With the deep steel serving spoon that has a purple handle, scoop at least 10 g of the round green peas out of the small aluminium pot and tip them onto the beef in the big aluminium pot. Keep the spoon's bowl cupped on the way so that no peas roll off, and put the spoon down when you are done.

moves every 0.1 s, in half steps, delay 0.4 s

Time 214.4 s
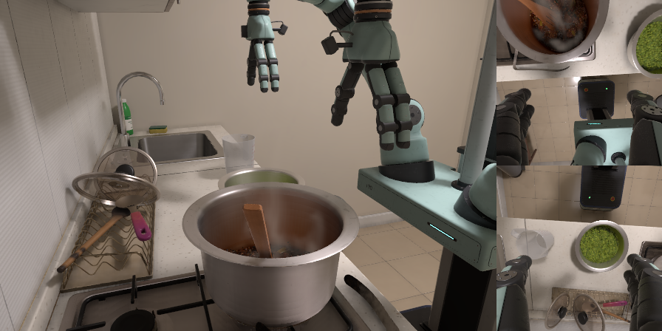C519 R507522505500600500527500404152t500408677i515590678m485590678e580470554 L551533405500600500474500596152t500592677i515409678m485409678e640463398

hold
R500502498500502500500t500504500i500497500m500497500 L502500498
R497504492498504500500t500507500i500493500m500493500 L503500491
R492510487494506503500t500510500i500490500m500490500 L505500483
R487514480492510503500t500510500i500490500m500490500 L506500477
R481518473490514504500t500509500i500490500m500490500 L509500468
R476522463487518506500t500507500i500489500m500489500 L511500458
R473530456483522507500t500506499i500490499m500490499 L516500447
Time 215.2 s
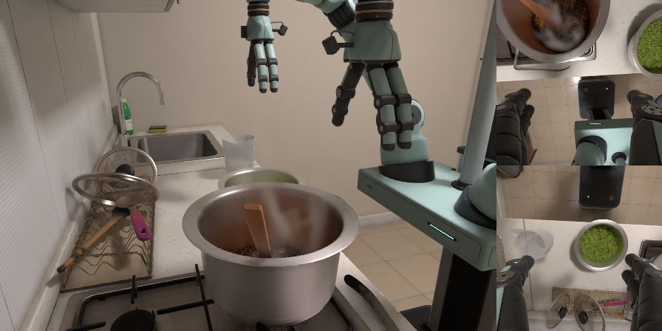C519 R506523503499600498524499403145t500415677i515583679m485583679e579470554 L552533403500600500473500596152t500592677i515409678m485409678e640463398

R470534450481526509500t500506499i500490499m500490499 L519500440
R465538447479528509500t500506500i500490500m500490500 L518500434
R462538441479530509500t500507500i500489500m500489500 L518500432
R462540439477532510500t500508500i500488500m500488500 L520500432
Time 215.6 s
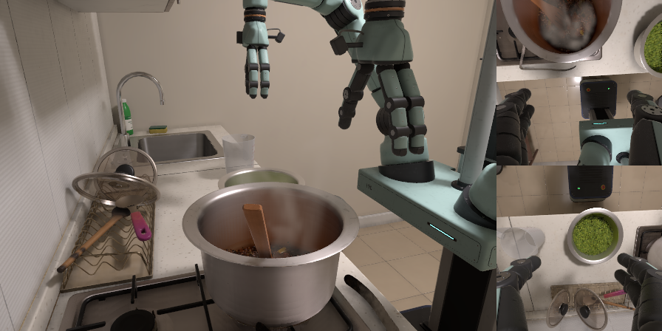C519 R502528496495599490512491401122t500426677i515570678m485570678e577471553 L554533394500600500474500596152t500592677i515409678m485409678e643463396

R464540441478530512500t500509500i500488500m500488500 L519498430
R464540441478530512500t500509500i500488500m500488500 L519498430
R464540441478530512500t500509500i500488500m500488500 L520500432
R464540441477530510500t500509500i500488500m500488500 L520500432
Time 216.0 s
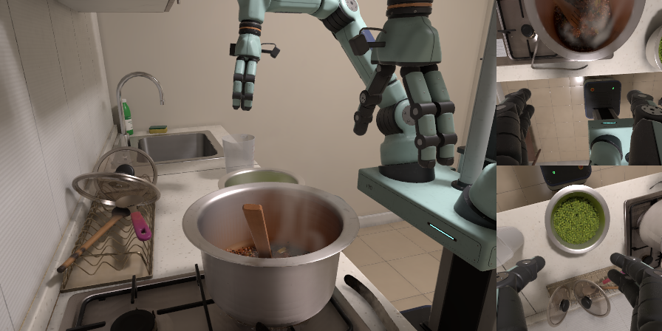C519 R494536484486597479491477403101t500434677i515557678m485557678e574473553 L558533380500600500474500596152t500592677i515409678m485409678e646463394

R464540441477530510500t500509500i500488500m500488500 L520500432
R464540439478530512500t500509500i500495500m500495500 L519500438
R464540439478532512500t500510500i500495500m500495500 L516500447
R464540439480532511500t500511500i500496500m500496500 L513500455
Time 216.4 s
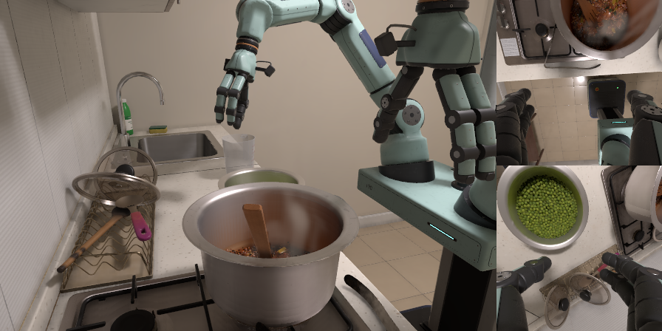C519 R486544471473591469473462411076t500444677i515543678m485543678e571475551 L562533366500600500474500596152t500592677i515409678m485409678e647464392

R462540441480530511500t500511500 L508500464
R464542441480530511500t500502500 L506500475
R467540443479528509500t500508498i500492498m500492498 L505500483
R469536444479526509500t500502500i500499500m500499500 L505500491
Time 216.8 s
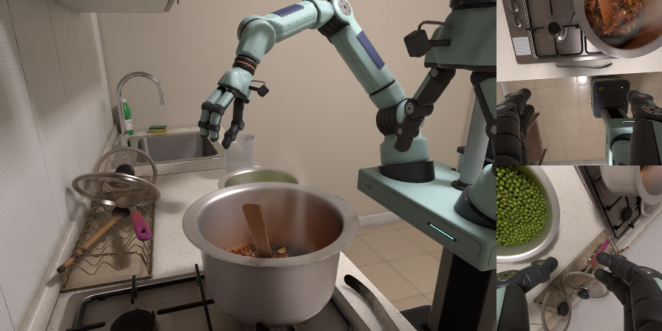C519 R477552459460584464457448426057t500456677i515536678m485536678e567477545 L565533354500600500474500596152t500592677i515409678m485409678e646465390

R469536448482526511500t500503500i500499500m500499500 L501500496
R470536450483526511500t500501501i500504501m500504501
R465538449485524508500e502514413
R462542449485522508500
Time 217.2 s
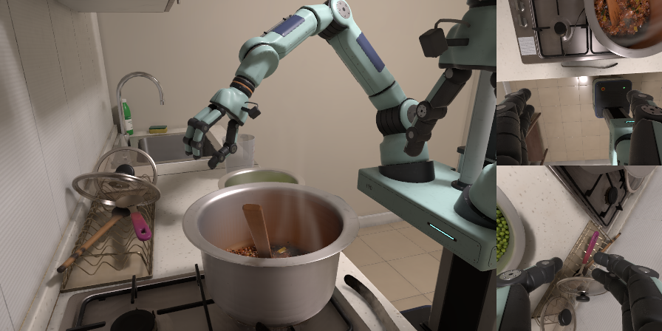C519 R470561446447576462447436445043t500464676i515530677m485530677e564479534 L566533350500600500473500596152t500592677i515409678m485409678e646465390

R461546456487518508500i500501500m500501500
R461544460491514506500
R462540468493510505500
R465538473495506505500
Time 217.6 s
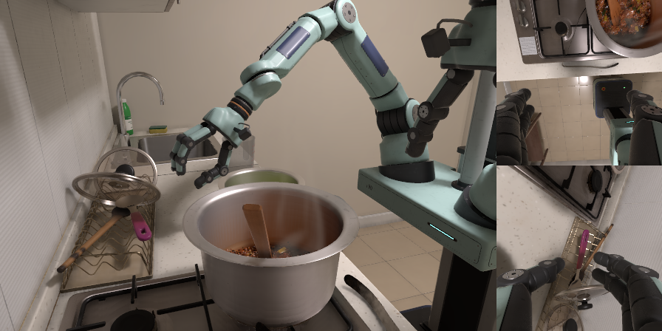C519 R462569436437569464443427462046t500465677i515533678m485533678e564482516 L566533350500600500473500596152t500592677i515409678m485409678e646465390

R471532482
R476526488500502502500
R483518495
R489512496
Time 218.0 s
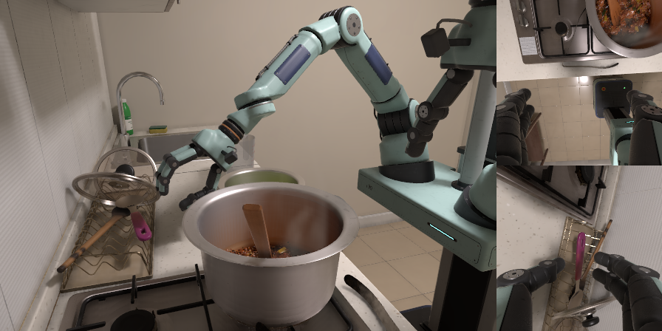C519 R455578429432565465442424471046t500465677i515534678m485534678e562489501 L566533350500600500473500596152t500592677i515409678m485409678e646465390

hold
R498500498
hold
hold
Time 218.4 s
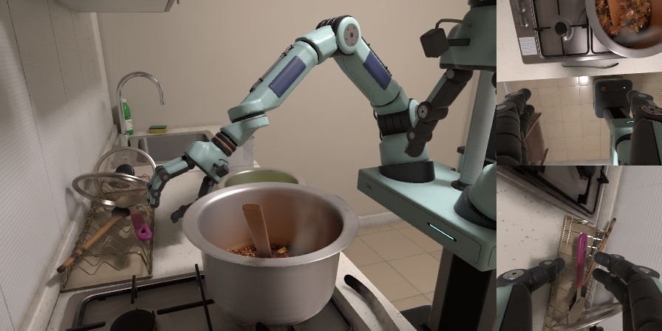C519 R451583427432564466442424471046t500465677i515534678m485534678e560493497 L566533350500600500473500596152t500592677i515409678m485409678e646465390

hold
R498504498
R493508497
R485514492
R478518489
R473522486500498500500
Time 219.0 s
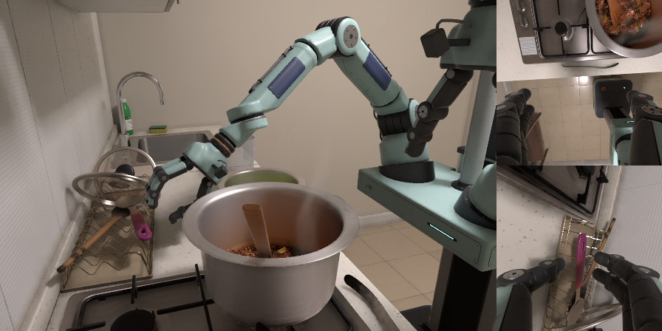C519 R450583427432564466443423471046t500465677i515534678m485534678e559494497 L566533350500600500473500596152t500592677i515409678m485409678e646465390

R471524484
R471524486
R476520488
R480514491
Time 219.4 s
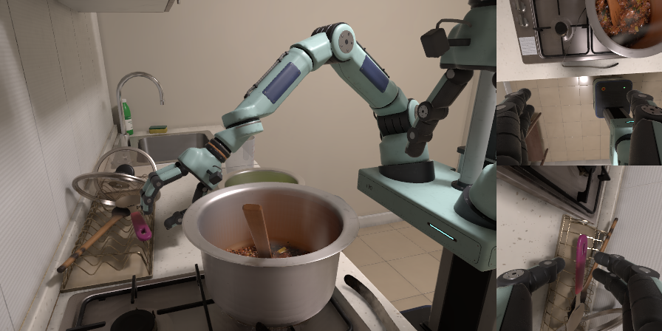C519 R446587424432565466443424471046t500465677i515534678m485534678e555499497 L566533350500600500473500596152t500592677i515409678m485409678e646465390

R487510494
hold
hold
hold
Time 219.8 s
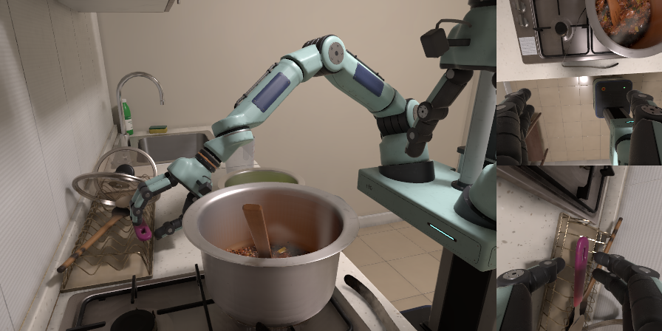C519 R441591422432565465443424470046t500465677i515534678m485534678e550506496 L566533350500600500473500596152t500592677i515409678m485409678e646465390

Rt500502500i500498500m500498500
Rt500505500i500495500m500495500
Rt500505500
Rt500505500i500495500m500495500
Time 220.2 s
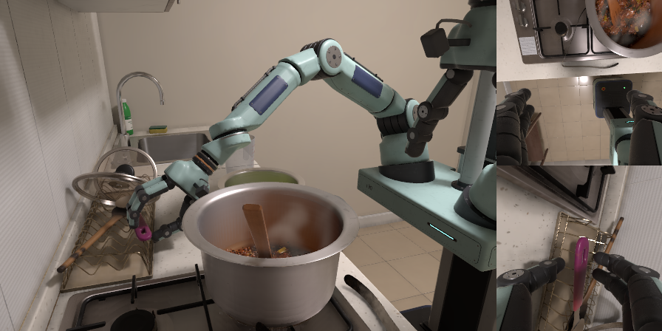C519 R440592422432564465443424470046t500465677i515534678m485534678e549507496 L566533350500600500473500596152t500592677i515409678m485409678e646465390

Rt500505500i500495500m500495500
Rt500505500i500495500m500495500
Rt500505500i500495500m500495500
Rt500505500i500495500m500495500
Rt500505500i500495500m500495500
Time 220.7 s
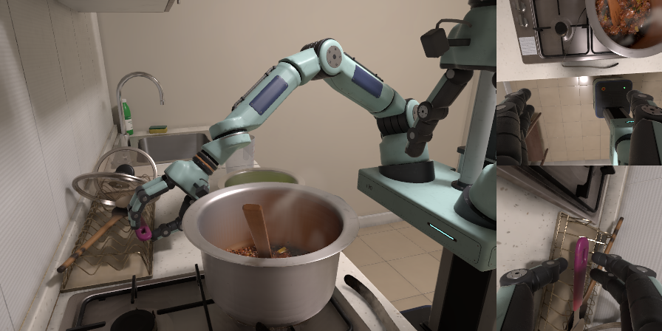C519 R440592422432564465443424470035t500471677i515528678m485528678e549507496 L566533350500600500473500596152t500592677i515409678m485409678e646465390

Rt500505500i500495500m500495500
Rt500505500i500495500m500495500
Rt500505500i500495500m500495500
Rt500501500i500495500m500495500
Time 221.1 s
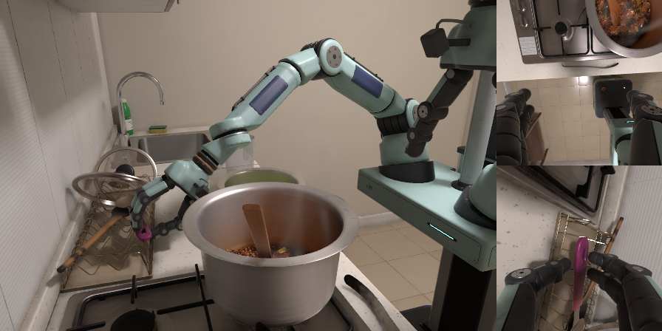C519 R440592422432564465443424470023t500477677i515523678m485523678e549507496 L566533350500600500473500596152t500592677i515409678m485409678e646465390

Rt500504499i500497499m500498499
Rt500511495i500492496m500492496
Rt500519491i500487494m500488494
Rt500519491i500485494m500486494
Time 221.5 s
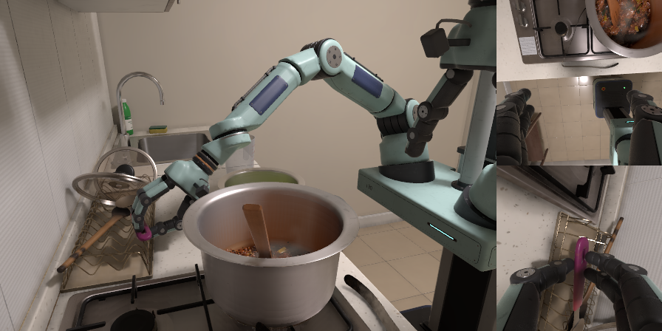C519 R440591422432564465443423470014t500482677i515518678m485518678e549507496 L566533350500600500473500596152t500592677i515409678m485409678e646465390

R500502500m500486494
Rm500485494
Rt500515493i500485494
hold
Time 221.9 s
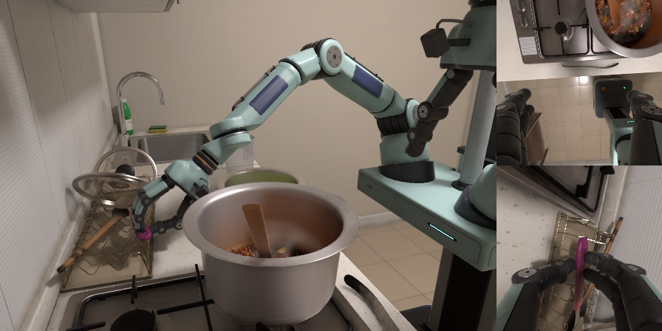C519 R440591422432564465443423470008t500486675i515516677m485516677e549507496 L566533350500600500473500596152t500592677i515409678m485409678e646465390

hold
R504500497498498502500
R509500494494498503500
R513500492495498505500
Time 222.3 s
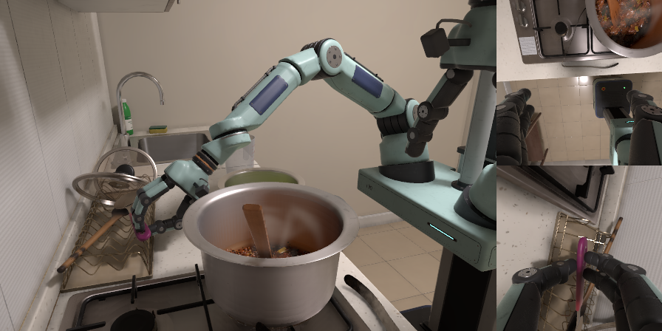C519 R440591421432564465443423470007t500486675i515516677m485516677e549507496 L566533350500600500473500596152t500592677i515409678m485409678e646465390

R513498492495496505500
R513500494495496505500
R512502496494498503500
R513494494495498505500e553508429
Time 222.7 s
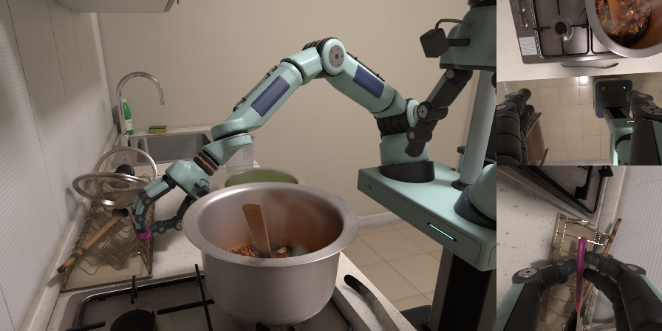C519 R441591421431562463445422472007t500486675i515516677m485516677e553505492 L566533350500600500473500596152t500592677i515409678m485409678e646465390

R515490494493496505500e556510430
R522486488489494508500e555512437
R523486490487492510500
R525486490488492512500
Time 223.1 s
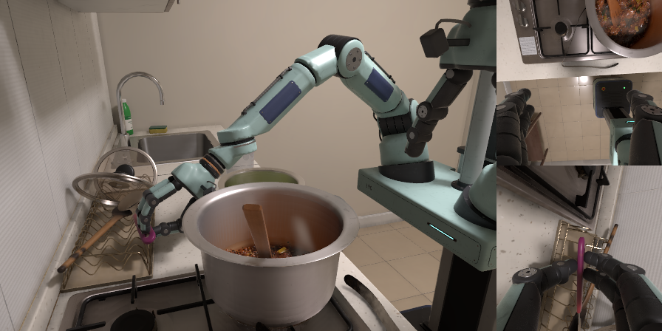C519 R444591419430558459448419473006t500487674i515515677m485516677e563505479 L566533350500600500473500596152t500592677i515409678m485409678e646465390

R539482490484488513500t500513494
R559478487480482511500
R570474497477478510500e524474500
R576472508479478507500
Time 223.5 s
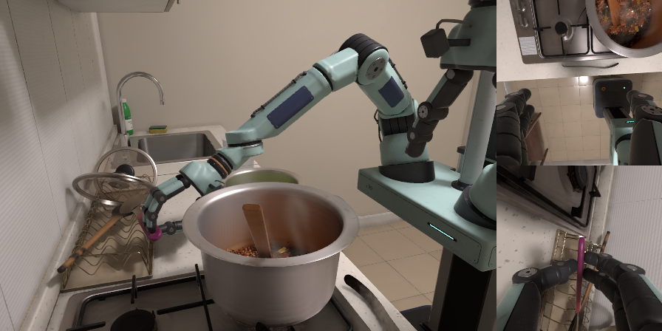C519 R448589417429551451454414477005t500487674i515515677m485515677e572507469 L566533350500600500473500596152t500592677i515409678m485409678e646465390

R580470518480478503500
R583468527482476499500e497444555
R585464539483476497500e494440566
R585464549483478495500e493440572
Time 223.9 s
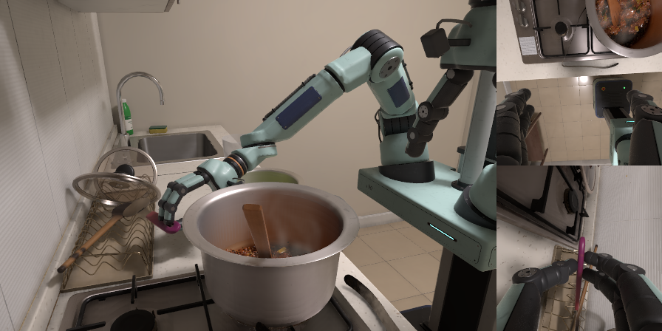C519 R461583415433538436463408485005t500487674i515515677m485515677e578502468 L566533350500600500473500596152t500592677i515409678m485409678e646465390

R584464555485478492500e492442578
R581466562487476492500e489448583
R576466571489476492500e488452587
R571466578491474491500e486456591
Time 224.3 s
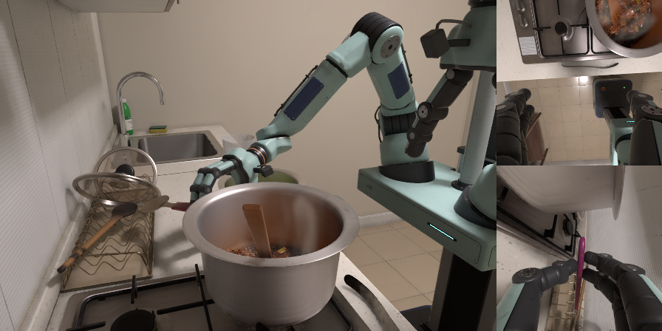C519 R479576421444528422465407491005t500487674i515515677m485515677e578490480 L566533350500600500473500596152t500592677i515409678m485409678e646465390

R566466585492472491500e485464594
R563468591492472491500e487470593
R558470596492472491500t500513495i500485494m500486494e489476593
R556470596494472491500e488482591
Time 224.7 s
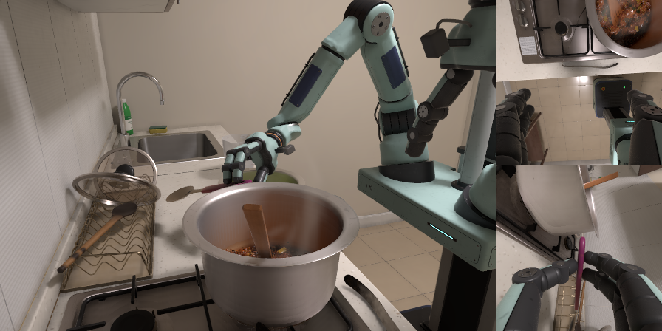C519 R496568435457523413462408494005t500487674i515515677m485515677e577479497 L566533350500600500473500596152t500592677i515409678m485409678e646465390

R552470597494470491500e489484585
R552470595494470491500e493488580
R552472587494474489500e499490573
R555472576496478486500e508488565
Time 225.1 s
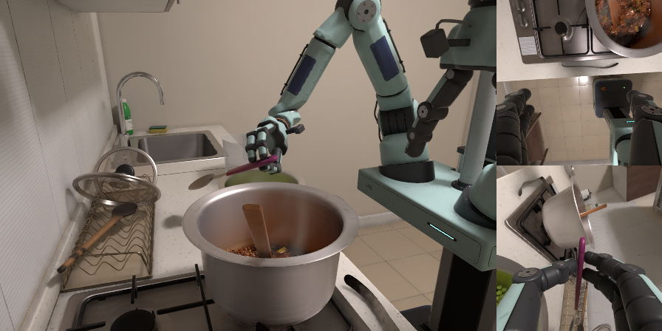C519 R509562453475520405458410492005t500487674i515515677m485514677e576473516 L566533350500600500473500596152t500592677i515409678m485409678e646465390

R562470559497482482500e519484558
R568472544497486480500e531480552
R573472525499490478500e544478546
R577474510500494476500e554476544
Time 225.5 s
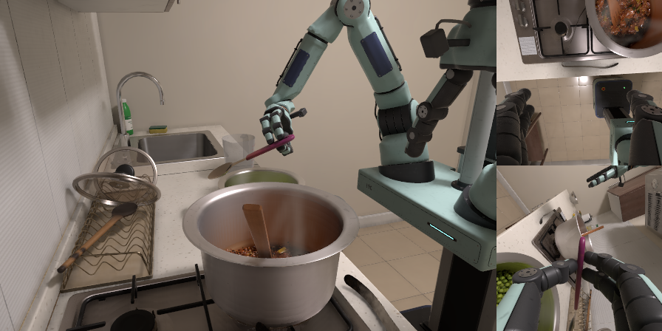C519 R521555472494517402453412488005t500487675i515515677m485514677e576471531 L566533350500600500473500596152t500592677i515409678m485409678e646465390

R569478503500496476500e553478542
R557484501501498480500e544484537
R541488502500498486500e535490529
R529492502500498490500
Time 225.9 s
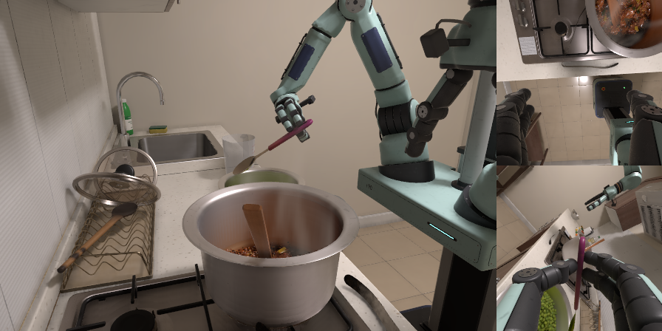C519 R536549479504515401442420486005t500487675i515515677m485514677e585466541 L566533350500600500473500596152t500592677i515409678m485409678e646465390

R514496500
hold
R500500500
hold
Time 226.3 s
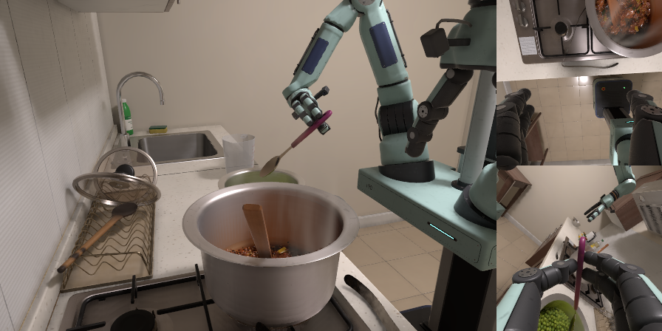C519 R547546480506514401432428486005t500487675i515515677m485514677e593463547 L566533350500600500473500596152t500592677i515409678m485409678e646465390

hold
R502502502498502498500
R502504502497502494500
R504510501494504491500t500512495i500485493
R505516503492506489500
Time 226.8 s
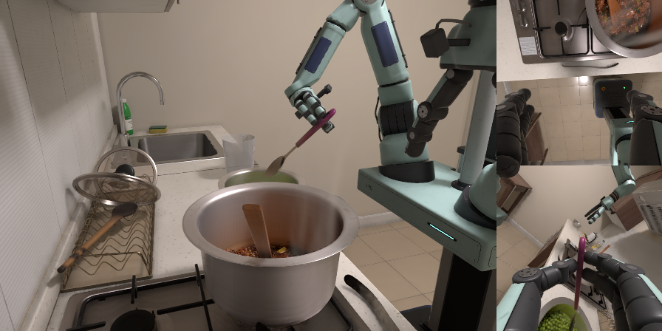C519 R548546480507514401431429485005t500487675i515515677m485514677e594463548 L566533350500600500473500596152t500592677i515409678m485409678e646465390

R505524503492506487500
R501530504492506485500
R494534503494504487500
R486536502496504490500
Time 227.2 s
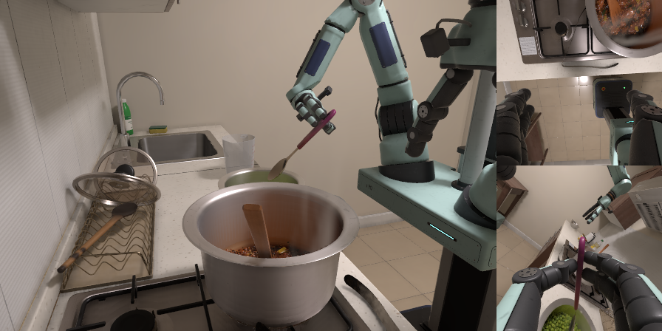C519 R549548480505510401427433490005t500487675i515515677m485514677e590464546 L566533350500600500473500596152t500592677i515409678m485409678e646465390

R478532501499502494500
R474528500
R472526500500500502500
R470526501501500506500e462524478
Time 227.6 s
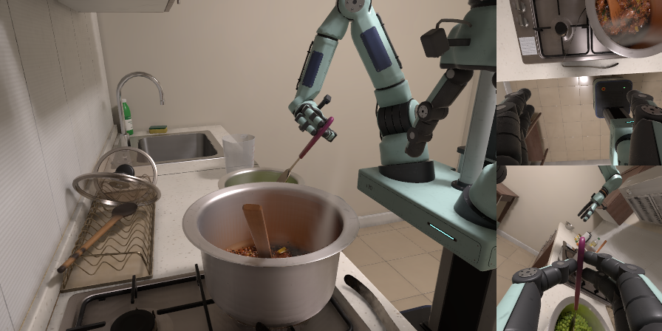C519 R547555481502505400421439495005t500487675i515515677m485514677e579469542 L566533350500600500473500596152t500592677i515409678m485409678e646465390

R472524500500500510500e464524477
R474526500500500512500
R480528499500502512500
R484530501500502514500
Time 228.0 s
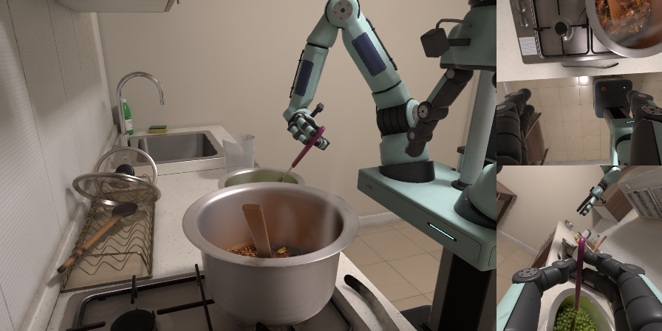C519 R542560481502505400421439495005t500486675i515515677m485514677e570474538 L566533350500600500473500596152t500592677i515409678m485409678e646465390

R486530500501500518500
R488530500501500520500
R492532499500500522500
R496532501500500524500
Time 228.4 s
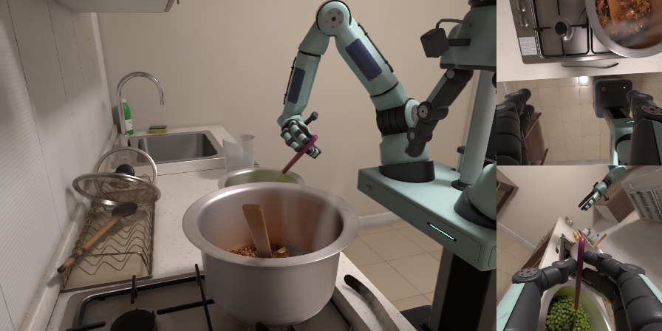C519 R537566481501505400427432496005t500486675i515515677m485514677e563479535 L566533350500600500473500596152t500592677i515409678m485409678e646465390

R500530502500500526500e474526478
R506526499500500528500
R512524498500500528500
R516520499500500528500
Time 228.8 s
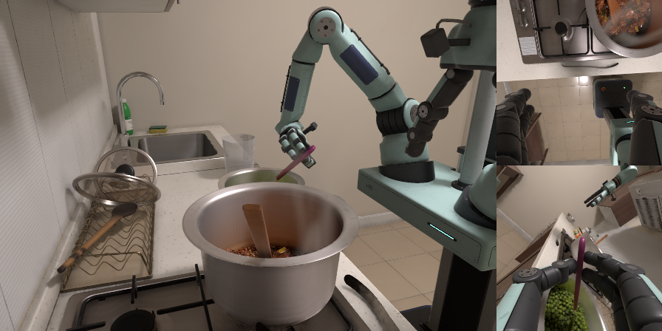C519 R535573481500506400439421495005t500486675i515515677m485514677e557485532 L566533350500600500473500596152t500592677i515409678m485409678e646465390

R520516501500500528500
R524512500500500526500t500512496i500484493m500489495
R524510500500500526500
R522508500500500526500e493512481
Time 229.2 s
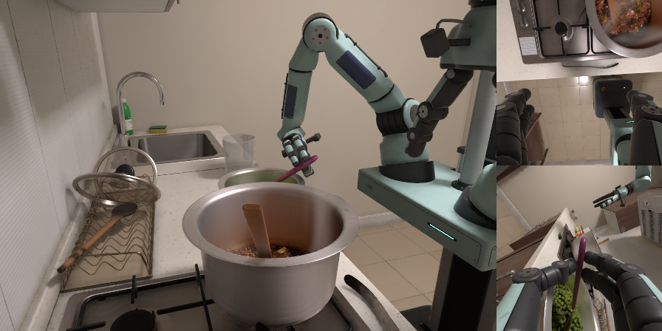C519 R537578481499506400456410495005t500486675i515515677m485513676e553489528 L566533350500600500473500596152t500592677i515409678m485409678e646465390

R520508499500500526500
R518508499500500526500t500514494i500484492m500491496
R516506499500500528500
R514506502500500528500
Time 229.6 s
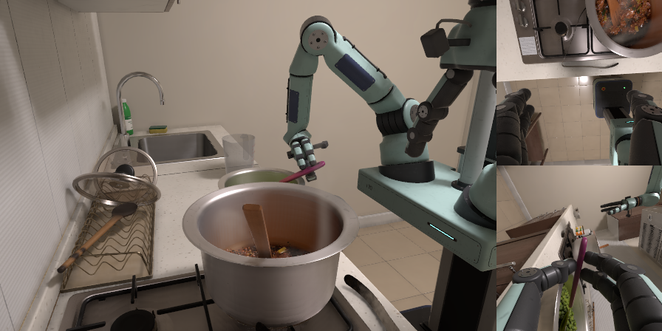C519 R542580481498506400473404495005t500485676i515515677m485511676e552491525 L566533350500600500473500596152t500592677i515409678m485409678e646465390

R510504500500498526500
R506502499500498524500
R504498499500500524500
R502496500500500522500e498504490
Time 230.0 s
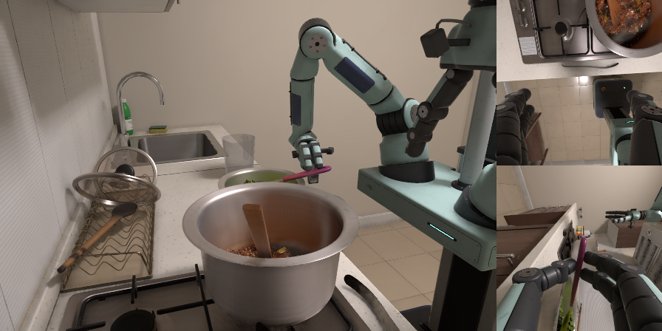C519 R546582481496506400493400494005t500485676i515515677m485512676e550493522 L566533350500600500473500596152t500592677i515409678m485409678e646465390

R500496500499500518500
R498496500500500512500
R498496500499500508500
R498496500499500506500
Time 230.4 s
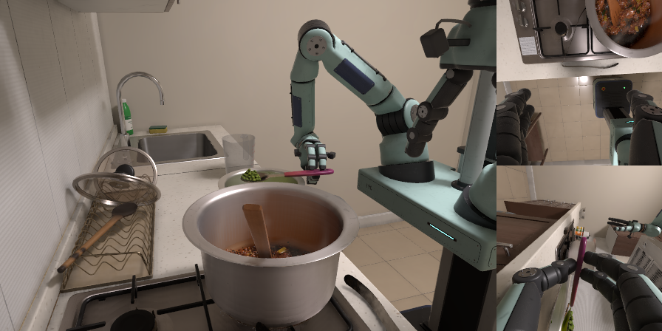C519 R546582481496505400510401494005t500485676i515515677m485512676e550494521 L566533350500600500474500596152t500592677i515409678m485409678e646465390

hold
hold
hold
hold
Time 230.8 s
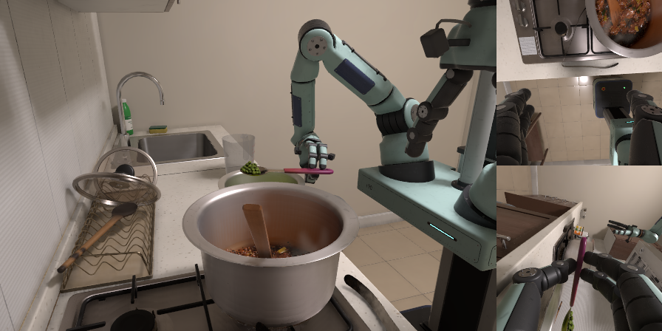C519 R546581481496505400517402495005t500485676i515515677m485512676e550494520 L566533350500600500473500596152t500592677i515409678m485409678e646465390

hold
R502496498
R501490496
R503484491498502502500
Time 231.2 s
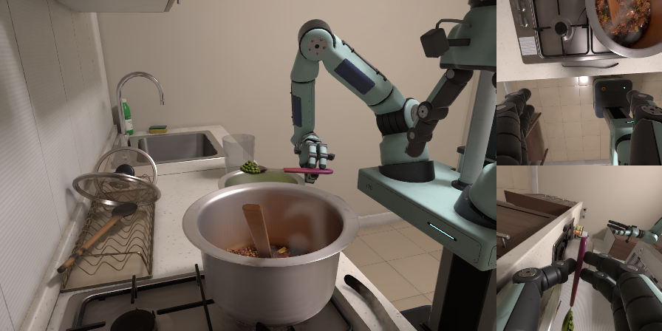C519 R546581481495505400517402495005t500485676i515514677m485512676e550494520 L566533350500600500473500596152t500592677i515409678m485409678e646465390

R502480489
R504474485496502503500
R505468479497502505500
R503462471497502505500e535468490
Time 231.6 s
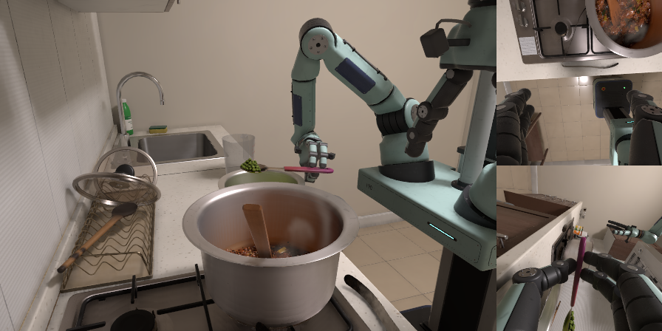C519 R546579480495504400517402495005t500485676i515514676m485512676e551492520 L566533350500600500473500596152t500592677i515409678m485409678e646465390

R502460463496500503500e540466485
R503458457496498503500e544464487
R502458451496498503500e546464487
R501458445496496503500e548466482
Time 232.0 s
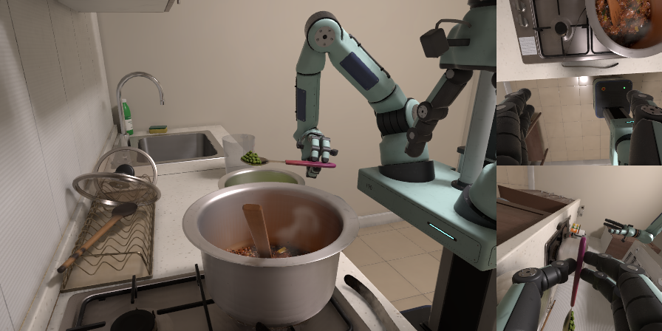C519 R547573475493502400520402497005t500485676i515514676m485512676e557487519 L566533350500600500473500596152t500592677i515409678m485409678e646465390

R500460439498492502500
R498464436498492500500t500515494i500485493m500492497
R497468434500492500500
R497472432500492500500e534486472
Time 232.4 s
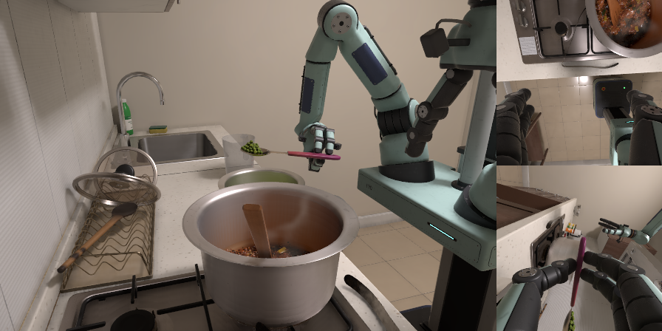C519 R547564465496500400521402499005t500485676i515514676m485512676e567479516 L566533350500600500473500596152t500592677i515409678m485409678e646465390

R499476427500490502500e529492467
R500482425500492500500e523498466
R498486425498492500500e517502465
R498492425498492500500e512508462
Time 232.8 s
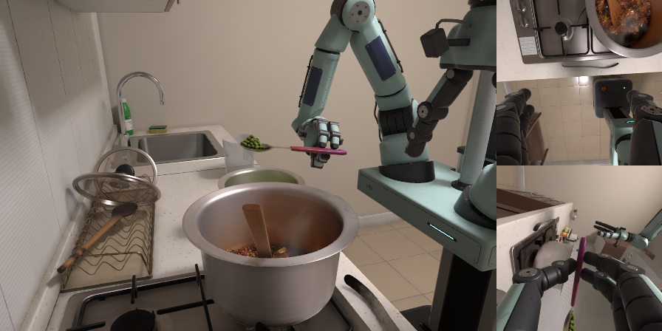C519 R547557451502500400521402501005t500485676i515514677m485512676e575475511 L566533350500600500474500596152t500592677i515409678m485409678e646465390

R500498423500492500500e510512460
R500500421500494500500e508514458
R500502421500494500500e507516456
R498502425500494500500e506516461
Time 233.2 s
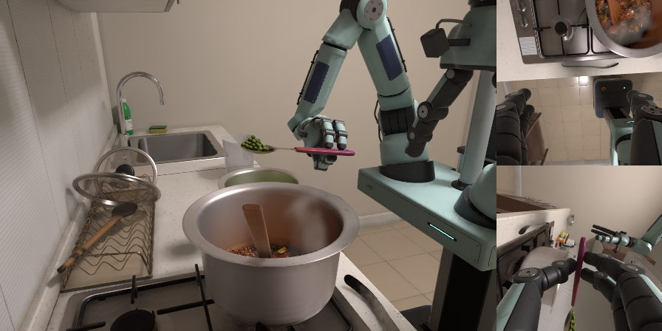C519 R547554435510499400521402503005t500485676i515514677m485512676e579475504 L566533350500600500473500596152t500592677i515409678m485409678e646465390

R499502431502494498500e505514465
R501498441503496491500e506510473
R501498453504496487500e505508481
R500496464503498483500e504506489
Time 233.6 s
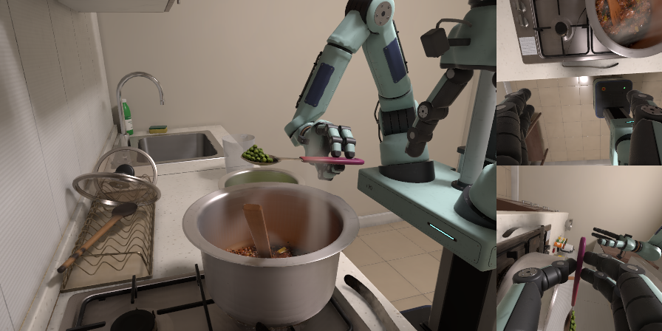C519 R547555418515500401520402504005t500485676i515514677m485512676e580478495 L566533350500600500473500596152t500592677i515409678m485409678e646465390

R500492474505498479500e504500497
R499488484508500472500e503494506
R497486492509500470500e504490512
R493484497509500468500e503490516
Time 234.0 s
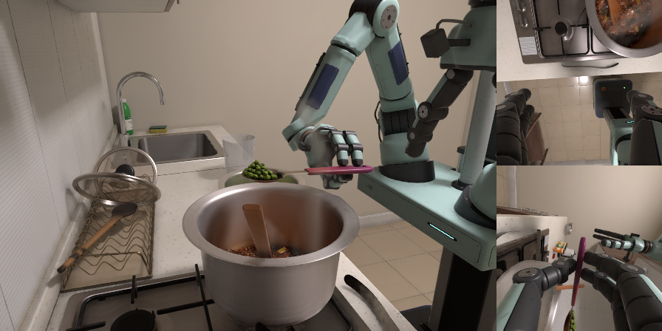C519 R547554408518500402511401502005t500485676i515514676m485512676e581480490 L566533350500600500473500596152t500592677i515409678m485409678e646465390

R489482498509500468500
R487478496509500466500
R485478496509500466500
R483476497509500468500
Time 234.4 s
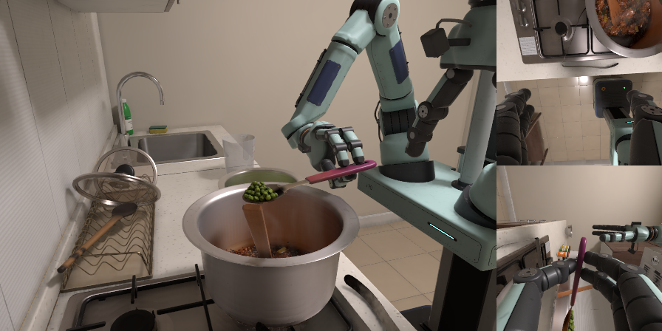C519 R546552405519502402490401496005t500485676i515515677m485512676e582479492 L566533350500600500473500596152t500592677i515409678m485409678e646465390

R479470495509500468500
R477468494509500466500e500492514
R473466494509500466500e500494512
R468464493511500468500
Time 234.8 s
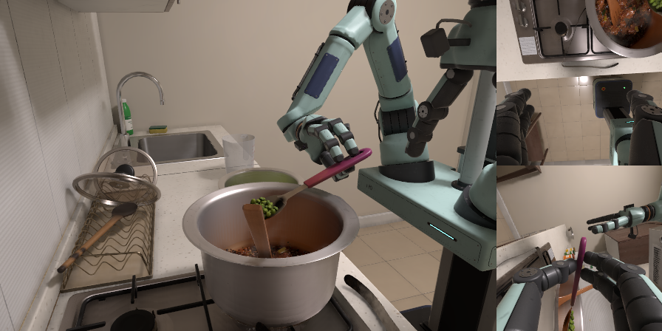C519 R543547404520504402466407490005t500485676i515515677m485512676e581477497 L566533350500600500473500596152t500592677i515409678m485409678e646465390

R464462492509500468500
R464462490509500466500
R462464490509502466500
R460464490509502470500
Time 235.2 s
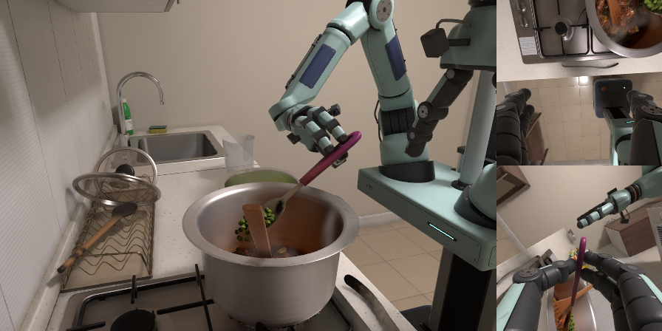C519 R537540403521506402444419483005t500485676i515515677m485512676e580476500 L566533350500600500473500596152t500592677i515409678m485409678e646465390

R464466490508500472500
R470468493505500479500
R483470495502500488500e498500500
R496468501500502498500e511492502
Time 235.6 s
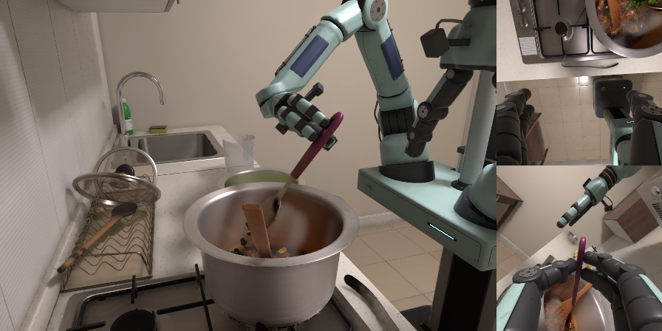C519 R529533401522507403426436478005t500486676i515515677m485512676e577476503 L566533350500600500473500596152t500592677i515409678m485409678e646465390

R509466503497502507500
R519466505494500515500
R528468508493500521500
R530474509494500525500
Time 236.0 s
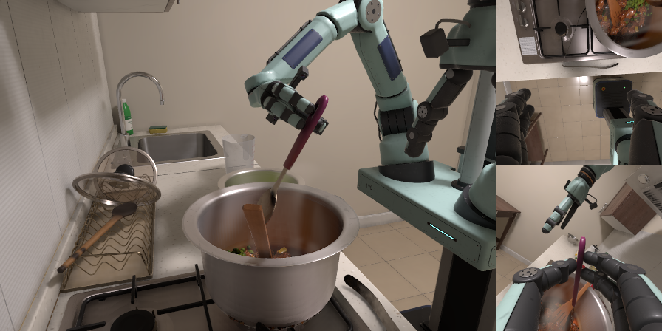C519 R525526399523507403420444477005t500486676i515515677m485512676e577476504 L566533350500600500473500596152t500592677i515409678m485409678e646465390

R532476509494500525500
R523482506495500521500
R517488505496500515500
R513492504496498511500
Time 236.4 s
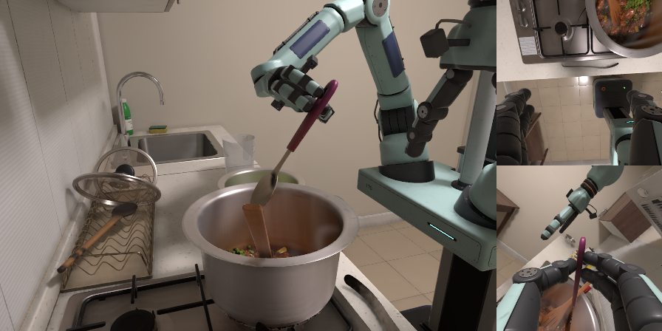C519 R530520401522506403429433479005t500486676i515515677m485512676e582472507 L566533350500600500474500596152t500592677i515409678m485409678e646465390

R509494503497498509500
hold
hold
hold
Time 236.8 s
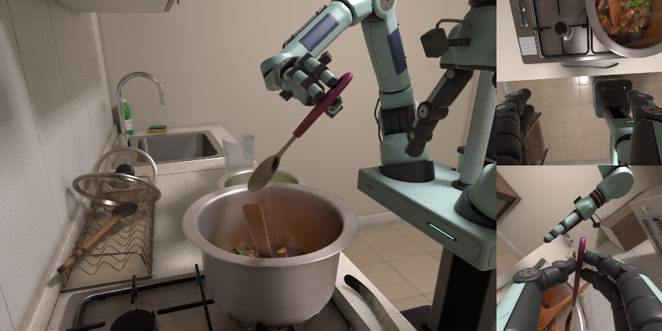C519 R534517402521506402437424482005t500486676i515515677m485512676e586469509 L566533350500600500473500596152t500592677i515409678m485409678e646465390

hold
hold
hold
hold
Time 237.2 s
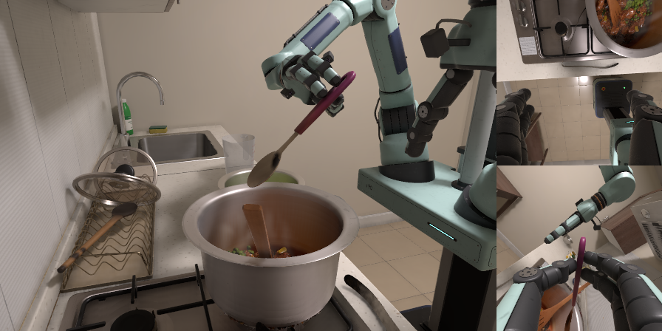C519 R535517402522506403439423482005t500486676i515515677m485512676e586469509 L566533350500600500473500596152t500592677i515409678m485409678e646465390

hold
hold
hold
hold
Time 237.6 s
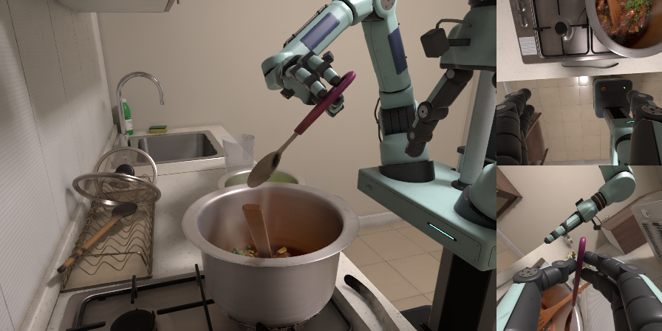C519 R535517402522506403439423482005t500486676i515515677m485512676e586469509 L566533350500600500473500596152t500592677i515409678m485409678e646465390

Rt500515493
hold
hold
hold
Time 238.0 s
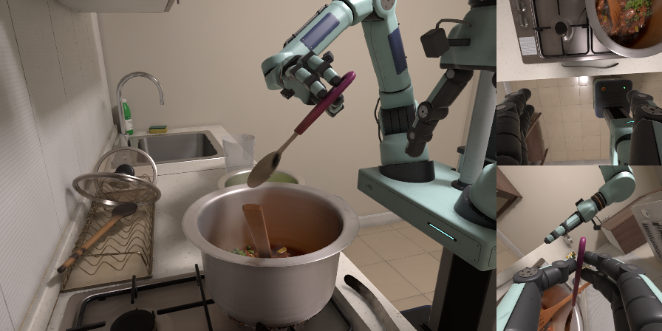C519 R535517402522506403439423482005t500486676i515515677m485512676e586469509 L566533350500600500473500596152t500592677i515409678m485409678e646465390

hold
hold
hold
hold
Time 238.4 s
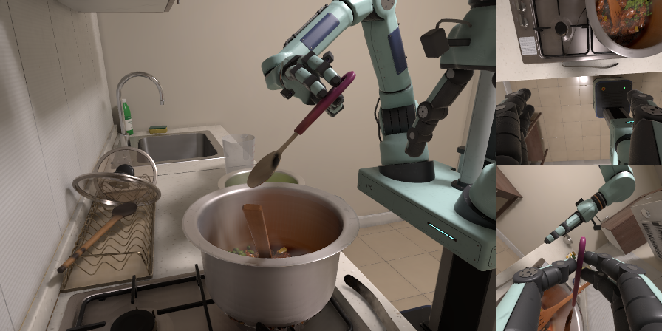C519 R535517402522506403439423482005t500486675i515515677m485512676e586469509 L566533350500600500473500596152t500592677i515409678m485409678e646465390

hold
hold
hold
hold
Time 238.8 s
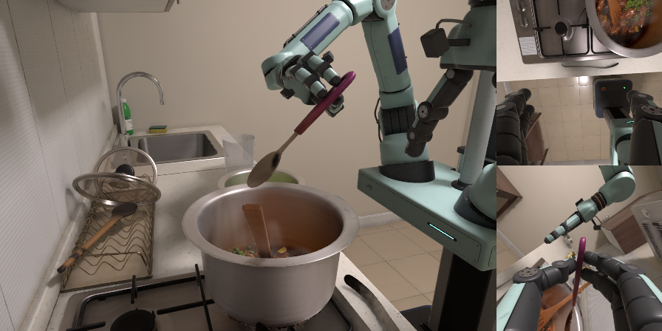C519 R535517402522506403439423482005t500486675i515515677m485512676e586469509 L566533350500600500473500596152t500592677i515409678m485409678e646465390

hold
hold
hold
hold
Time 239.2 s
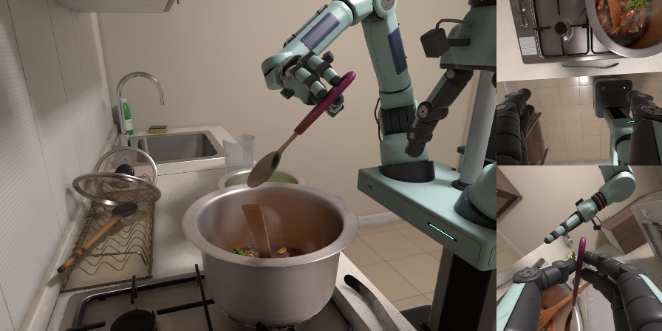C519 R535517402522506403439423482005t500486675i515515677m485512676e586469509 L566533350500600500473500596152t500592677i515409678m485409678e646465390

hold
hold
hold
hold
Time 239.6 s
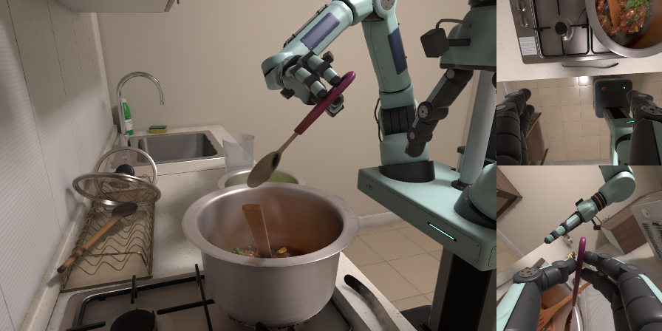C519 R535517402522506403439423482005t500486675i515515677m485512676e586469509 L566533350500600500473500596152t500592677i515409678m485409678e646465390

hold
hold
hold
hold
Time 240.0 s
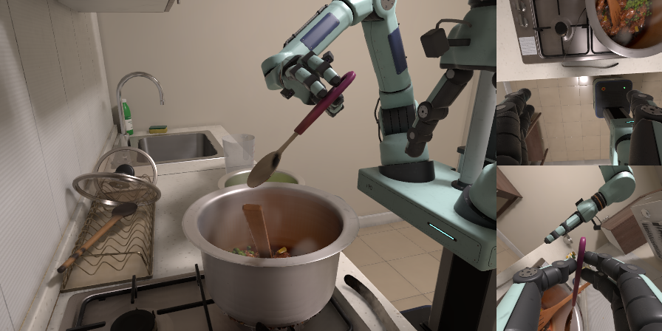C519 R535517402522506403439423482005t500486675i515515677m485512676e586469509 L566533350500600500473500596152t500592677i515409678m485409678e646465390

hold
hold
hold
hold
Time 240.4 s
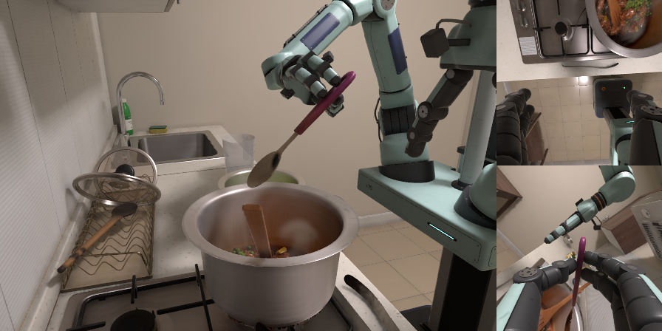C519 R535517402522506403439423482005t500486675i515515677m485512676e586469509 L566533350500600500473500596152t500592677i515409678m485409678e646465390

hold
hold
hold
hold
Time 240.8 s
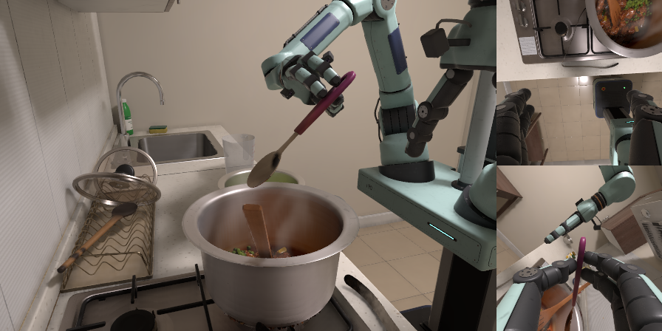C519 R535517402522506403439423482005t500486675i515515677m485512676e586469509 L566533350500600500473500596152t500592677i515409678m485409678e646465390

hold
hold
hold
hold
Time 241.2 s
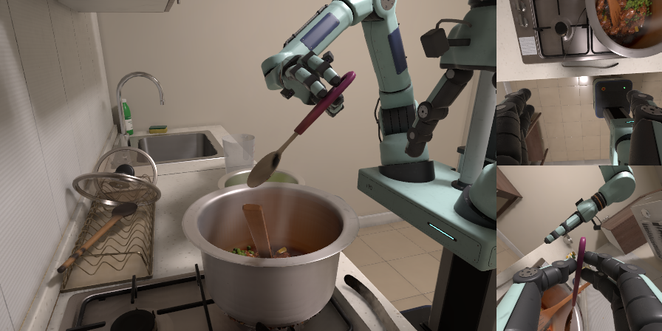C519 R535517402522506403439423482005t500486675i515515677m485512676e586469509 L566533350500600500473500596152t500592677i515409678m485409678e646465390

hold
hold
hold
hold
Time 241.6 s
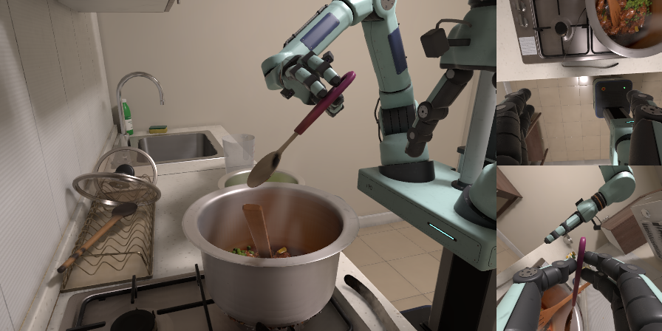C519 R535517402522506403439423482005t500486675i515515677m485512676e586469509 L566533350500600500473500596152t500592677i515409678m485409678e646465390

hold
hold
hold
hold
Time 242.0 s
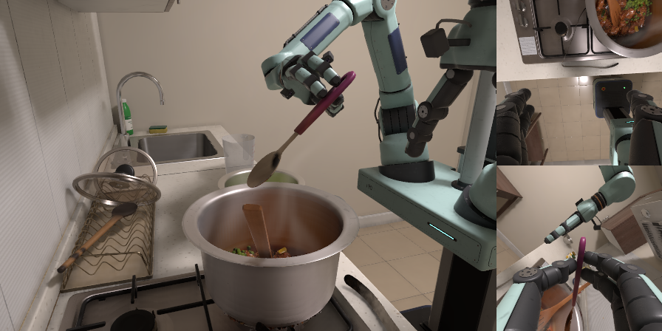C519 R535517402522506403439423482005t500486675i515515677m485512676e586469509 L566533350500600500473500596152t500592677i515409678m485409678e646465390

hold
hold
hold
hold
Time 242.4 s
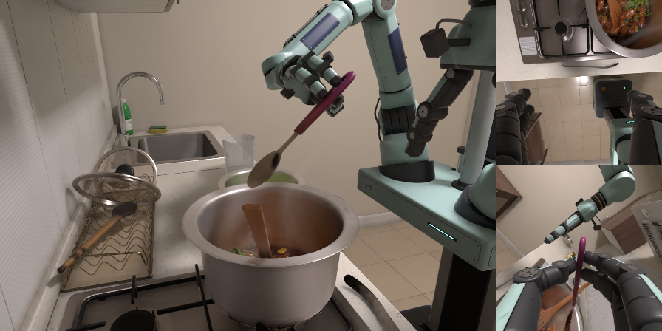C519 R535517402522506403439423482005t500486675i515515677m485512676e586469509 L566533350500600500473500596152t500592677i515409678m485409678e646465390

hold
hold
R497502507500502502500
R492504515499504504500
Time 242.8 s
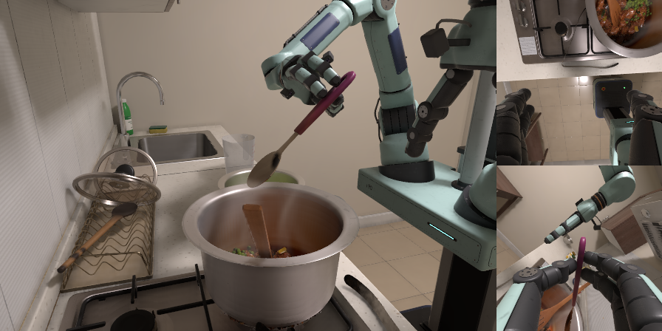C519 R535517402522506403439423482005t500486675i515515677m485512676e586469509 L566533350500600500473500596152t500592677i515409678m485409678e646465390

R486508527499506506500e507496507
R480514538499510508500
R473518549498512512500
R467522558498514514500
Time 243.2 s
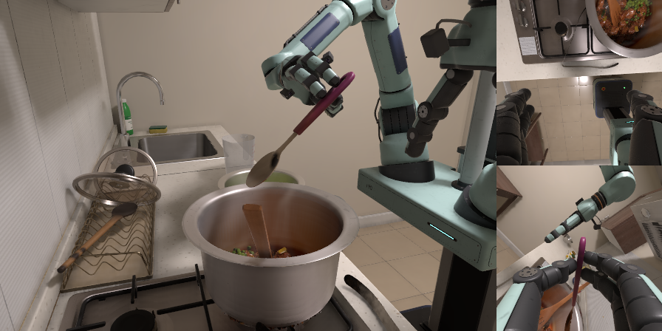C519 R534517403520506402440422483005t500486675i515515677m485513676e587469510 L566533350500600500473500596152t500592677i515409678m485409678e646465390

R461530563501516516500
R461536559501516516500e498498511
R459546549503518518500
R457558537505518519500
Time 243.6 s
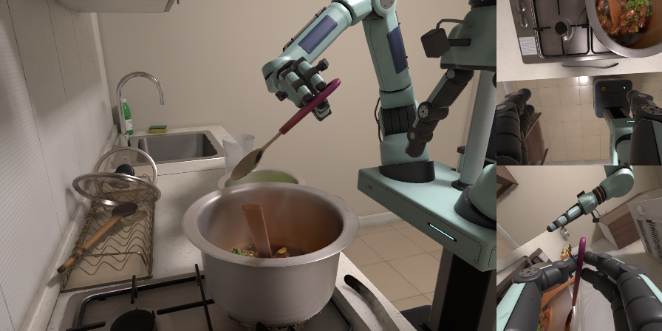C519 R528521413512506401445417488005t500486675i515515677m485513676e587468514 L566533350500600500473500596152t500592677i515409678m485409678e646465390

R455572525507518521500
R454582517509520521500e479520459
R453590512511520520500e477528445
R451594508511522520500e474534441
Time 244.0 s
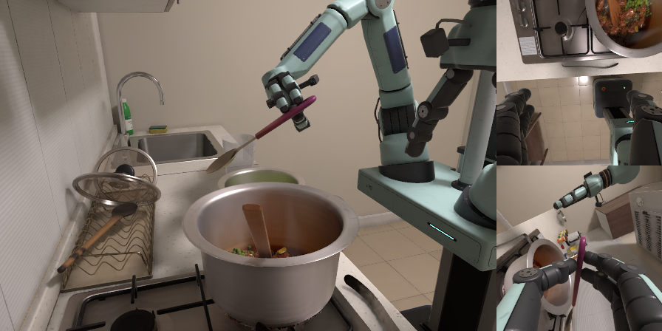C519 R519531424498509400455411493005t500486675i515515677m485513676e586468515 L566533350500600500473500596152t500592677i515409678m485409678e646465390

R444594505511522520500e470542440
R441590499513522518500t500516493i500486494m500492497e472544438
R436578492515520518500e478546437
R433568484515520516500e484546436
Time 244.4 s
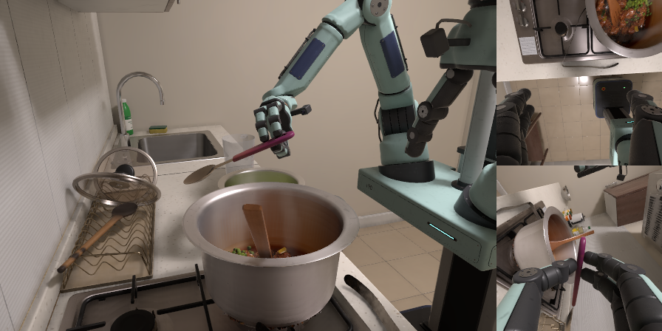C519 R509549427482514403468406492005t500486675i515515677m485513676e580474505 L566533350500600500473500596152t500592677i515409678m485409678e646465390

R426556477516522512500e492546436
R422548470516522510500e500546435
R420540468516520510500e502548437
R418536471515520508500e502548439
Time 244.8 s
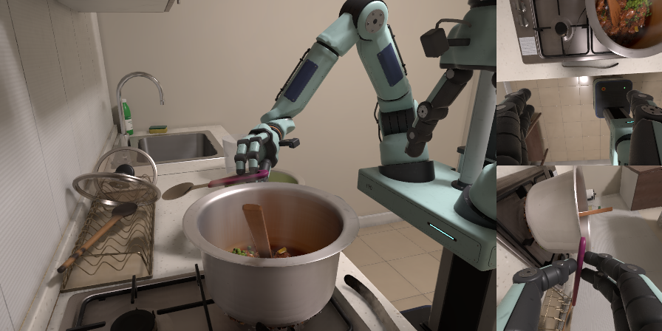C519 R495567426467521408478403486005t500486675i515515677m485513677e575484492 L566533350500600500473500596152t500592677i515409678m485409678e646465390

R419530474513520508500e501548445
R422528480513520508500
R425526488511520506500
R426522494509518507500
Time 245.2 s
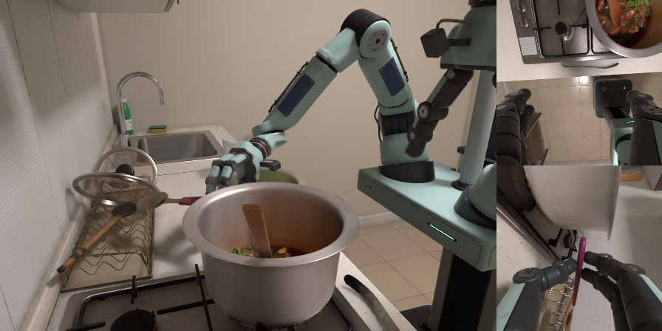C519 R478577420453528416482404478005t500486675i515515677m485513677e573494479 L566533350500600500473500596152t500592677i515409678m485409678e646465390

R429520497507518507500e489548469
R433520501507516507500e489550471
R443520501505514505500e487546480
R450518504503512504500e484540488
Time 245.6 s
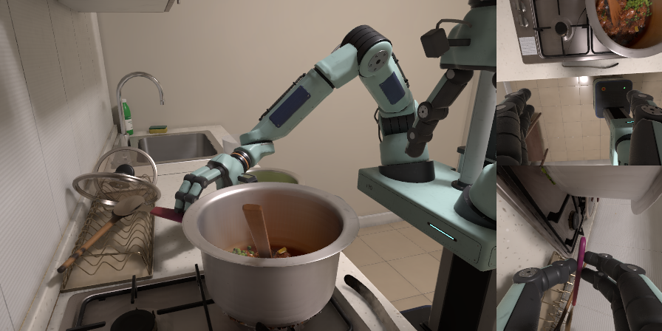C519 R461583418441532426483405472005t500486675i515515677m485513677e571504472 L566533350500600500473500596152t500592677i515409678m485409678e646465390

R462516504502508502500e485530492
R472512504e487524496
R484508503500504502500e491516497
R490506502e496510499
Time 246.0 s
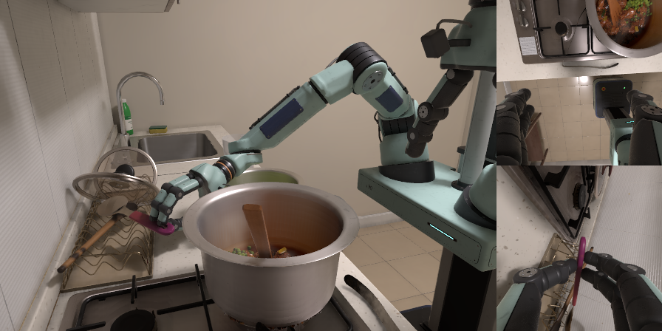C519 R448588419434533433484406470005t500486675i515515677m485513677e567514468 L566533350500600500473500596152t500592677i515409678m485409678e646465390

Re500504498
R500500500
hold
hold
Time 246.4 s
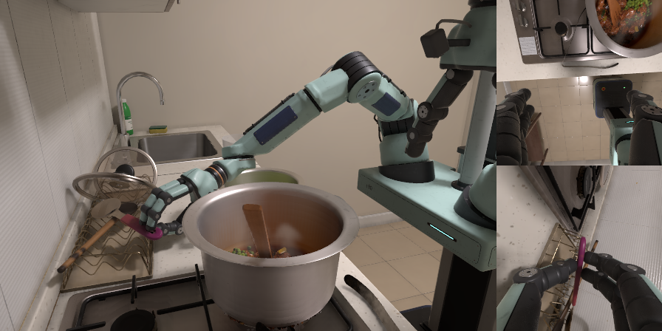C519 R444590419432533435483406470005t500486675i515515677m485513677e565517468 L566533350500600500473500596152t500592677i515409678m485409678e646465390

hold
hold
hold
hold
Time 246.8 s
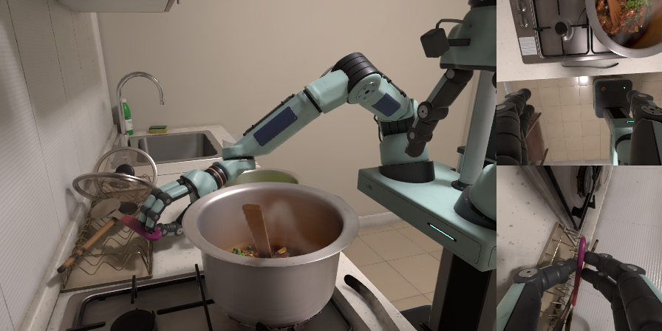C519 R444590419432533435483406470005t500486675i515515677m485513677e565518467 L566533350500600500473500596152t500592677i515409678m485409678e646465390

Rt500513494i500488495m500493497
Rt500506498i500495498m500497499
Rt500499500i500501500m500501500
hold
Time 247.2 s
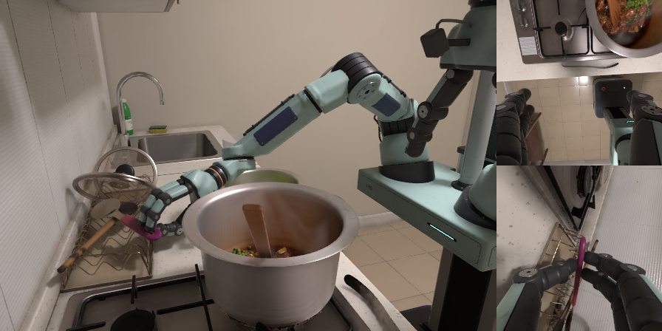C519 R444590419432533435483406470005t500486675i515515677m485513677e565518467 L566533350500600500473500596152t500592677i515409678m485409678e646465390

Rt500499500m500501500
Ri500500499m500501500
Rt500498500i500502500m500502500
Rt500493500i500507500m500506500
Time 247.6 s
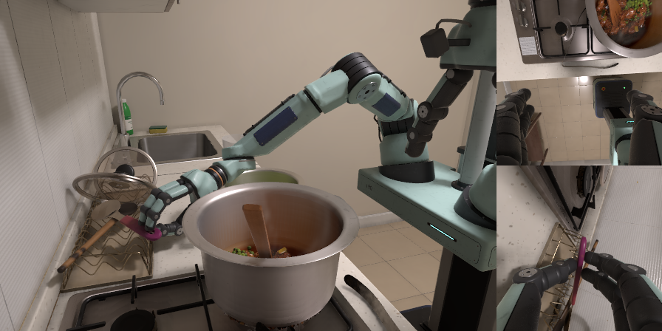C519 R444590419432533435483406470009t500484676i515517677m485514677e565518467 L566533350500600500473500596152t500592677i515409678m485409678e646465390

Rt500487500i500511501m500511501
Rt500483500i500513501m500513501
Rt500481499i500513501m500514501
Ri500510500m500511500
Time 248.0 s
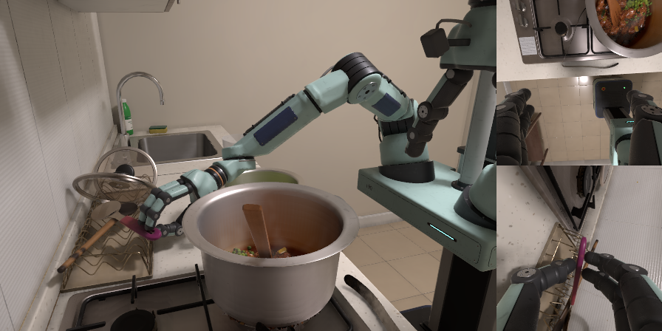C519 R444590419432533435484406470014t500481676i515519677m485516677e565518467 L566533350500600500473500596152t500592677i515409678m485409678e646465390

Rt500496500i500506500
Rt500502501i500502500m500504500
hold
hold
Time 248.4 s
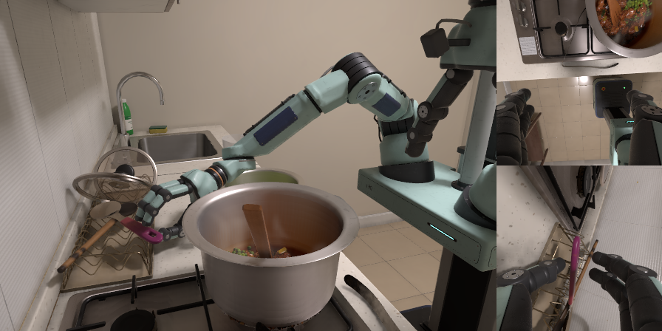C519 R444590419432533435484406470049t500461676i515533678m485531678e565518467 L566533350500600500473500596152t500592677i515409678m485409678e646465390

hold
hold
hold
hold
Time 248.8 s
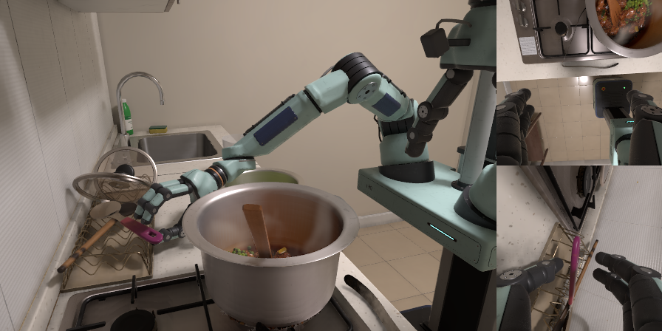C519 R444590419432533435484406470050t500462677i515536678m485535678e565518467 L566533350500600500473500596152t500592677i515409678m485409678e646465390

R500500502
R505498507
R512496512
R521494519
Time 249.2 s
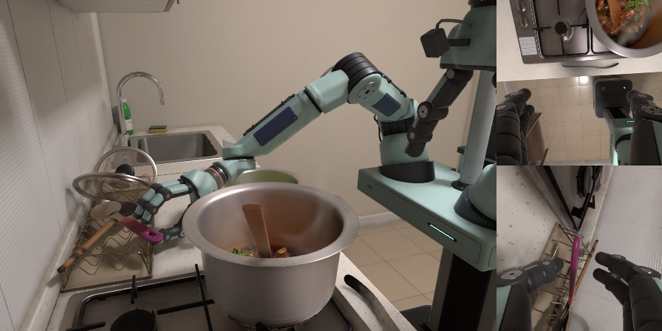C519 R444590419432533435484406470050t500463677i515536678m485535678e565518467 L566533350500600500473500596152t500592677i515409678m485409678e646465390

R526492524
R531480531
R534466535e524454510
R536448535e531444515
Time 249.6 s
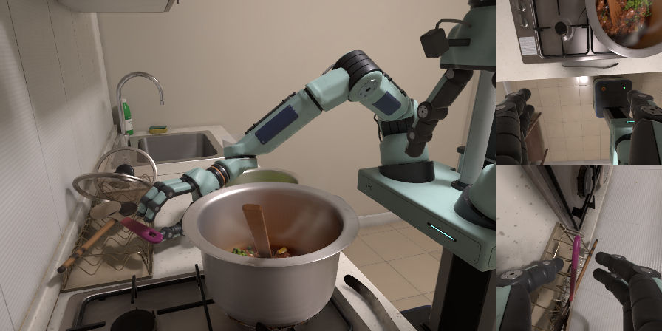C519 R447590422432533435484406469050t500463677i515536678m485535678e567515468 L566533350500600500473500596152t500592677i515409678m485409678e646465390

R536434535e536436521
R534420533e539430528
R531412531e542428534
R527418528e540438534
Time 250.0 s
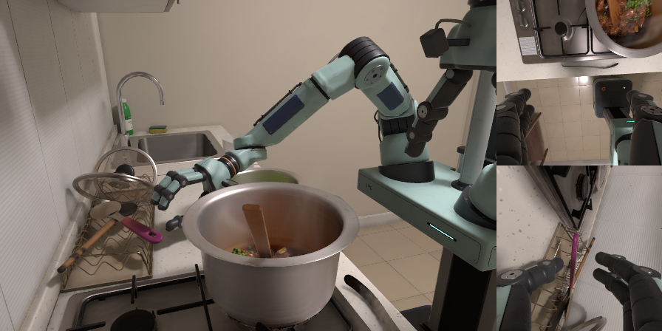C519 R454583428431533435484406470050t500463677i515535678m485535678e572506470 L566533350500600500473500596152t500592677i515409678m485409678e646465390

R522432523e533450531
R514452514e524466523
R508468511e515478516
R505484505e507488507
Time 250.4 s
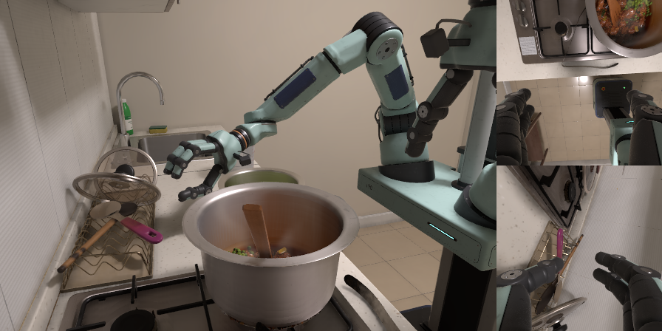C519 R460566435431533435484406470050t500463677i515535678m485535678e580491476 L566533350500600500473500596152t500592677i515409678m485409678e646465390

Re502496502
hold
hold
hold
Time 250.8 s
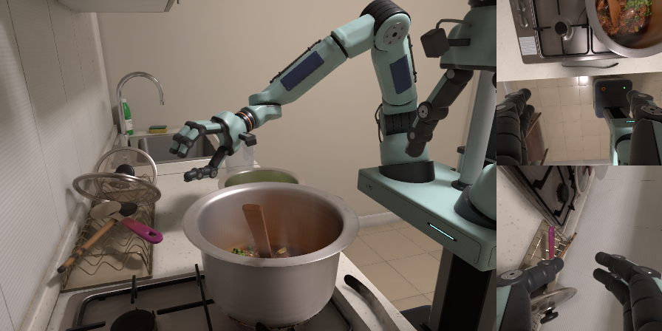C519 R463559437432533435483406470050t500463677i515535678m485535678e584486480 L566533350500600500474500596152t500592677i515409678m485409678e646465390

hold
hold
hold
hold
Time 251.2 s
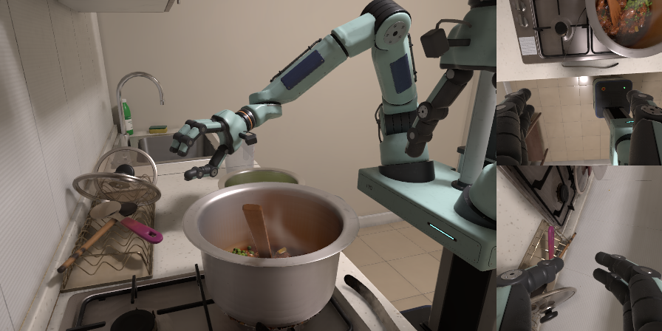C519 R463559437432533435484406470050t500463677i515535678m485535678e584486480 L566533350500600500473500596152t500592677i515409678m485409678e646465390

hold
hold
hold
hold
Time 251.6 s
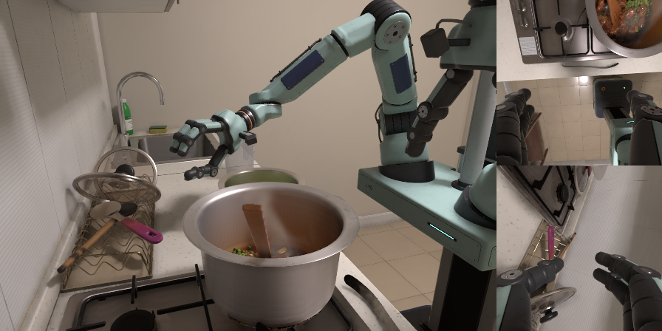C519 R463559437432533435484406470050t500463677i515535678m485535678e584486480 L566533350500600500473500596152t500592677i515409678m485409678e646465390

hold
hold
hold
hold
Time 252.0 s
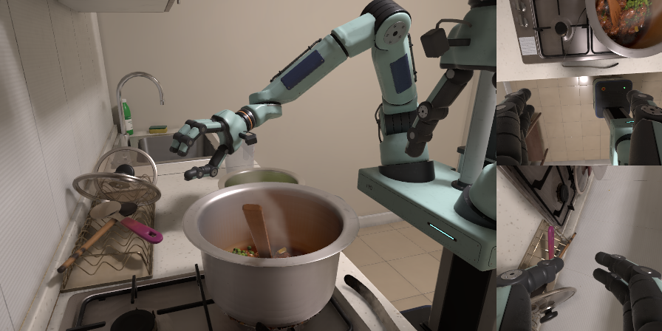C519 R463559437432533435484406470050t500463677i515535678m485535678e584486480 L566533350500600500473500596152t500592677i515409678m485409678e646465390

hold
hold
hold
hold
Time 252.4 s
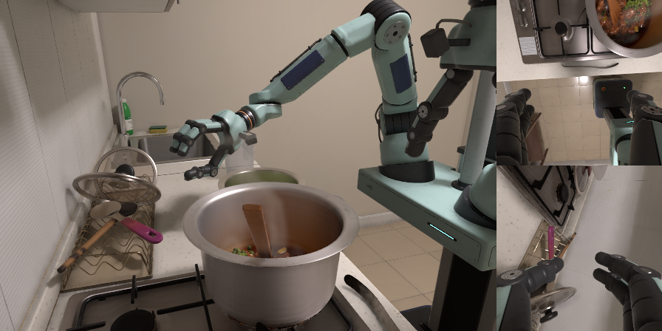C519 R463559437432533435484406470050t500463677i515535678m485535678e584486480 L566533350500600500473500596152t500592677i515409678m485409678e646465390

done
